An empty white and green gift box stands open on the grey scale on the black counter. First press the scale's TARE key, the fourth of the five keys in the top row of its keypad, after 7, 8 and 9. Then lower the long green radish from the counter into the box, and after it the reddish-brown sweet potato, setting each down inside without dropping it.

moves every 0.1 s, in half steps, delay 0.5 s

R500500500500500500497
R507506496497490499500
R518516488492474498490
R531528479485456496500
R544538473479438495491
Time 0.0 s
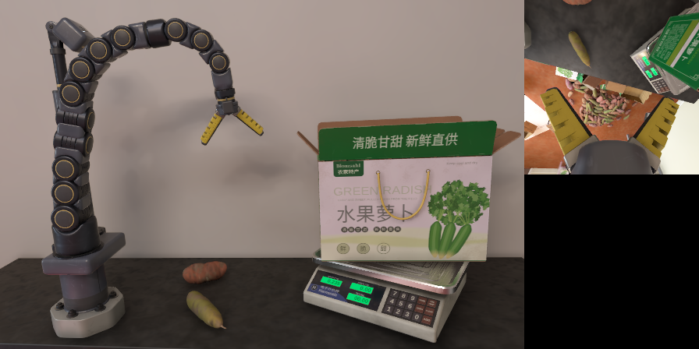C511 R483529482508599511599491512088e431471474

R552544467474428494500
R554548466474424494491
R556548465473420496500
R557548464473420496491
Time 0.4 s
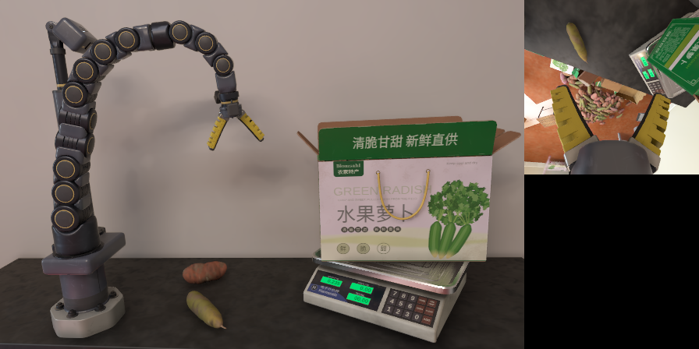C511 R486532480507599508596491526079e434472474

R557548464473420496500
R557546464472420495491
R559548465472420497500
R561548466472420497491
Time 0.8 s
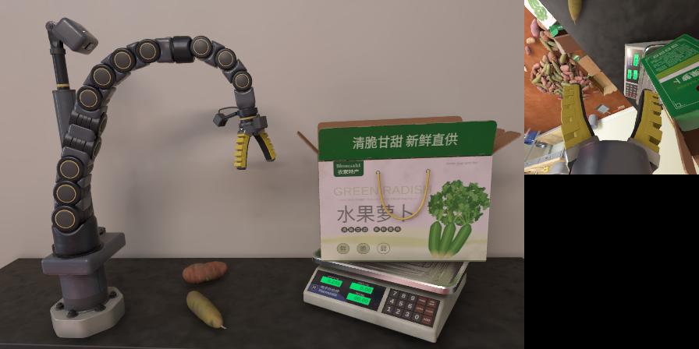C511 R497542472511599494567497574064e443478474

R561546466471420496500
R563546465469420497495
R564542469467422498500
R566542472467422498500
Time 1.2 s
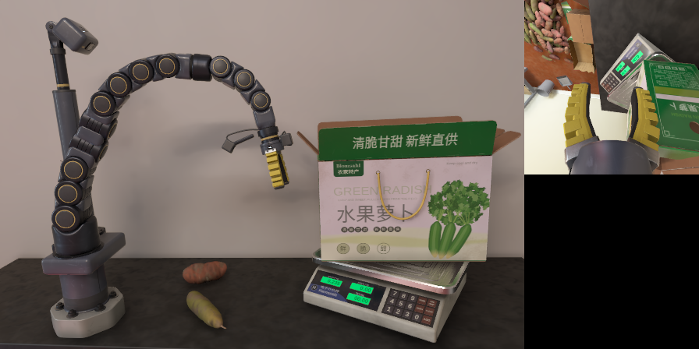C511 R510552464521597484512514598050e453486473

R566542472467422498500
R566540472466426496500
R565544475463426496500
R568540479461428492500
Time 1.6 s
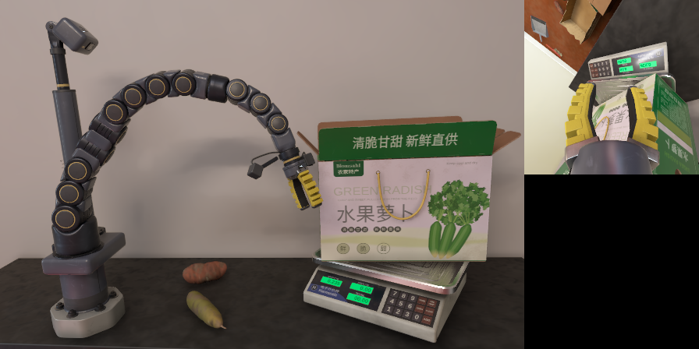C511 R524563457533592479455535582040e462495470

R566542480457430493500
R568544479454430493500
R566542480454436493500
R564544481450438490500
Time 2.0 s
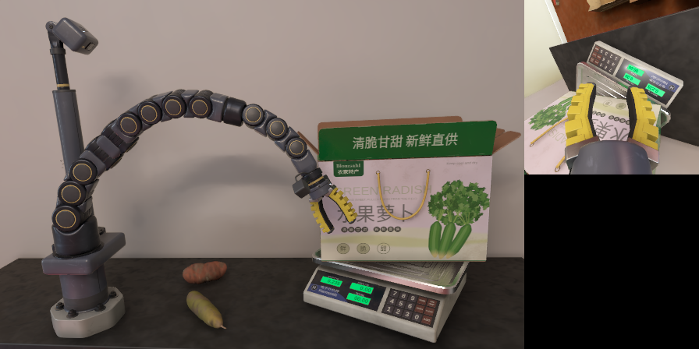C511 R539573451547586480420551533040e470507467

R564542484449442489500
R562544485448448487500
R556544486449454486500
R550536488452460482500
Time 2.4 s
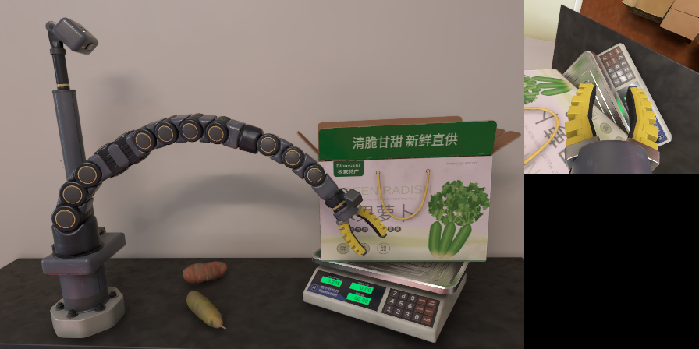C511 R554582446561577482422555472040e478521464

R538530491460468484500
R524524496472478487500
R513510498484488491500
Re498518489
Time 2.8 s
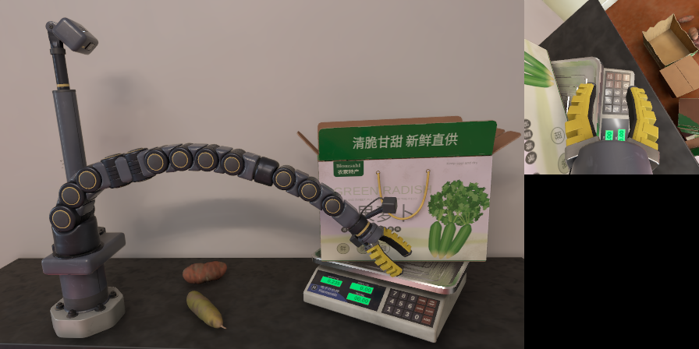C511 R567592442574565483448539424040e485538460

hold
R500500500500500500500
hold
R497510492
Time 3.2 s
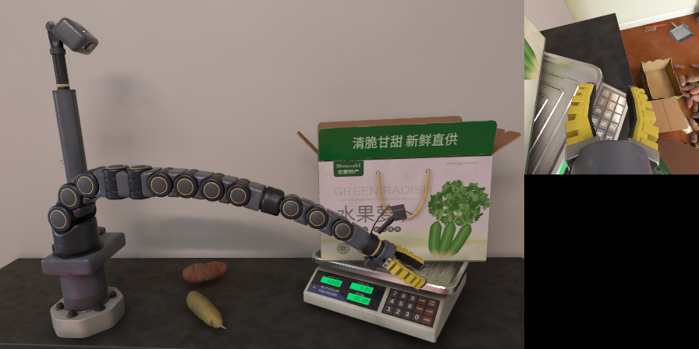C511 R574598441583553484469520407040e487554456

R493528483501502504500
R492546481
R494558487500502500500
R499554498498502494500
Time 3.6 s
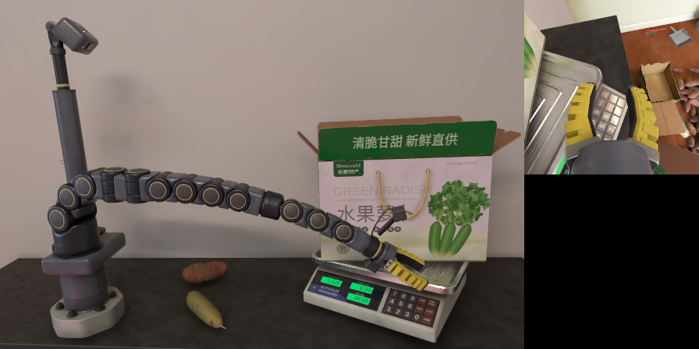C511 R575598441584552484470519406040e487556455

R507544510499500491500
R509530513499498491500
R506516508499498491500
R504512507498498494500
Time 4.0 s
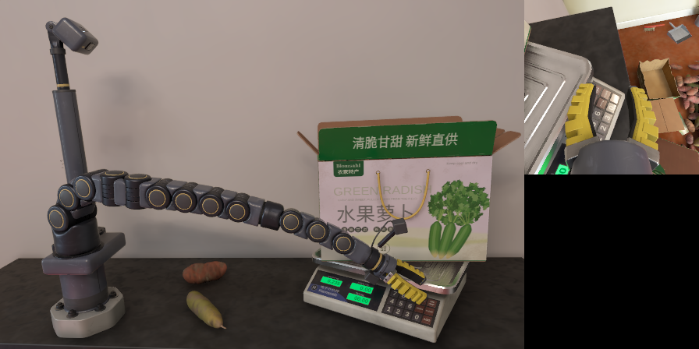C511 R573606438583554483469519407040e487561453

R503512505499498496500
R501510502499500496500
R501508502499500496500
R501508502
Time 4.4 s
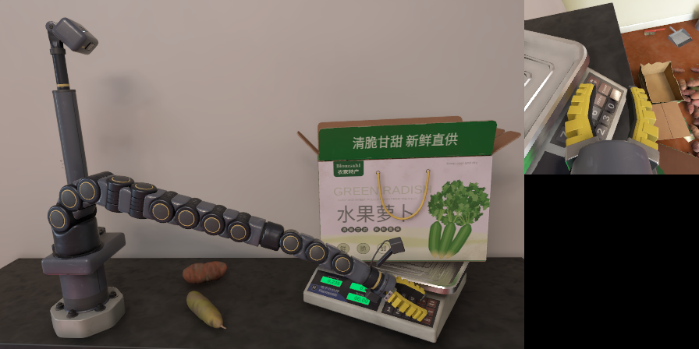C511 R575614439586548483471520406040e486572455

Re502504506
hold
R499506503
hold
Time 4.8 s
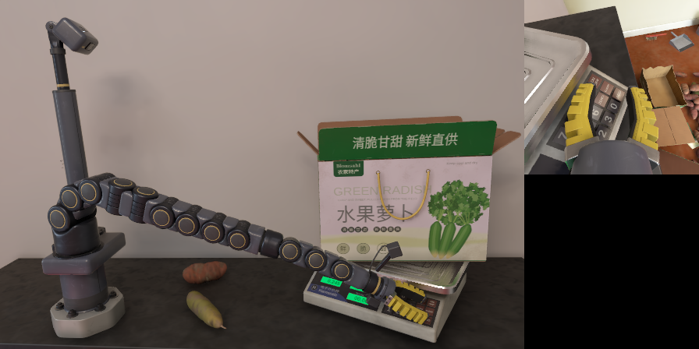C511 R575616440588545483472520406040e486577455

R496500501502502503500
R489490498507504510500
R480476499511508517500
R472458502517510518500
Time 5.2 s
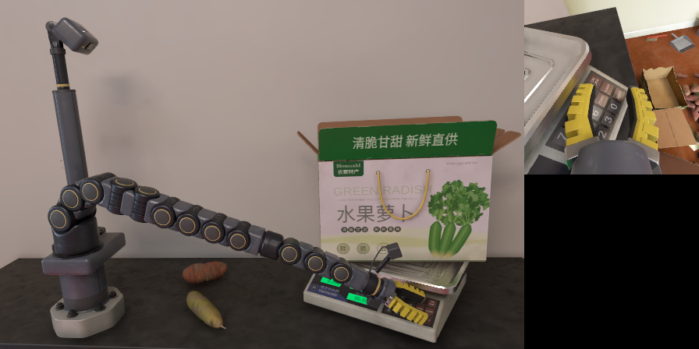C511 R575616440588544484472521406040e486578456

R467448505518512519500
R456440513521514520500e489390505
R444428524523516520500
R435424529522518519500
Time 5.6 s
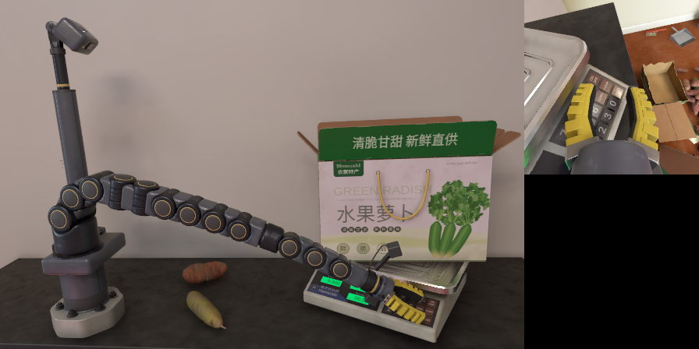C511 R573615440586549483469523408040e487572456

R434424535524518515500
R435428536525516512500
R435428539524516510500
R433430540523516509500
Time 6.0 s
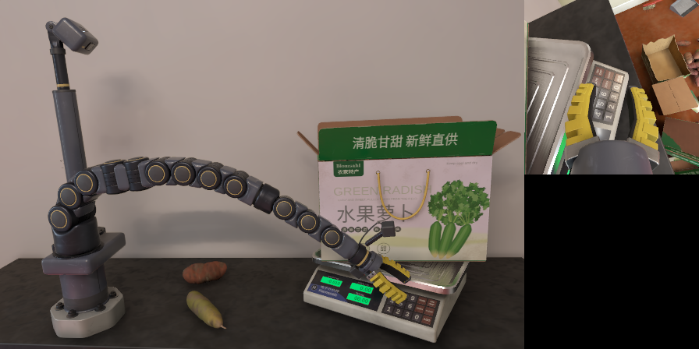C511 R564603442576563484456531415040e486549457

R433428540522516507500
R433428540522516504500
R431432541522514504500
R434432542522512504500
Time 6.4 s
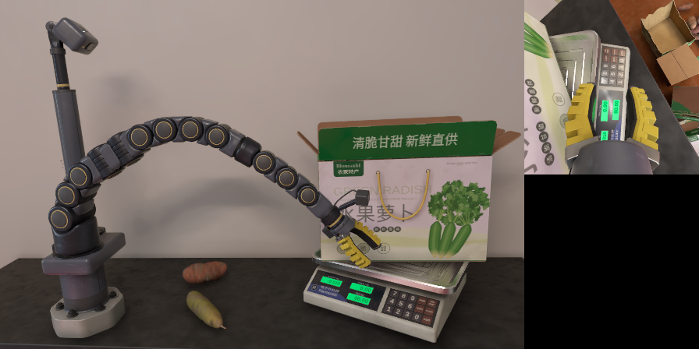C511 R550586450567573487442540429040e478524462

R435430544523512502500
R439428546523512499500
R444426550523512499500
R452426554526512499500
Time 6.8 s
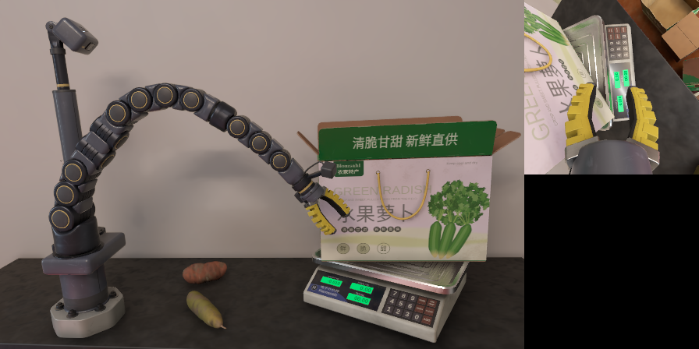C511 R534571459563578492433548444040e466505468

R462426562525510498503
R476422564525508495500
R485424568527508497500
R493424572527508497500
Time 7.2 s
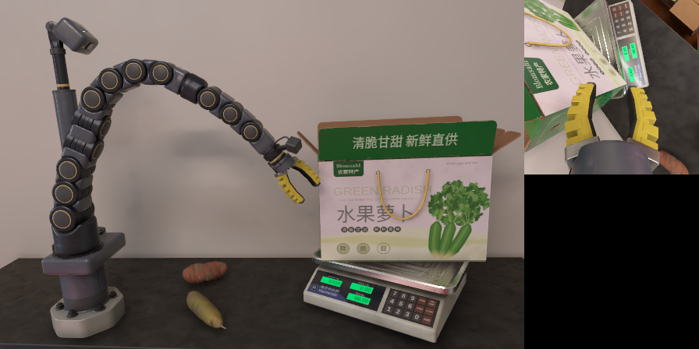C511 R520555469562578500428557459040e450490471

R499432578527508497500
R507448582529508500500
R515460586530508501500
R518484570525508505500
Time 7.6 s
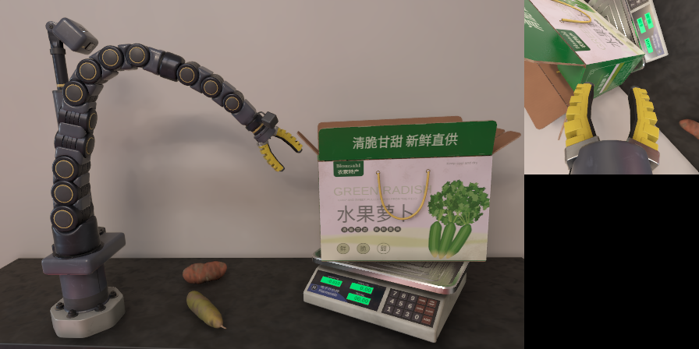C511 R513539483564576510427565477045e437480476

R521500549521508505500
R516504523514506503500
hold
R500500500
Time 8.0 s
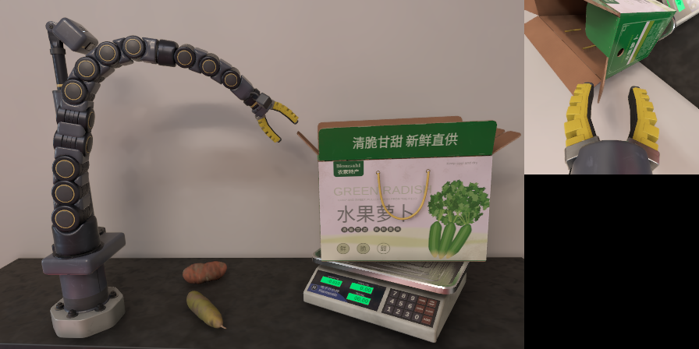C511 R513525500566572521427568496045e433475483

hold
R500502500
R507508503
R514518507
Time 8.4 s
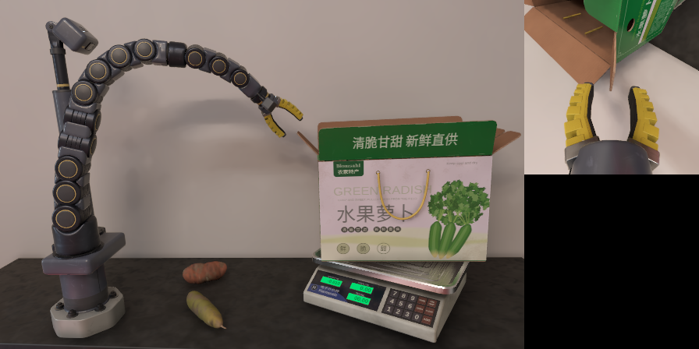C511 R517524509565571527425566509045e437477488

R520526508
R523530509
R523526509499498498500
R520520508
R512512504
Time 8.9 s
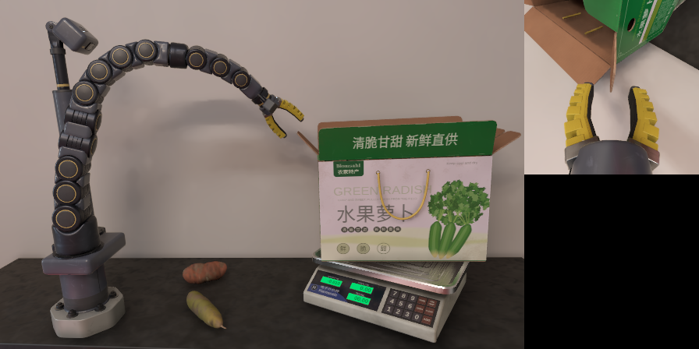C511 R518525510566571527425566509045e438477488

R504504502
hold
R500498500500500500460
R500500500500500500460
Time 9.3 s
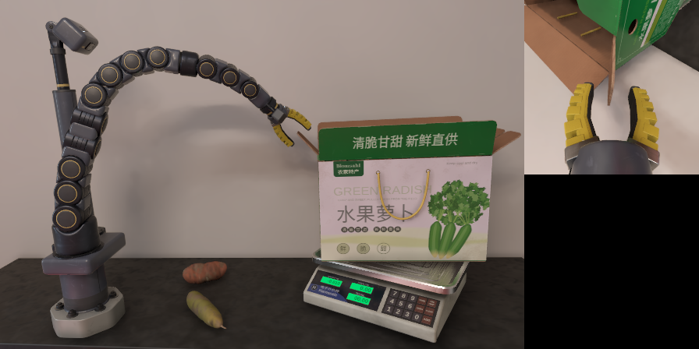C511 R523531512565571527425566508045e443481489

R500500500500500500460
R500500500500500500474
hold
hold
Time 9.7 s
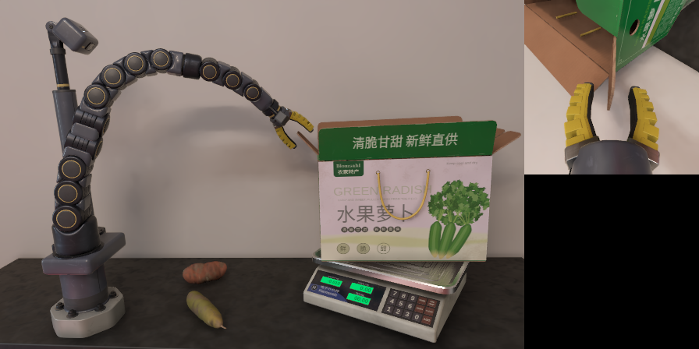C511 R524532512566570527426566508045e445482490

R500502500501500497500
R498504501499500491500
R493506500499500484500
R483508497498500479500
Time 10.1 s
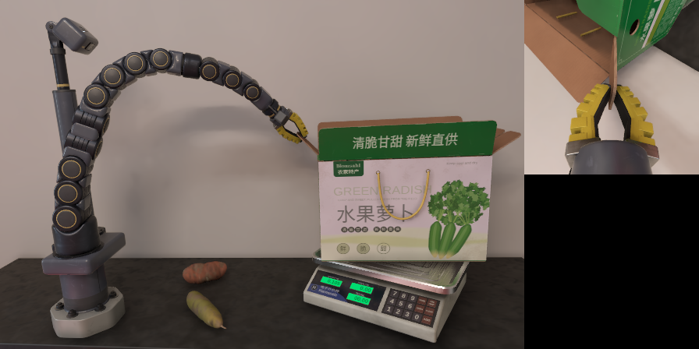C511 R524532512566570527426566508000e445482490

R473504489498498479500
R458502485498494482500
R446504481499492484500
R441502480498490487500
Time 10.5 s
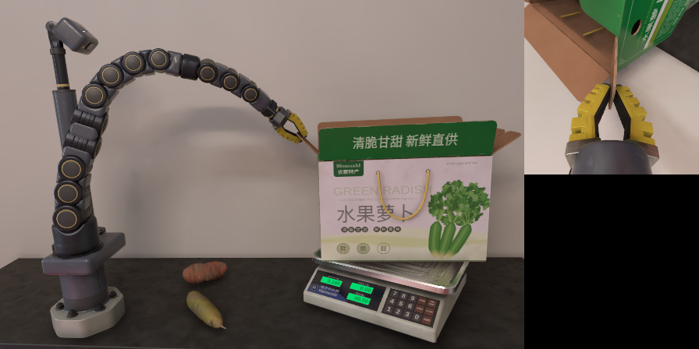C511 R523533512569567527429570508000e444482490

R439502478498490494500
R440500475501490497500
R440502475500490500500
R442498474500490500500
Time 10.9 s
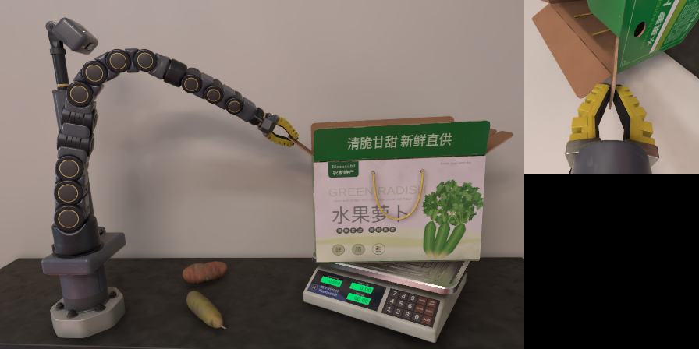C511 R516534510577556528440580505000e437481484

R445502476498490501500
R452500479498492501500
R464502486498494501520
R480506492500496500500
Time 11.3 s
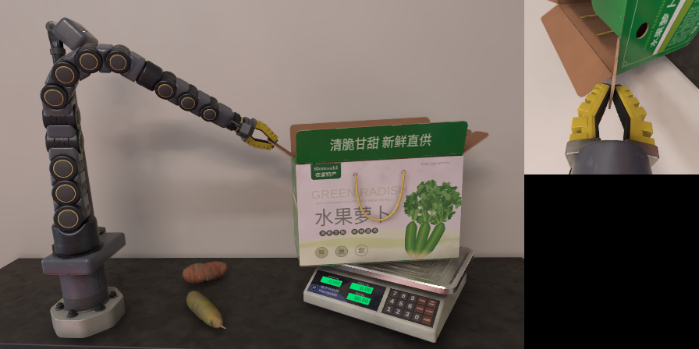C511 R502534505578552535444583500000e427481472

R496514498
R500526500
R499536498
R499540498
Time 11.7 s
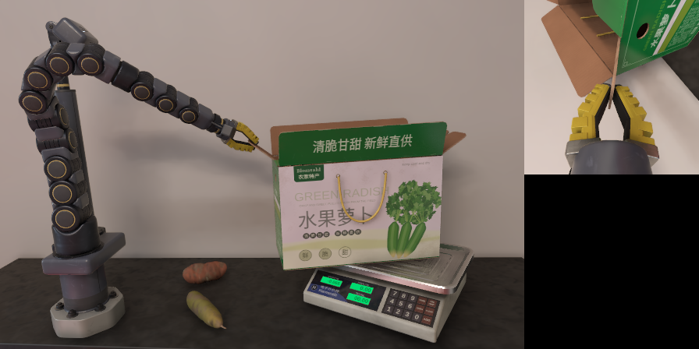C511 R490534500575553540444583496000e417481462

R497534499
R497518499
R502504499
hold
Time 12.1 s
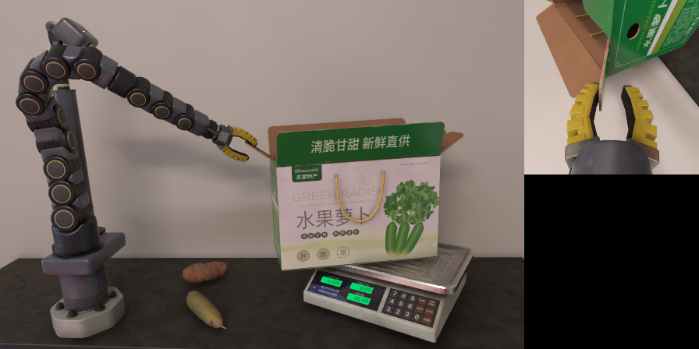C511 R489538500575552541444583495028e416484459

hold
hold
hold
hold
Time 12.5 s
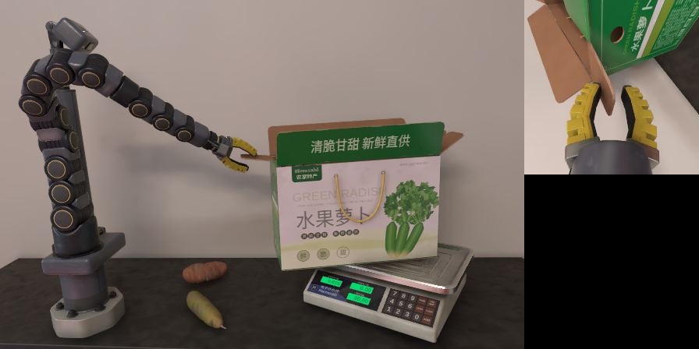C511 R488544500575552541444583495028e419488457

hold
hold
hold
hold
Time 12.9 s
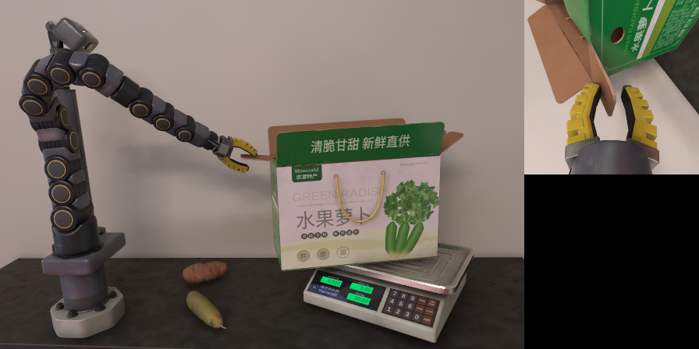C511 R489544500575552541444583495028e419488457

hold
hold
hold
hold
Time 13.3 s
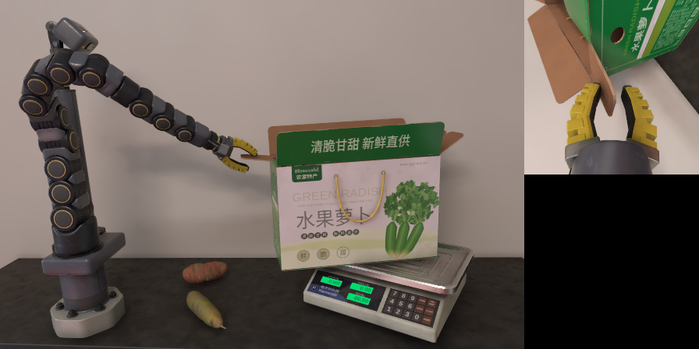C511 R489544500575552541444583495028e419488457

hold
hold
hold
hold
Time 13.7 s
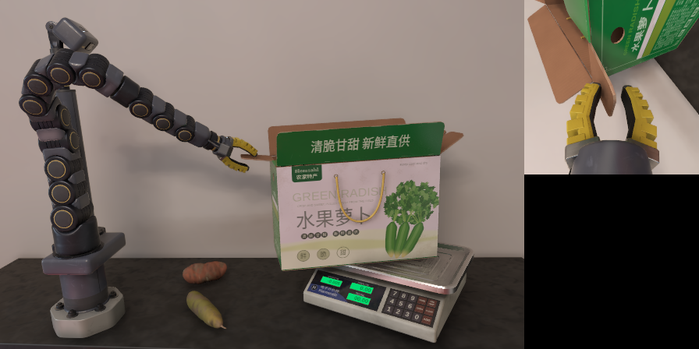C511 R489544500575552541444583495028e419488457

R479494495496498505500
R458490487491496508500
R438490479488494515500
R423496472485492520500
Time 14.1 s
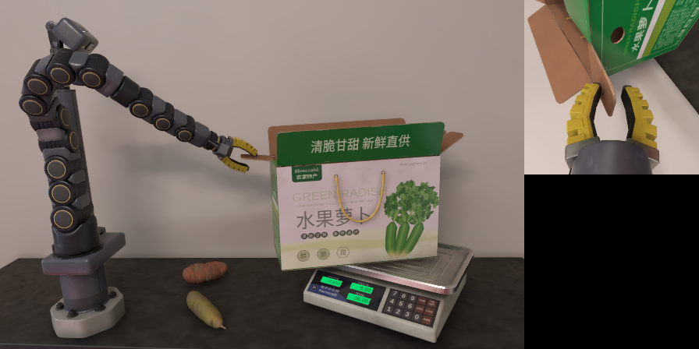C511 R489544500575552541444583495028e419488457

R429520470482490527500e450476515
R442542472480490531504
R456558474481490532500
R466568475481490532514
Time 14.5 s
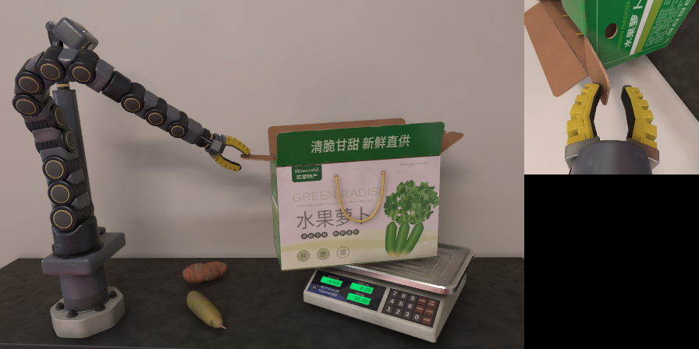C511 R482543498571558540441580491028e414485458

R473576475482492531500
R476582475482492531514
R479586476480492531500
R482590476481492530508
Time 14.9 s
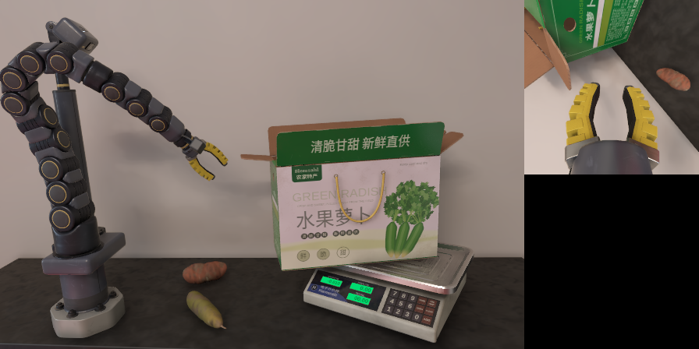C511 R468548491556576535427564476033e403480460

R480594475481492530500
R480596475480490528500
R482600476481490525500
R482600481481492522500
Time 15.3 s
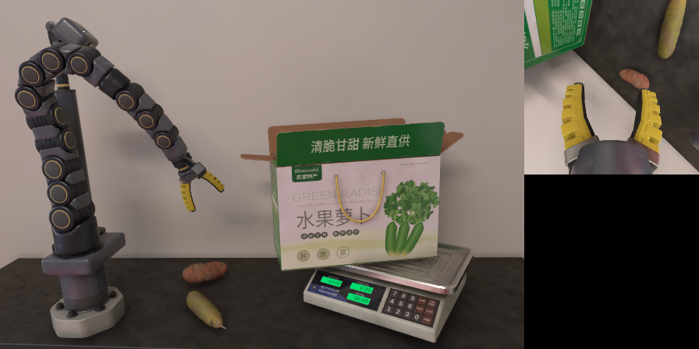C511 R462565485533591526417541463062e413482463

R485596486481494515500
R488590486484492508500
R492574491488494503500
R495552496492496498500
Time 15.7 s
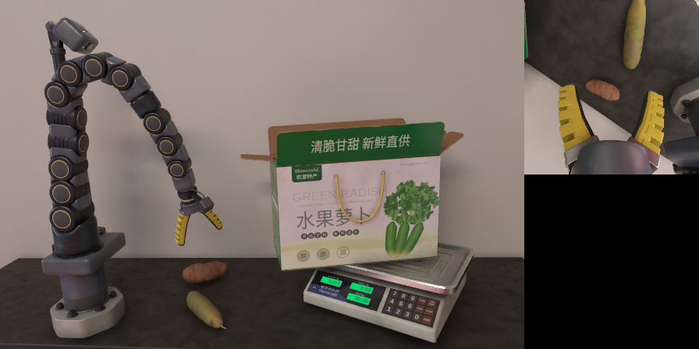C511 R458587480511598514413516453070e431490467

R500524500
R500506500
R500500500499500498500
hold
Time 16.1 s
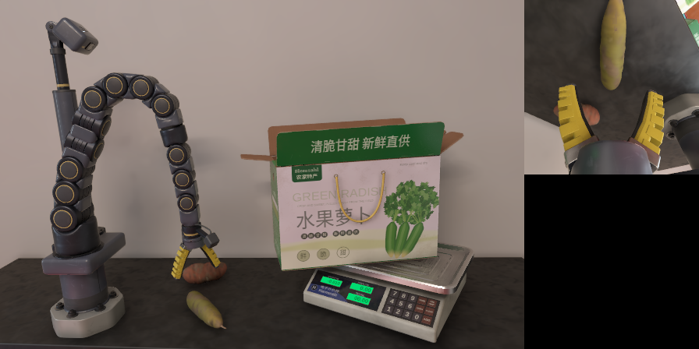C511 R454607476499600501415500447070e448506474

R500502500
R503518498500498500500
R507536496
R505550497500498500500
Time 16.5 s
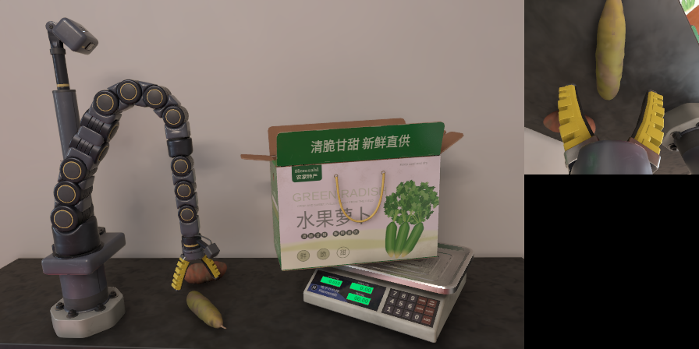C511 R454612476501600499416500446070e453513477

R503558498500498500500
R503550498500498500500
R502536499
R502518499
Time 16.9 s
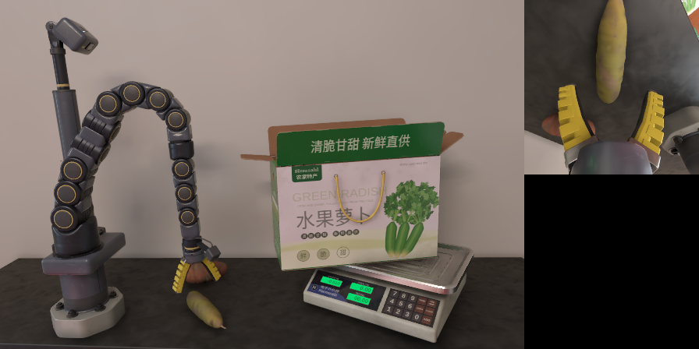C511 R455615476501600499416500445070e454515477

R500506500
hold
R501500502500500500460
R501500502500500500460
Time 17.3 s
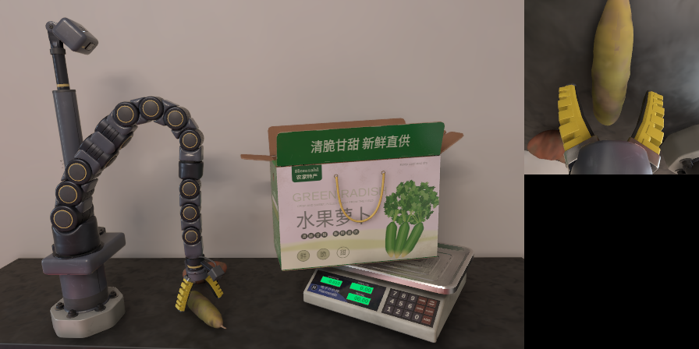C511 R455626475501600499417500444070e460526477

R500500500500500500460
R500498500500500500460
R500500500500500500490
R500502500500500500490
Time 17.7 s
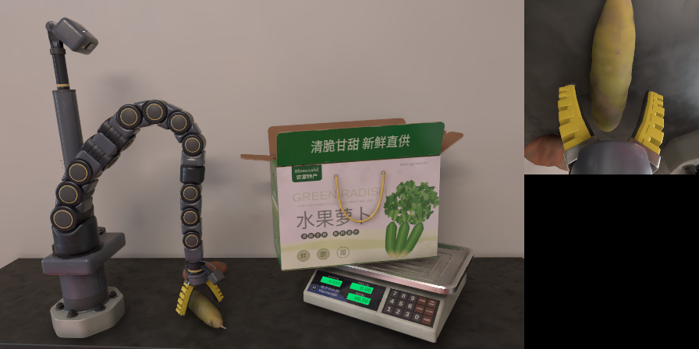C511 R455628475501600499417500444070e461529477

R500502500500500500490
R500502500500500500490
R500502500500500500490
R500502500500500500490
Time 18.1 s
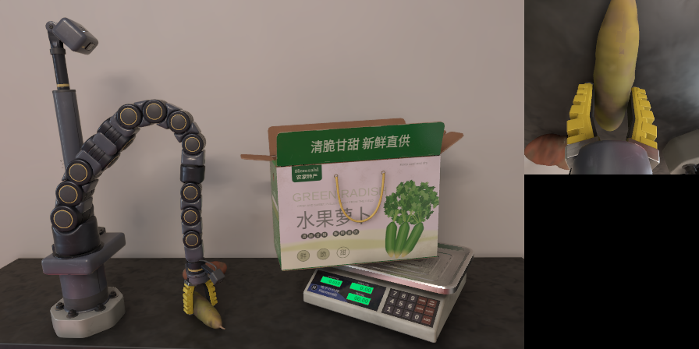C511 R455627475501600498417500444040e461529477

R500502500500500500490
hold
hold
R502478499500498500500
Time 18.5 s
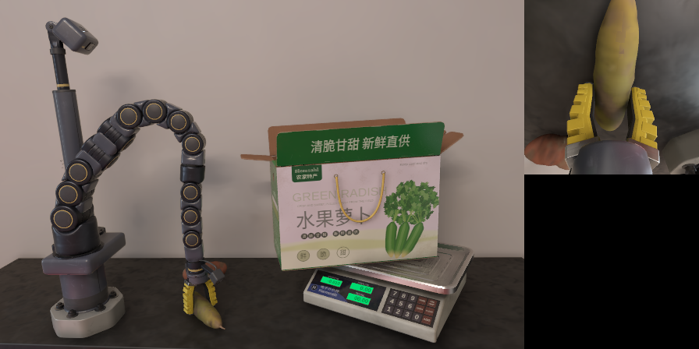C511 R455627475501600498417500444040e461529478

R503452501499496498500
R507424503498494497490
R511402505495492496490
R514394507496492493490
R516392509497492492500
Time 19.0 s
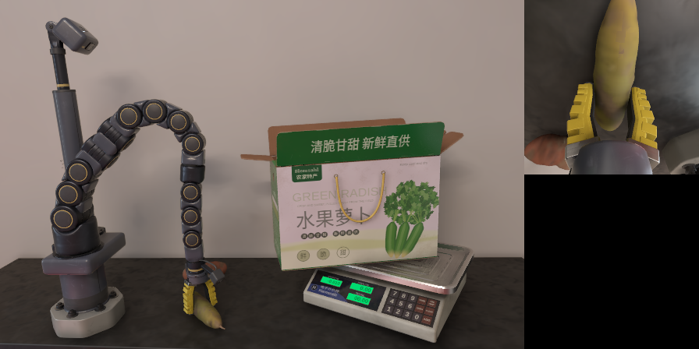C511 R455627475501600498417500444040e461529478

R517392510498492489500e425412514
R519392511497490488500
R521392513497490485500
R522392512497490485500
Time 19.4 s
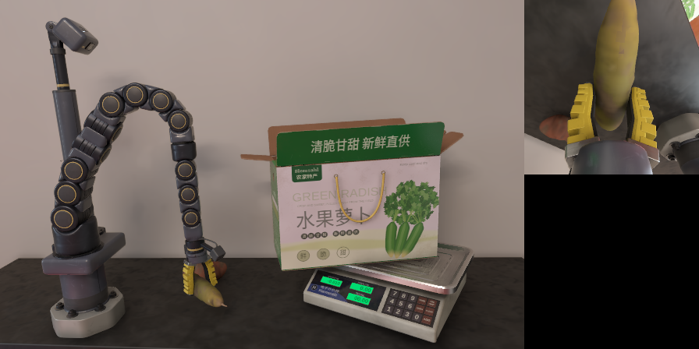C511 R457612476503600496420501440040e453513479

R522394512497490485500
R521394513497490485500
R522394514496492483500
R523394513498490482500
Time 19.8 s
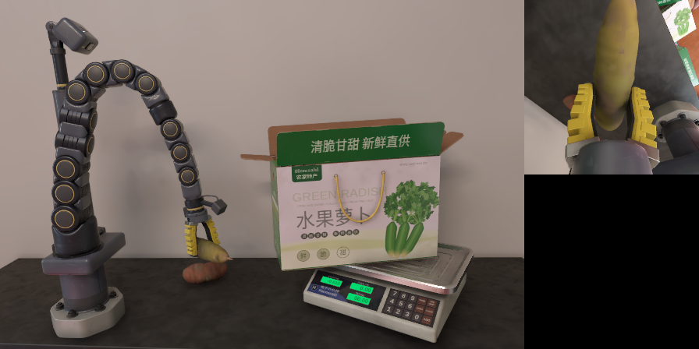C511 R461588478512599495424505435040e436493482

R527396515498488482500
R533396516496488483500e467470508
R543402521496488483500
R552412527494488485500
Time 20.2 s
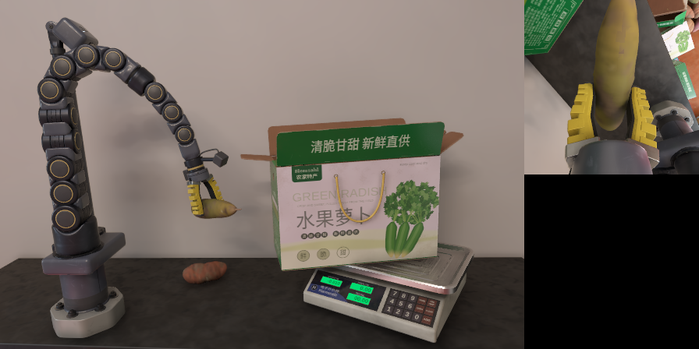C511 R466564481524597494431513429040e420480482

R569430531492488488500
R578454529491488494500
R569478523494490499500
R552492516496494501500
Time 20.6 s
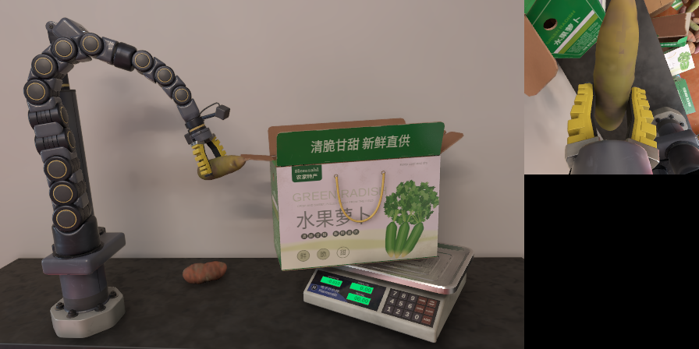C511 R472541484537593494439520423040e410472483

R529498507
hold
hold
hold
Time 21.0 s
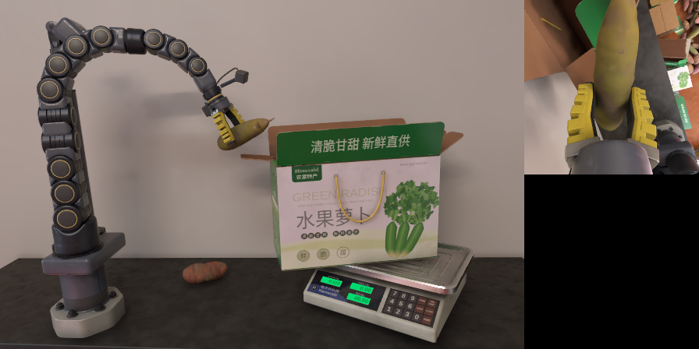C511 R486526490545589493448520417040e417469486

R522504504499496503500
R546508510498492504500
R565512514496490505500
R581514516496490505500
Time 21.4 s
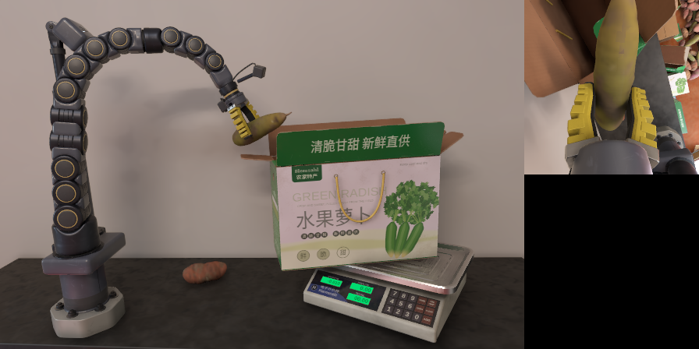C511 R494525492545589493450518415040e424470488

R583520516497488507500
R582522517497486507500
R582528517496486505500
R578536515496486505500
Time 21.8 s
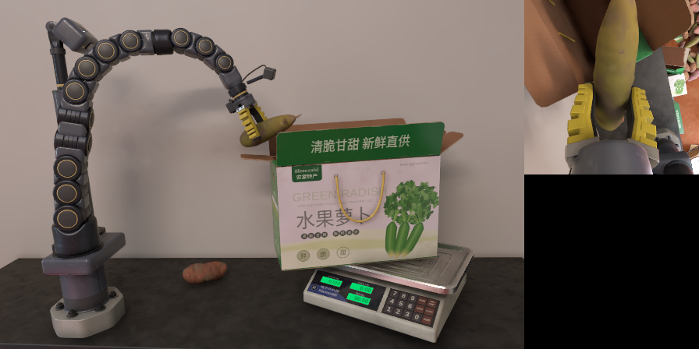C511 R500526494543590493453516413040e429472488

R567548513496486508500
R558560511497486509500
R542570505496488512500
R529576500495488513500
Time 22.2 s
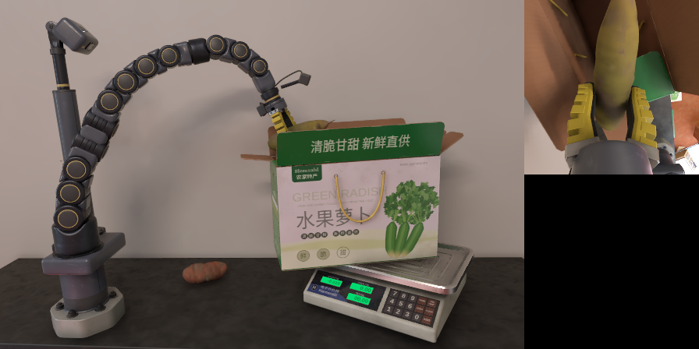C511 R519531497538592495461511409040e449480490

R515576497493488514500
R509574496491490516500
R501578494490492517500
R494574492490490517500
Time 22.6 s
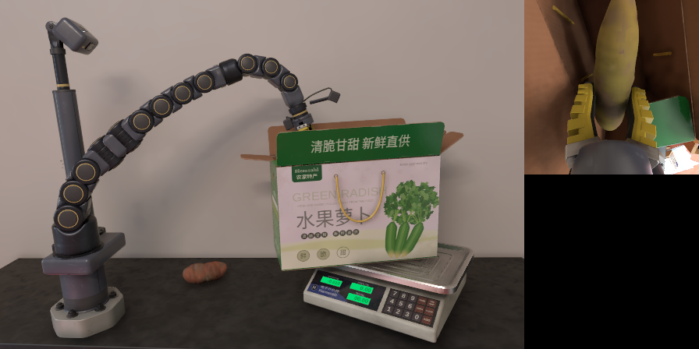C511 R533542500533594496470506405040e467495494

R489572488490490517500
R487568485490492514500
R485562481490494514500
R482560481489492512500
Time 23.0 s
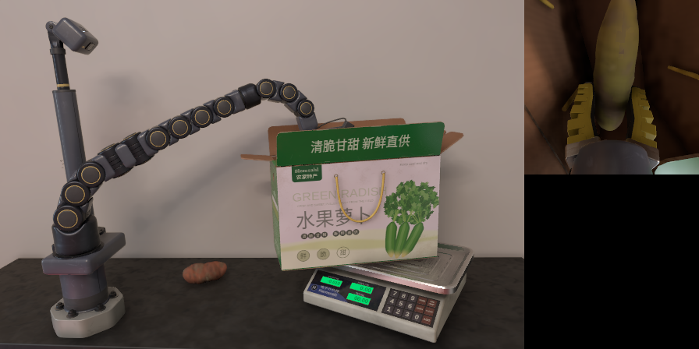C511 R536560499521597493478497402040e477510495

R482556481488492511500
R482548481490494509500
R481544479488496508500
R484540480489496505500
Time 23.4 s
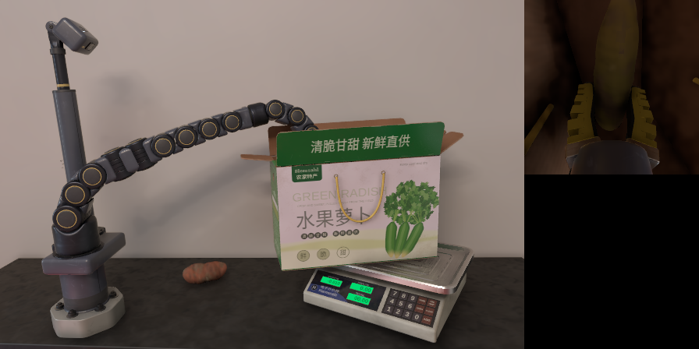C511 R534575496510598486486488402040e481519495

R486534483491496504500
R485530481491496504500
R486524483492496503500
R488520486494498502500
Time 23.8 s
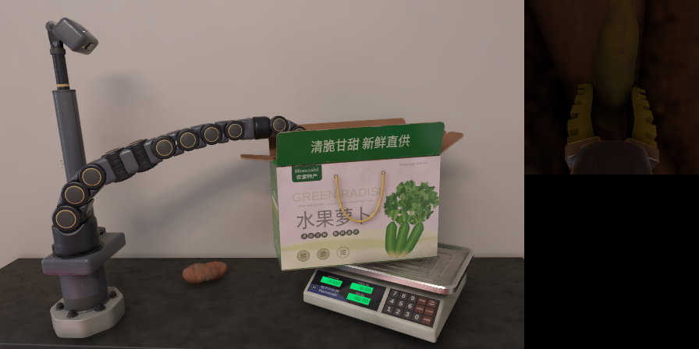C511 R530588492503597478492478403040e482524495

R489518488494498502500
R492516488496498501500
R496508493497498499500
hold
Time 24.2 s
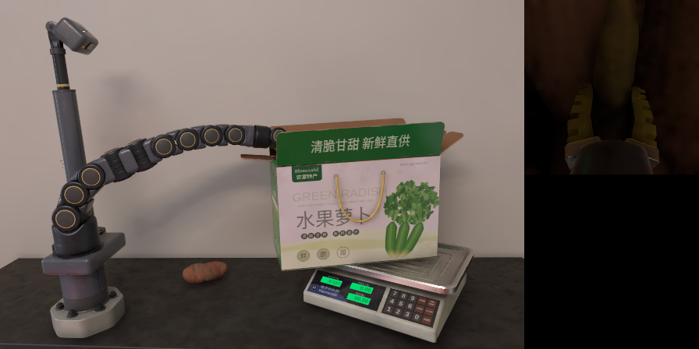C511 R526595488501596471496471404040e482527496

hold
hold
R500500500500500500511
hold
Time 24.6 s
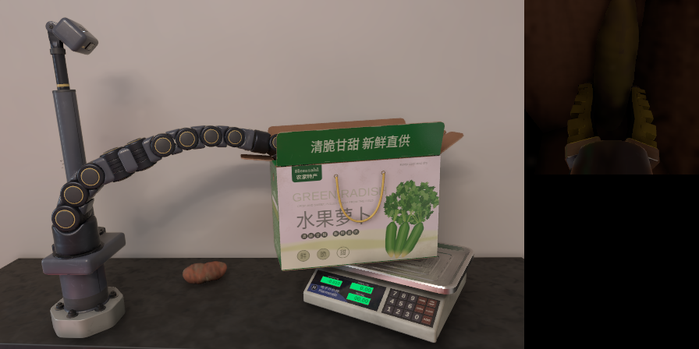C511 R524599485500594467498467406040e482528495

hold
hold
hold
hold
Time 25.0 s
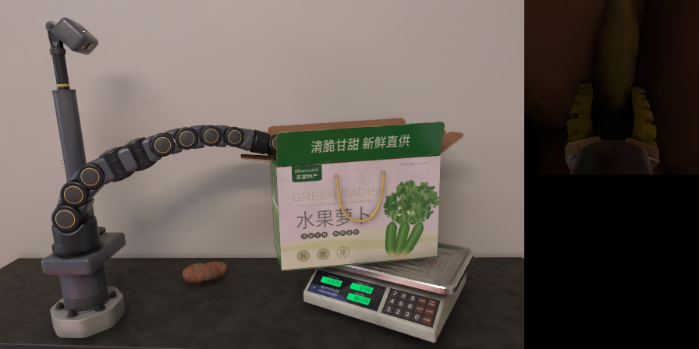C511 R524599485501594467498467406040e482528495

R508484509503500498500
R520468518506500498500
R526456521509498496500
R527450523511498495500
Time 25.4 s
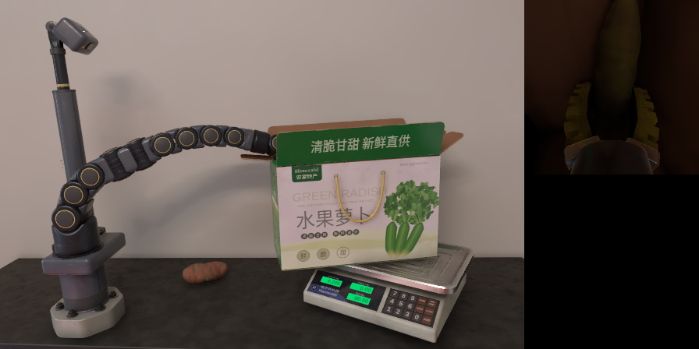C511 R524599485501594467498467406046e482528495

R531440525512496492500
R528434524512496489500
R527428523511496488500
R522424522508496487500
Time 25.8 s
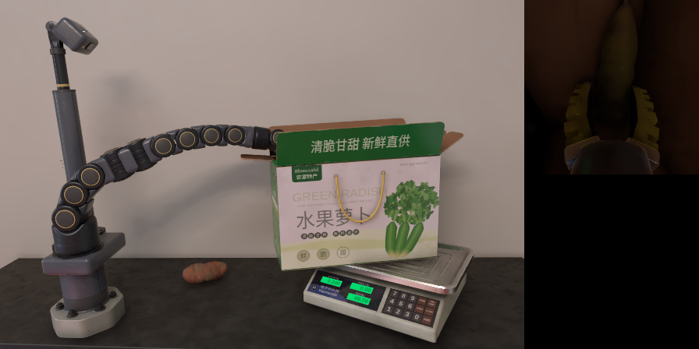C511 R527595488502595470498470405046e482527496

R519418521506496484500
R510416518504496485500
R499412513503496486500
R489412505501496487500
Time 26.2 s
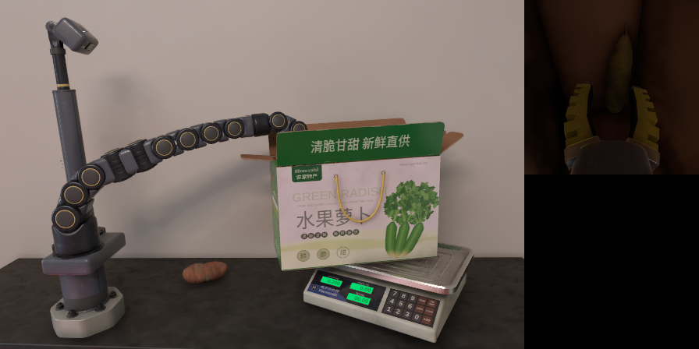C511 R534581493510597479499479402046e482523495

R476412500499496491500
R463416496498496494500
R448424491499496496500
R436434490502498496500
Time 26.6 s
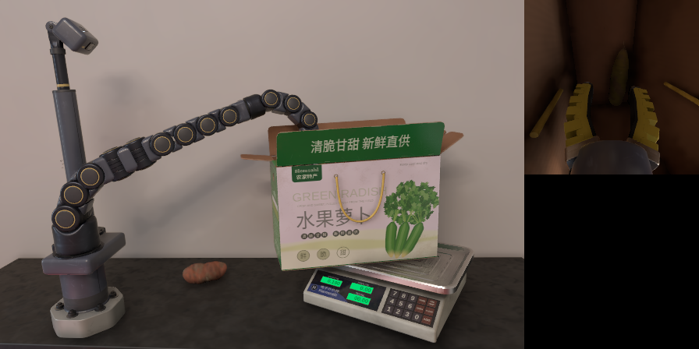C511 R537563497521596483500483401046e480516496

R424450488503500501500
R413462489505500504500
R406472493507500503500
R403482500507498503500
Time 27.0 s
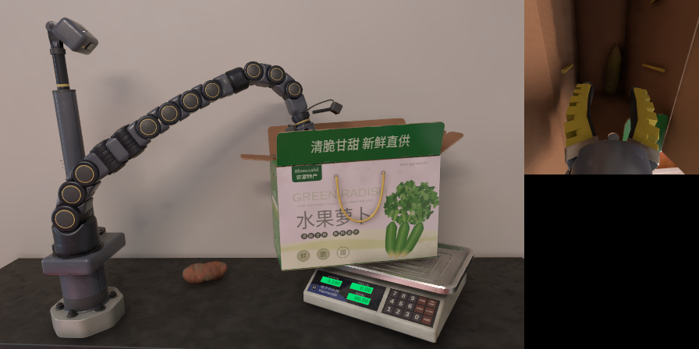C511 R530543497528595484502483402046e471501495

R402490506506496506500e413456486
R398498513506494506500e417464484
R399510522506494506500e420474482
R407522527506492506506e433486475
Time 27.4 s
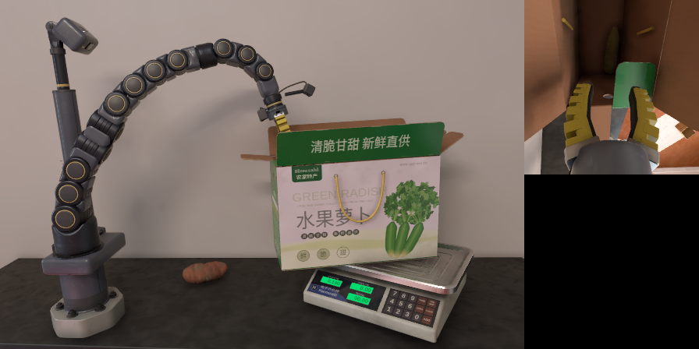C511 R512533494528595487502486401046e453483493

R416544530506490508500e455500473
R429562534503490508515e475512481
R441576535501490509500
R451584535500490507509
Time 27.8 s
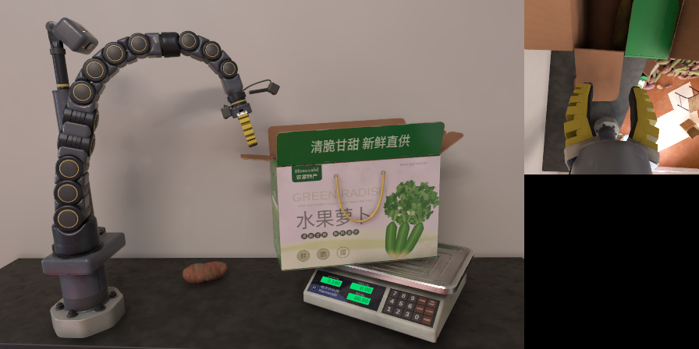C511 R490532496526596493506491401046e433473490

R456592532498492508500
R461592531498492508508
R464594529500492507500
R466594525500494507500
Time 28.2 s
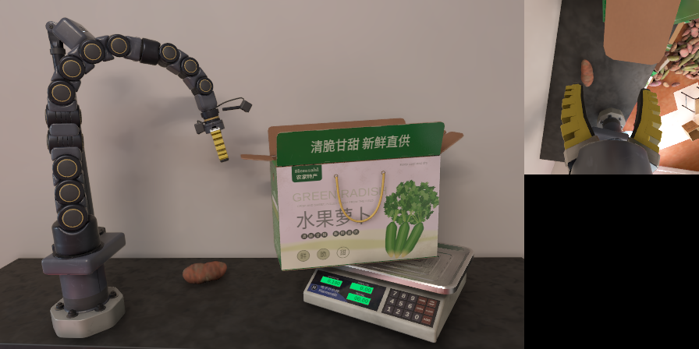C511 R472543504521598497514494401063e422472485

R470596523501496509500
R470600520502496511500
R475600520501496509500
R477600516501496509500
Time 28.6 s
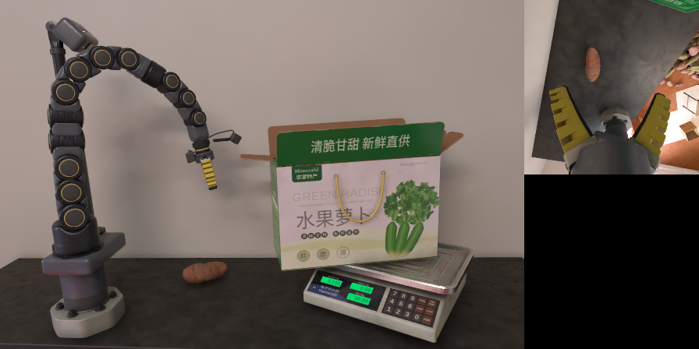C511 R463563511515599498521494402081e424479492

R480598513503498508500
R485592510502498506500
R492574506501498504500
R497550502502498503500
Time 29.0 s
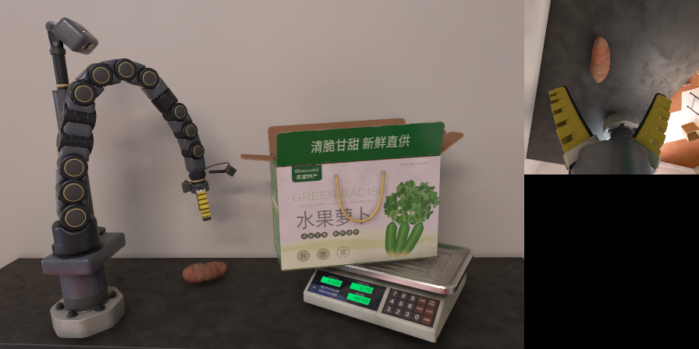C511 R456585516508600499525497403081e432490501

R501524502
hold
hold
hold
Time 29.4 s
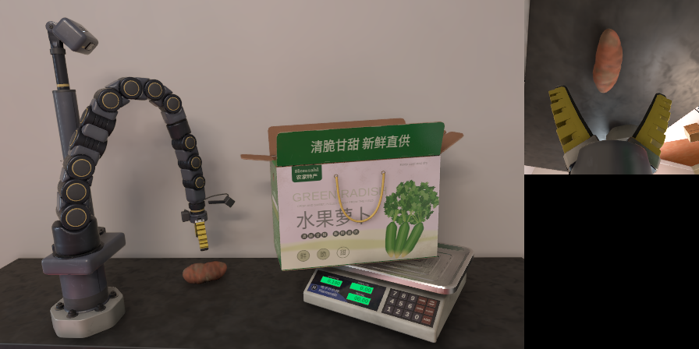C511 R452606518502600499527499404081e442506511

R499520503500506500500
R497540507500510500500
R496552505500508500500
R499556506502506499500
R498552501
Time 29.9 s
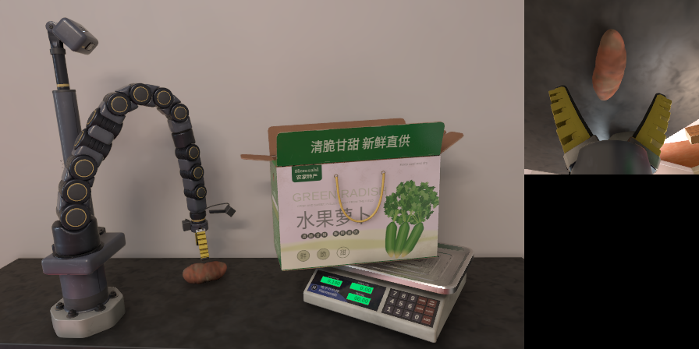C511 R451611518501600501528500404081e445512513

R501536502
R500520500
hold
hold
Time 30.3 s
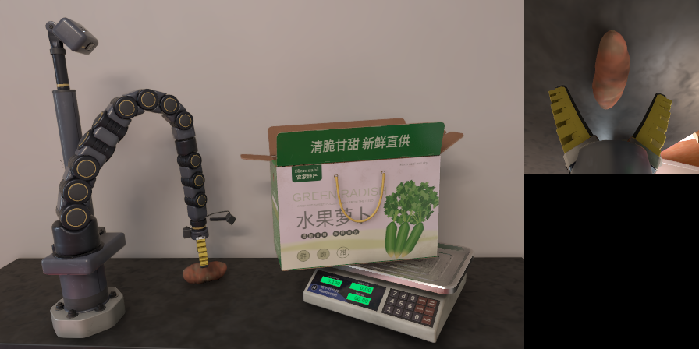C511 R451618519501600500523500403081e447519517

R500498500500500500460
R500500500500500500460
R500500500500500500460
R499500498500500500460
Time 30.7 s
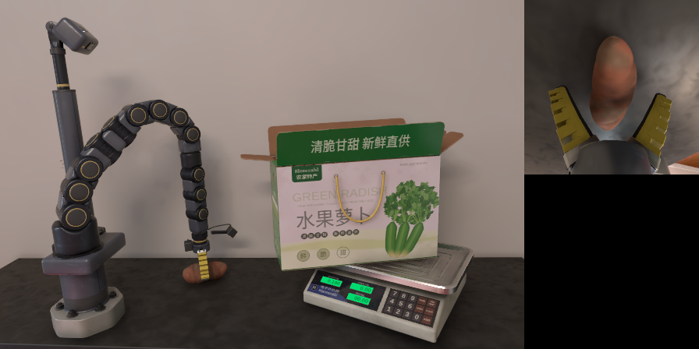C511 R451627520502600501521500402081e450528520

R500500500500500500490
R500500500500500500490
R500500500500500500490
R500500500500500500490
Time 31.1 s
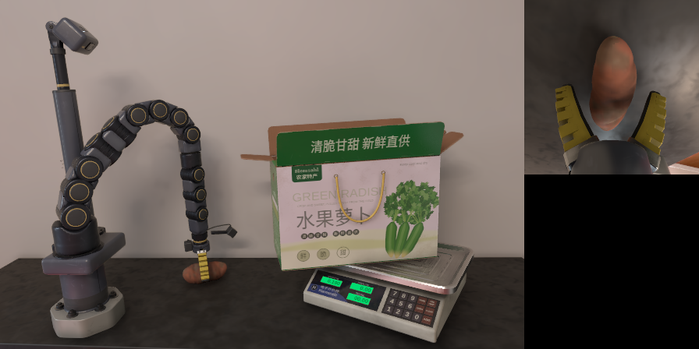C511 R451627520502600501521500402065e450528520

hold
hold
hold
hold
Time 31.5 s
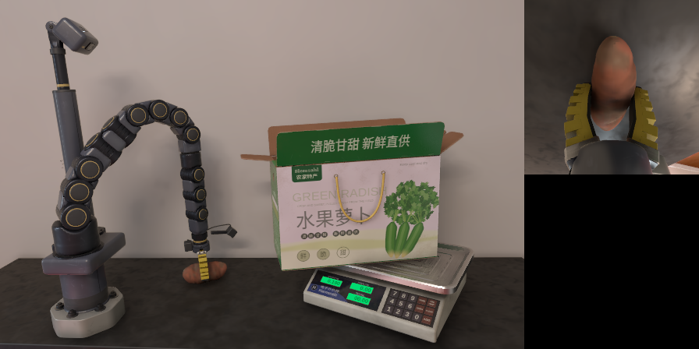C511 R451627520502600501521500402046e450527520

R499478498499504498500
R501454497499508496500
R503428493501512494500
R502406489503514493500
R503398483503516491500
R504398478502518492500
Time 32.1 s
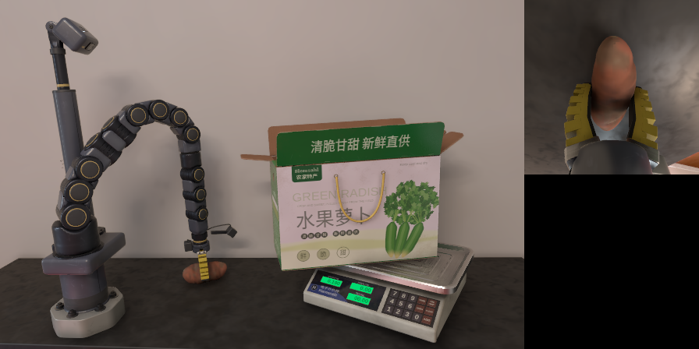C511 R451627519502600501521500402046e450527520

R506398477502518492500e439416452
R508394476503516491500e431420452
R509396474505516489500
R511396473505516489500
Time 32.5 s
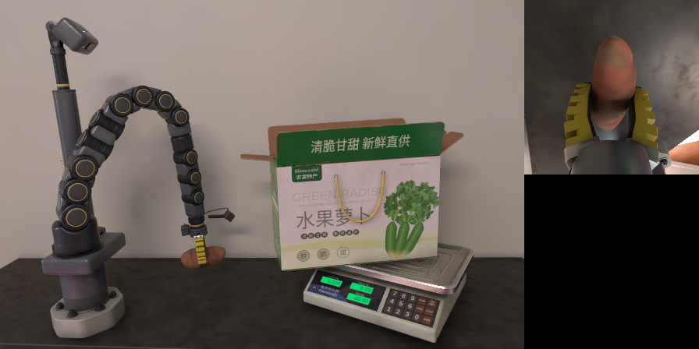C511 R451611518506600501513500401046e443513515

R514396474503516491500
R518398473503516491500
R521400474503516491500
R525398473502518489500e459460458
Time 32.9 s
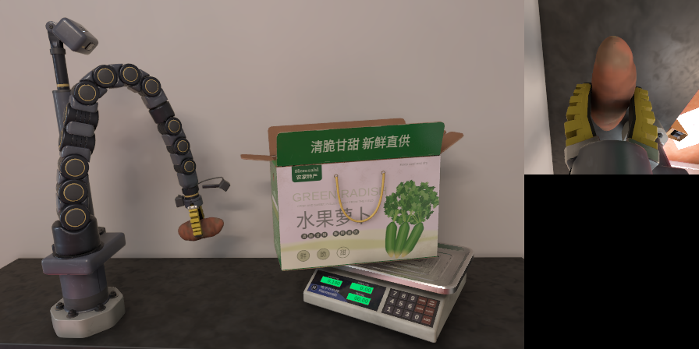C511 R452589513513599502500502400046e429493503

R531400474500518490500e470466467
R541402475500516490500e481470479
R552412477502514492500
R566422480500514493500
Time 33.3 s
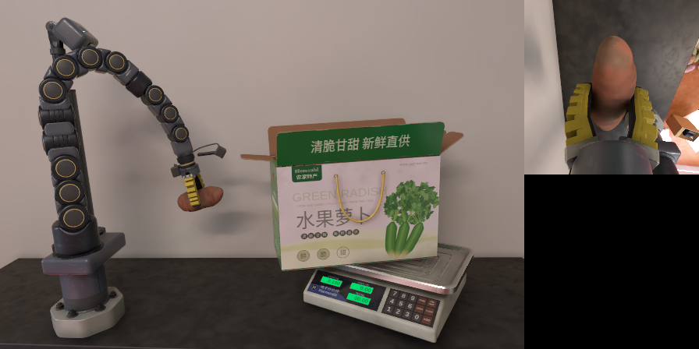C511 R455566507521598503488506401046e415480492

R580434482498514494500
R589446486499512496500
R591466489501510497500
R593478491498508497500
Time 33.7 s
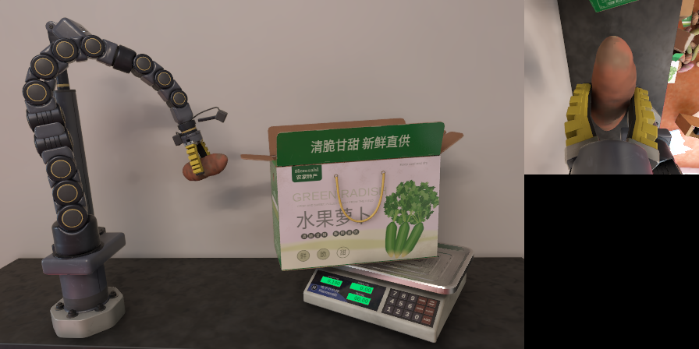C511 R462544501529596501475508403046e408472484

R573488494498506497500
R552496499
R526498499
hold
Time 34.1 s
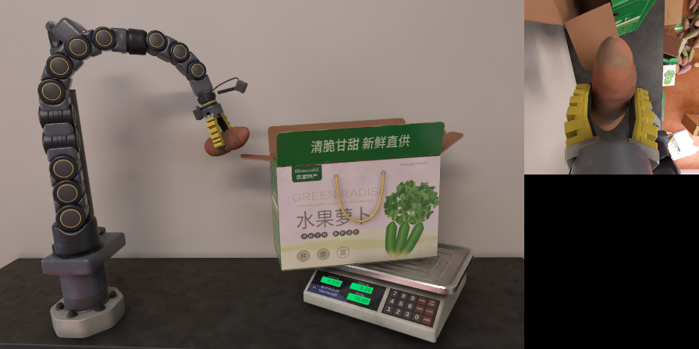C511 R479529497533595498466509406046e418469484

hold
hold
hold
R524500503499502498500
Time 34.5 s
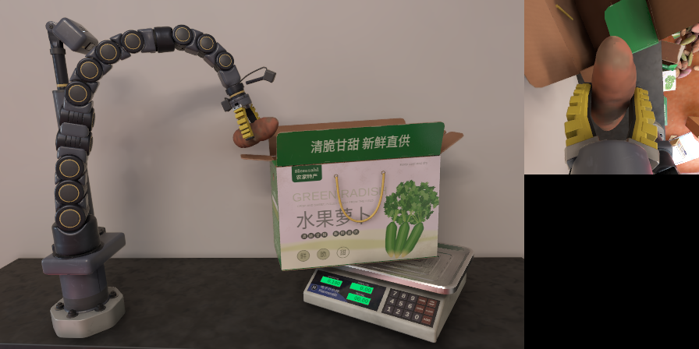C511 R496526496534594495462509408046e432471486

R548504506
R568508507499502498500
R580512508498500497500
R586514509499500496500
R584518511499500496500
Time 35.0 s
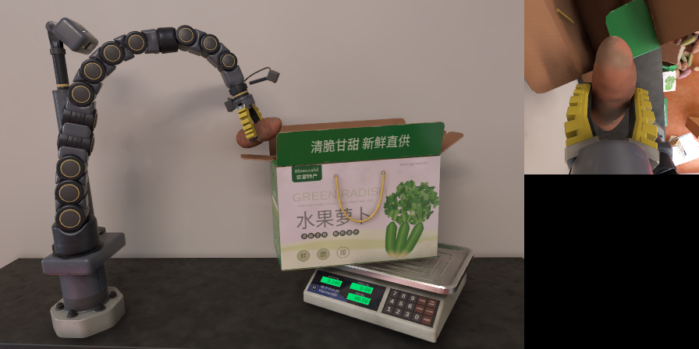C511 R496526496534594495462509408046e433472486

R582524510498498497500
R580534511498498497500
R566550508497496499500
R552564506496492505500
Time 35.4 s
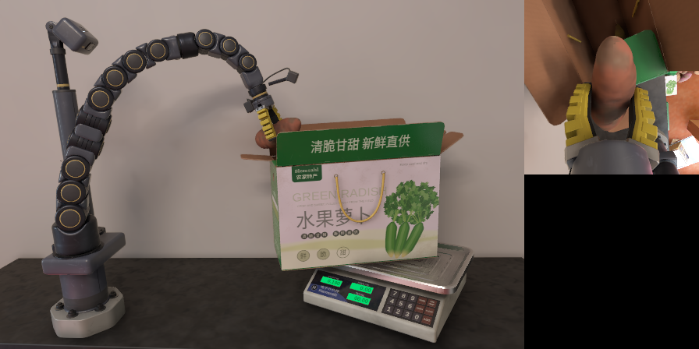C511 R511528497535593494461509408046e445477490

R534572501496488508500
R519576499493488512500
R509578499493486514500
R502576499494486516500
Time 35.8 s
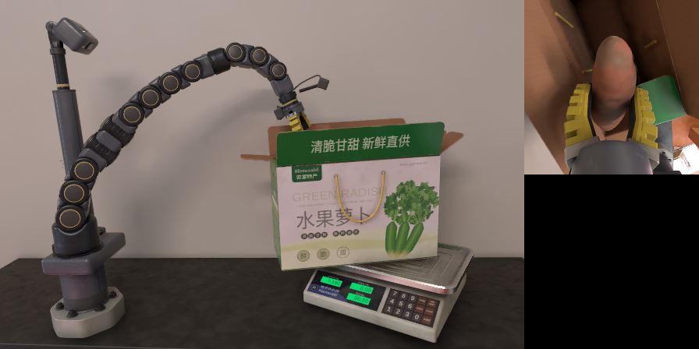C511 R529534500537593493462509408046e463490494

R493578497495486518500
R486574497494484516500
R482568498496486515500
R480566499498486516500
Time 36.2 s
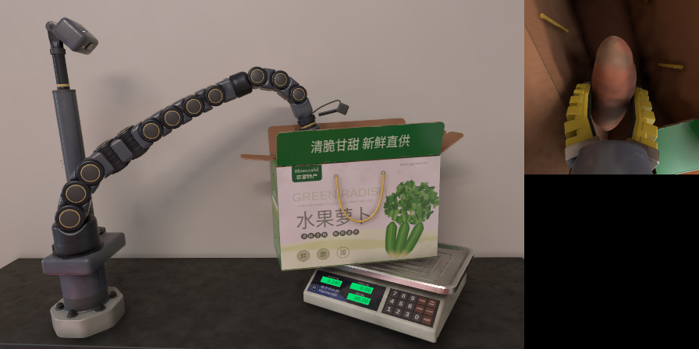C511 R537550500532594492468503405046e474505496

R477564498498486516500
R476558500497488514500
R476554500498488511500
R477550498500490510500
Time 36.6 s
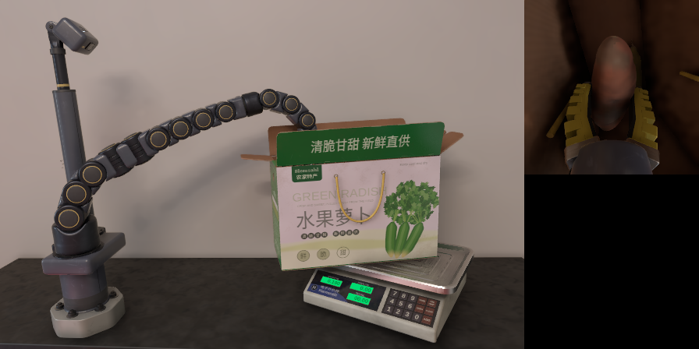C511 R536567500521597491480495402046e478513496

R480544499500490510500
R478540500498490508500
R480536499500492507500
R484530501502494506500
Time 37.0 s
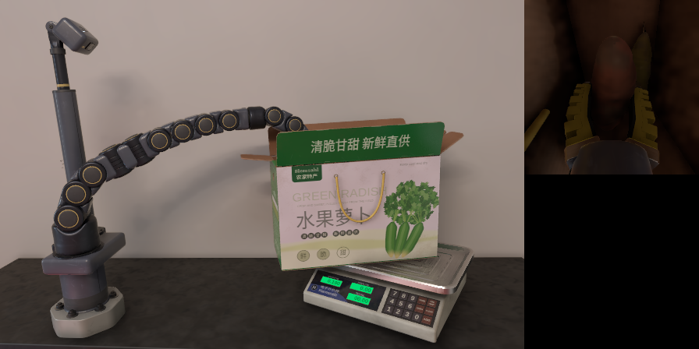C511 R531581499510599491491492401046e480519496

R487526502502494503500
R489520502502496503500
R493512500
hold
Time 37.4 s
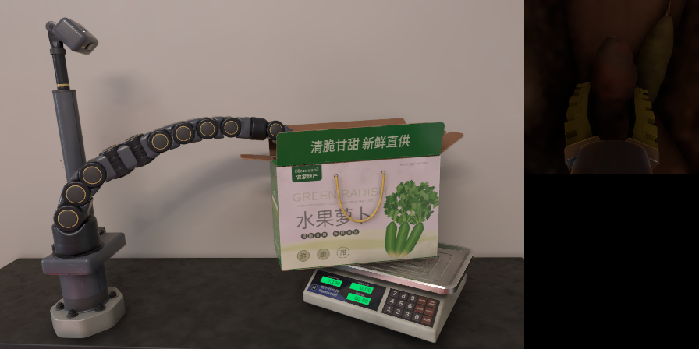C511 R526592499504599491499491400046e480522496

hold
hold
R500500500500498500510
R500500500500498500509
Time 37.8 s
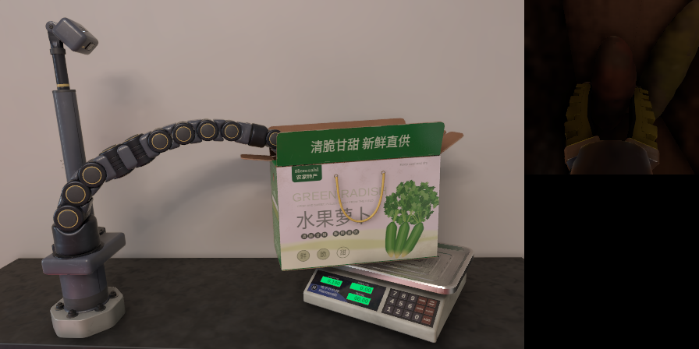C511 R523598499501600492504492400046e481525496

hold
hold
hold
hold
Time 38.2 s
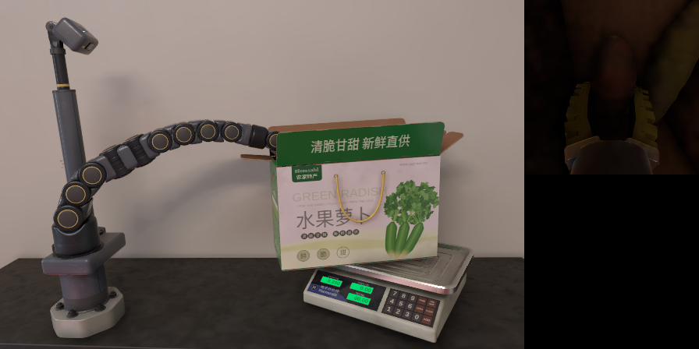C511 R523599499500600492504492400046e481525496

R509482499499504498500
R519464499498506494500
R526452499499508491500
R532442498499510488500
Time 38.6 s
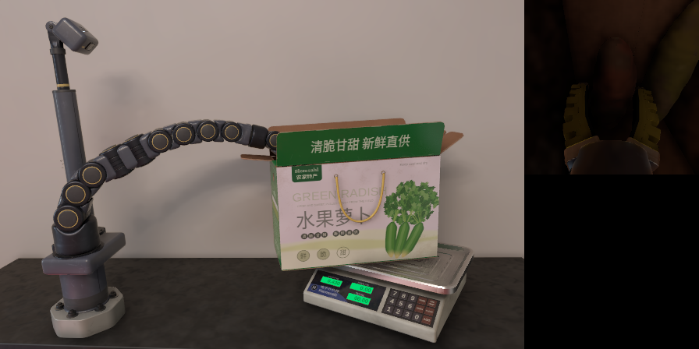C511 R523599499500600492505492400054e481525496

R535432498498512487500
R533430499499512484500
R533424499499512481500
R527422501502512482500
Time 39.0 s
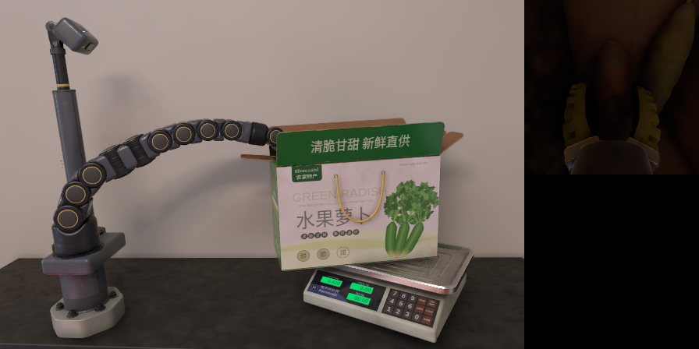C511 R525595499502600492502492400054e481523496

R523418502504512481500
R517414500504514481500
R508412497507514481500
R498408494511514481500
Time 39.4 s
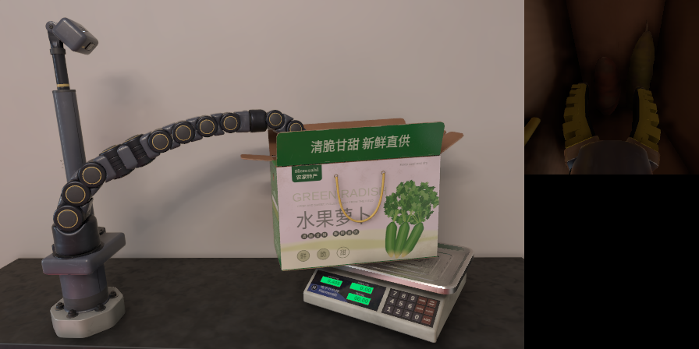C511 R532580499512599490493491401054e480519496

R485410488515514483500
R473412485516516484505
R457422479522520485500
R440436475528524488500
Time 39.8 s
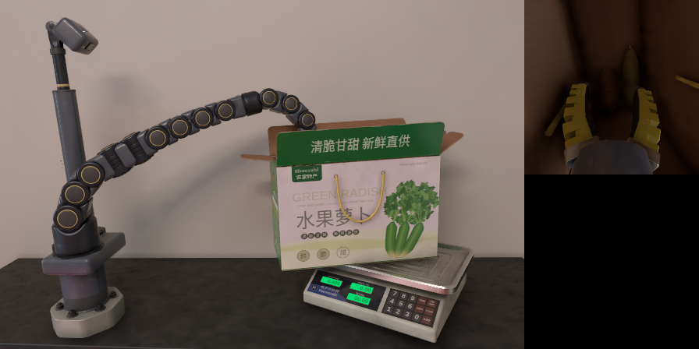C511 R537562499525596490482495402054e477511496

R423456472532526490500e409432441
R416476472533526492500
R412498480537524494500
R413504479537524494500
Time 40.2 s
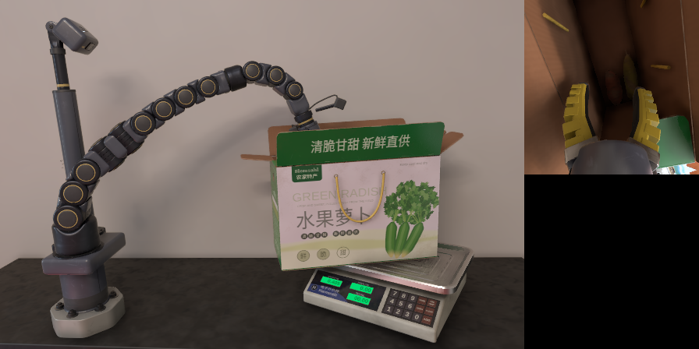C511 R535542497537593496471508405054e468496491

R420516482536524493500
R425526485538524491500
R432530493538524491500
R441532499538522491500
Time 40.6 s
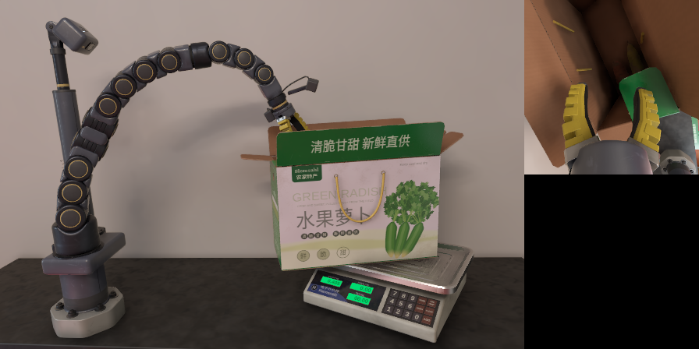C511 R519532491545589509455532416059e449481478

R452526511539522490500
R464520525539522490500
R477512535537520490500
R489506541534520489500
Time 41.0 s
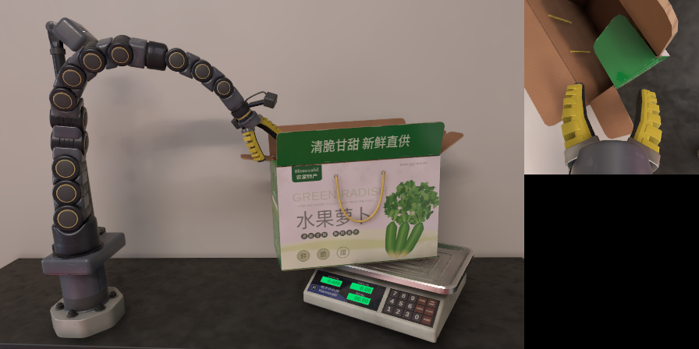C511 R501535488554580525444557439060e429478463

R495504539529516493500
R499500530520510494500
R498502518511506498500
R499500506503502498500
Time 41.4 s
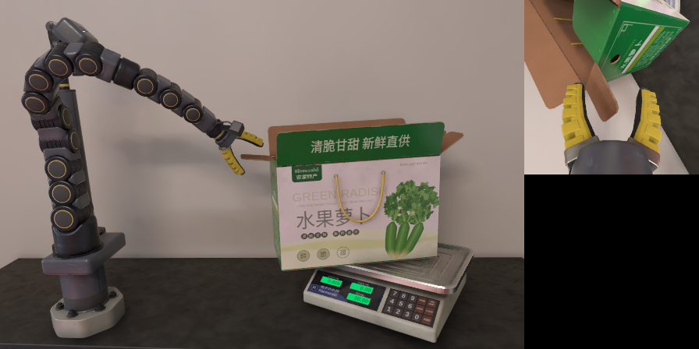C511 R490541490565566536441575469060e418482456

hold
hold
R506486501500500500480
R510472500500500500463
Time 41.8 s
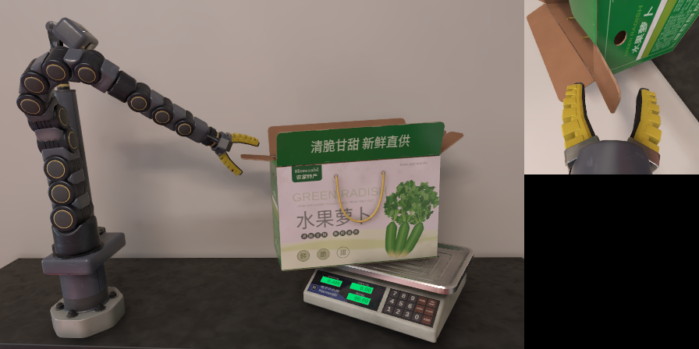C511 R488542498574554541444582493060e417486457

R510470500
R508474502
R506482501
hold
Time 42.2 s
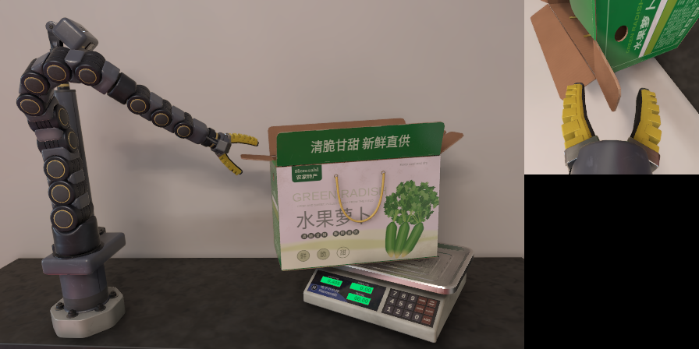C511 R488542499575552541445583495060e417486457

hold
R500500500500500500475
hold
hold
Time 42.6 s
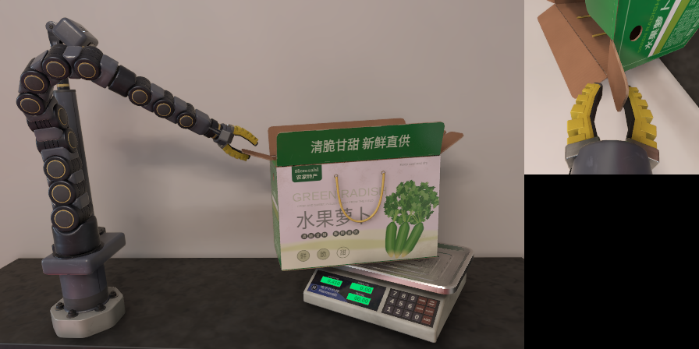C511 R490536499575552541445583495025e416483459

hold
R504502502
R520502508500504500500
R538500518500508500500
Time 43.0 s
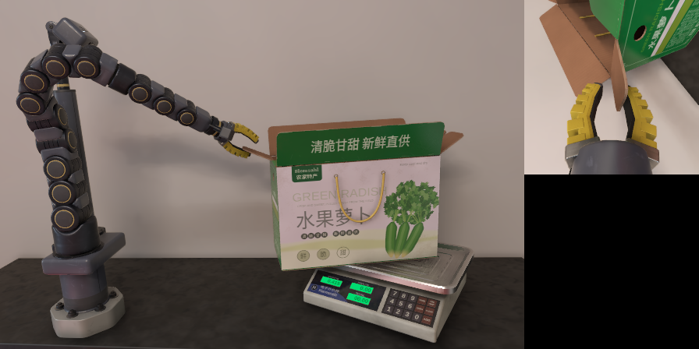C511 R490535499575552541445583495022e416483459

R552500523501510502500
R557502527501510502500
R560498527500510500500
R560500527500510500500
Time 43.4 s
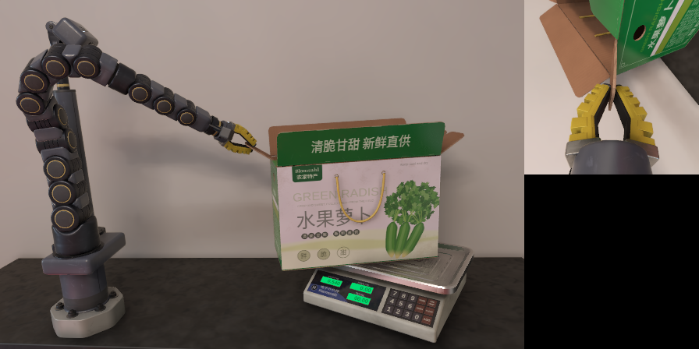C511 R490535500575552541445583495000e416483459

R561498526501512504500
R558496526502512511500
R552490520503508515500
R544492516501506519500
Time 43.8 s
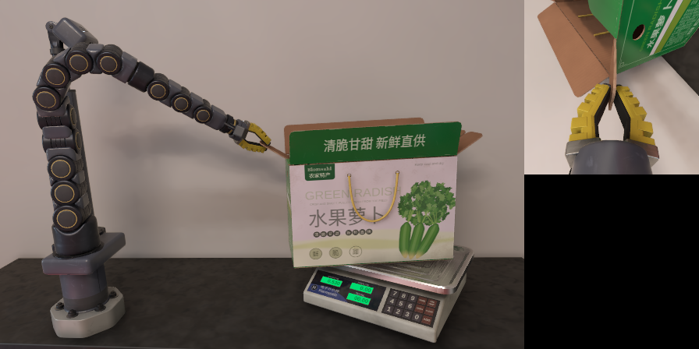C511 R501535504577553535444583499000e425481469

R533492509502504521500
R521492505503502522500
R514492503502500521500
R507494500501500516500
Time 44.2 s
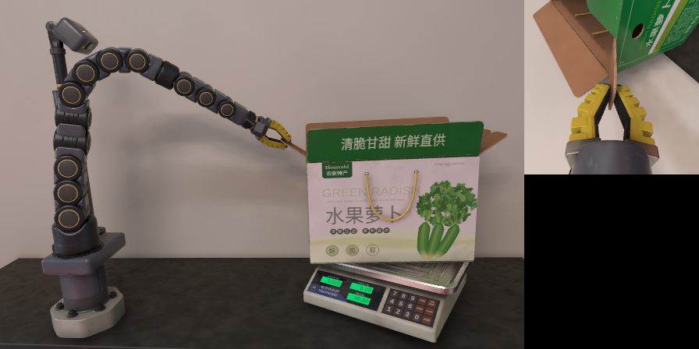C511 R514535510578556528440580505000e435482482

R502498499501500509500
hold
R502500499
hold
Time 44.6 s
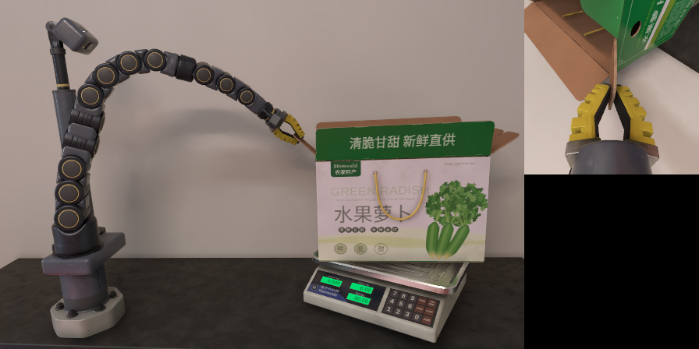C511 R522533512569567527429570508000e443482487

hold
hold
R500500500500500500539
hold
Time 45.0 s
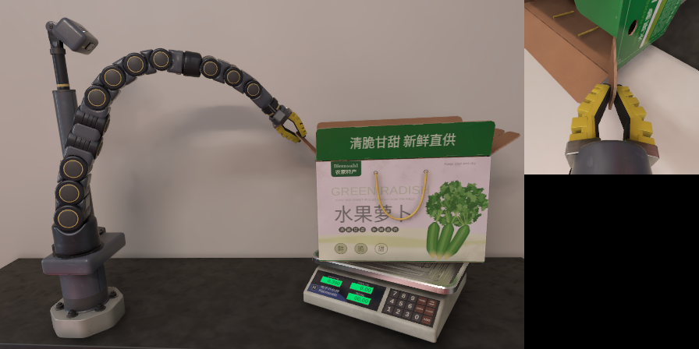C511 R523532512564572527424564509000e445481487

hold
hold
hold
hold
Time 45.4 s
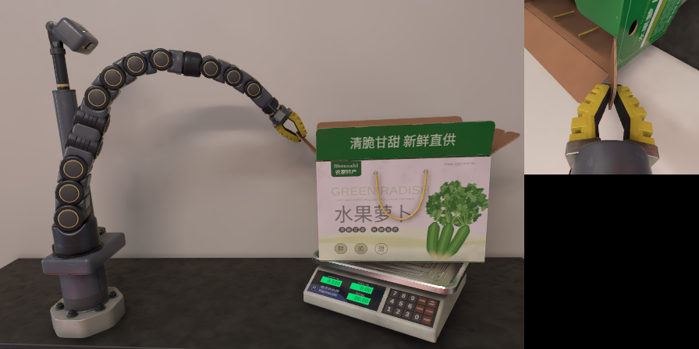C511 R523532512564572527424564509000e445482487

R493494497
R484484494
R475470488500500500508
R466460485
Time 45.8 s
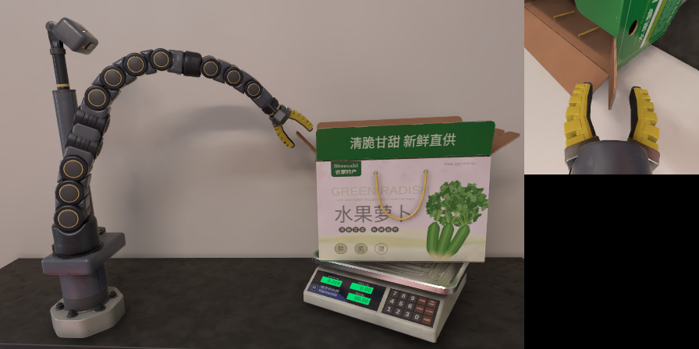C511 R523532512564572527424564509047e445482487

R460452484500500500524
R459452482
R463460484500500500516
R471468489
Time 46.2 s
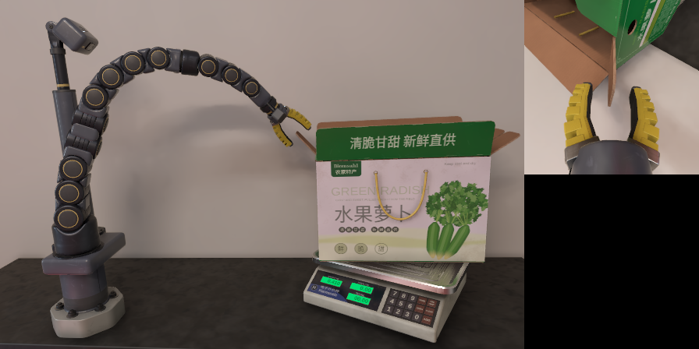C511 R521530512564572527424564509047e444480487

R483482492
R493492497
hold
R500500500
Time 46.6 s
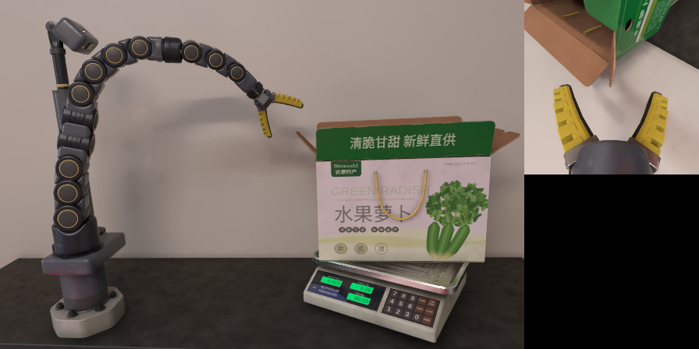C511 R513521508564572527424564509077e434474483

hold
hold
hold
hold
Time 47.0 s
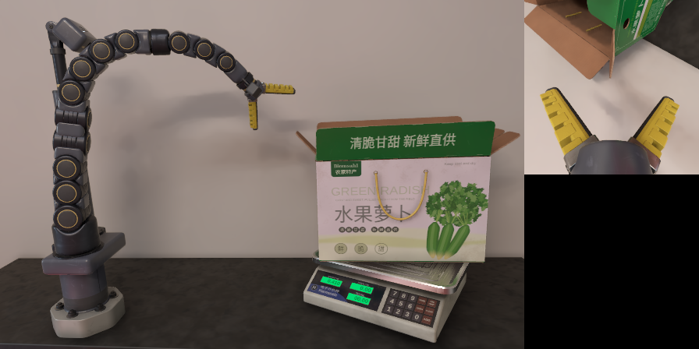C511 R509516506564572527424564509088e429472482

hold
hold
hold
hold
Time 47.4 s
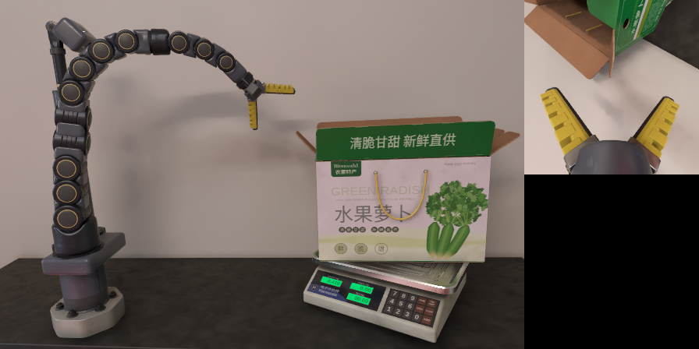C511 R509516506564572527424564509088e429472482

hold
hold
hold
hold
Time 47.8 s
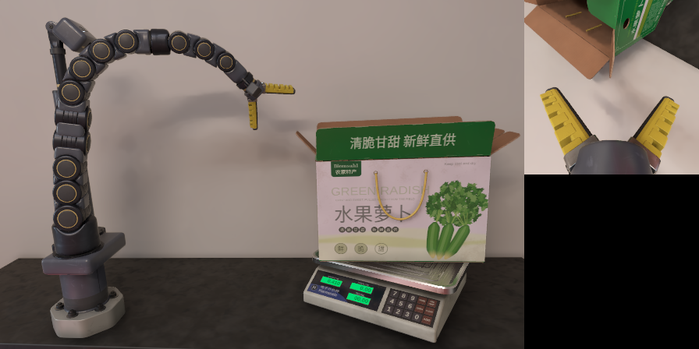C511 R509516506564572527424564509088e429472482

done
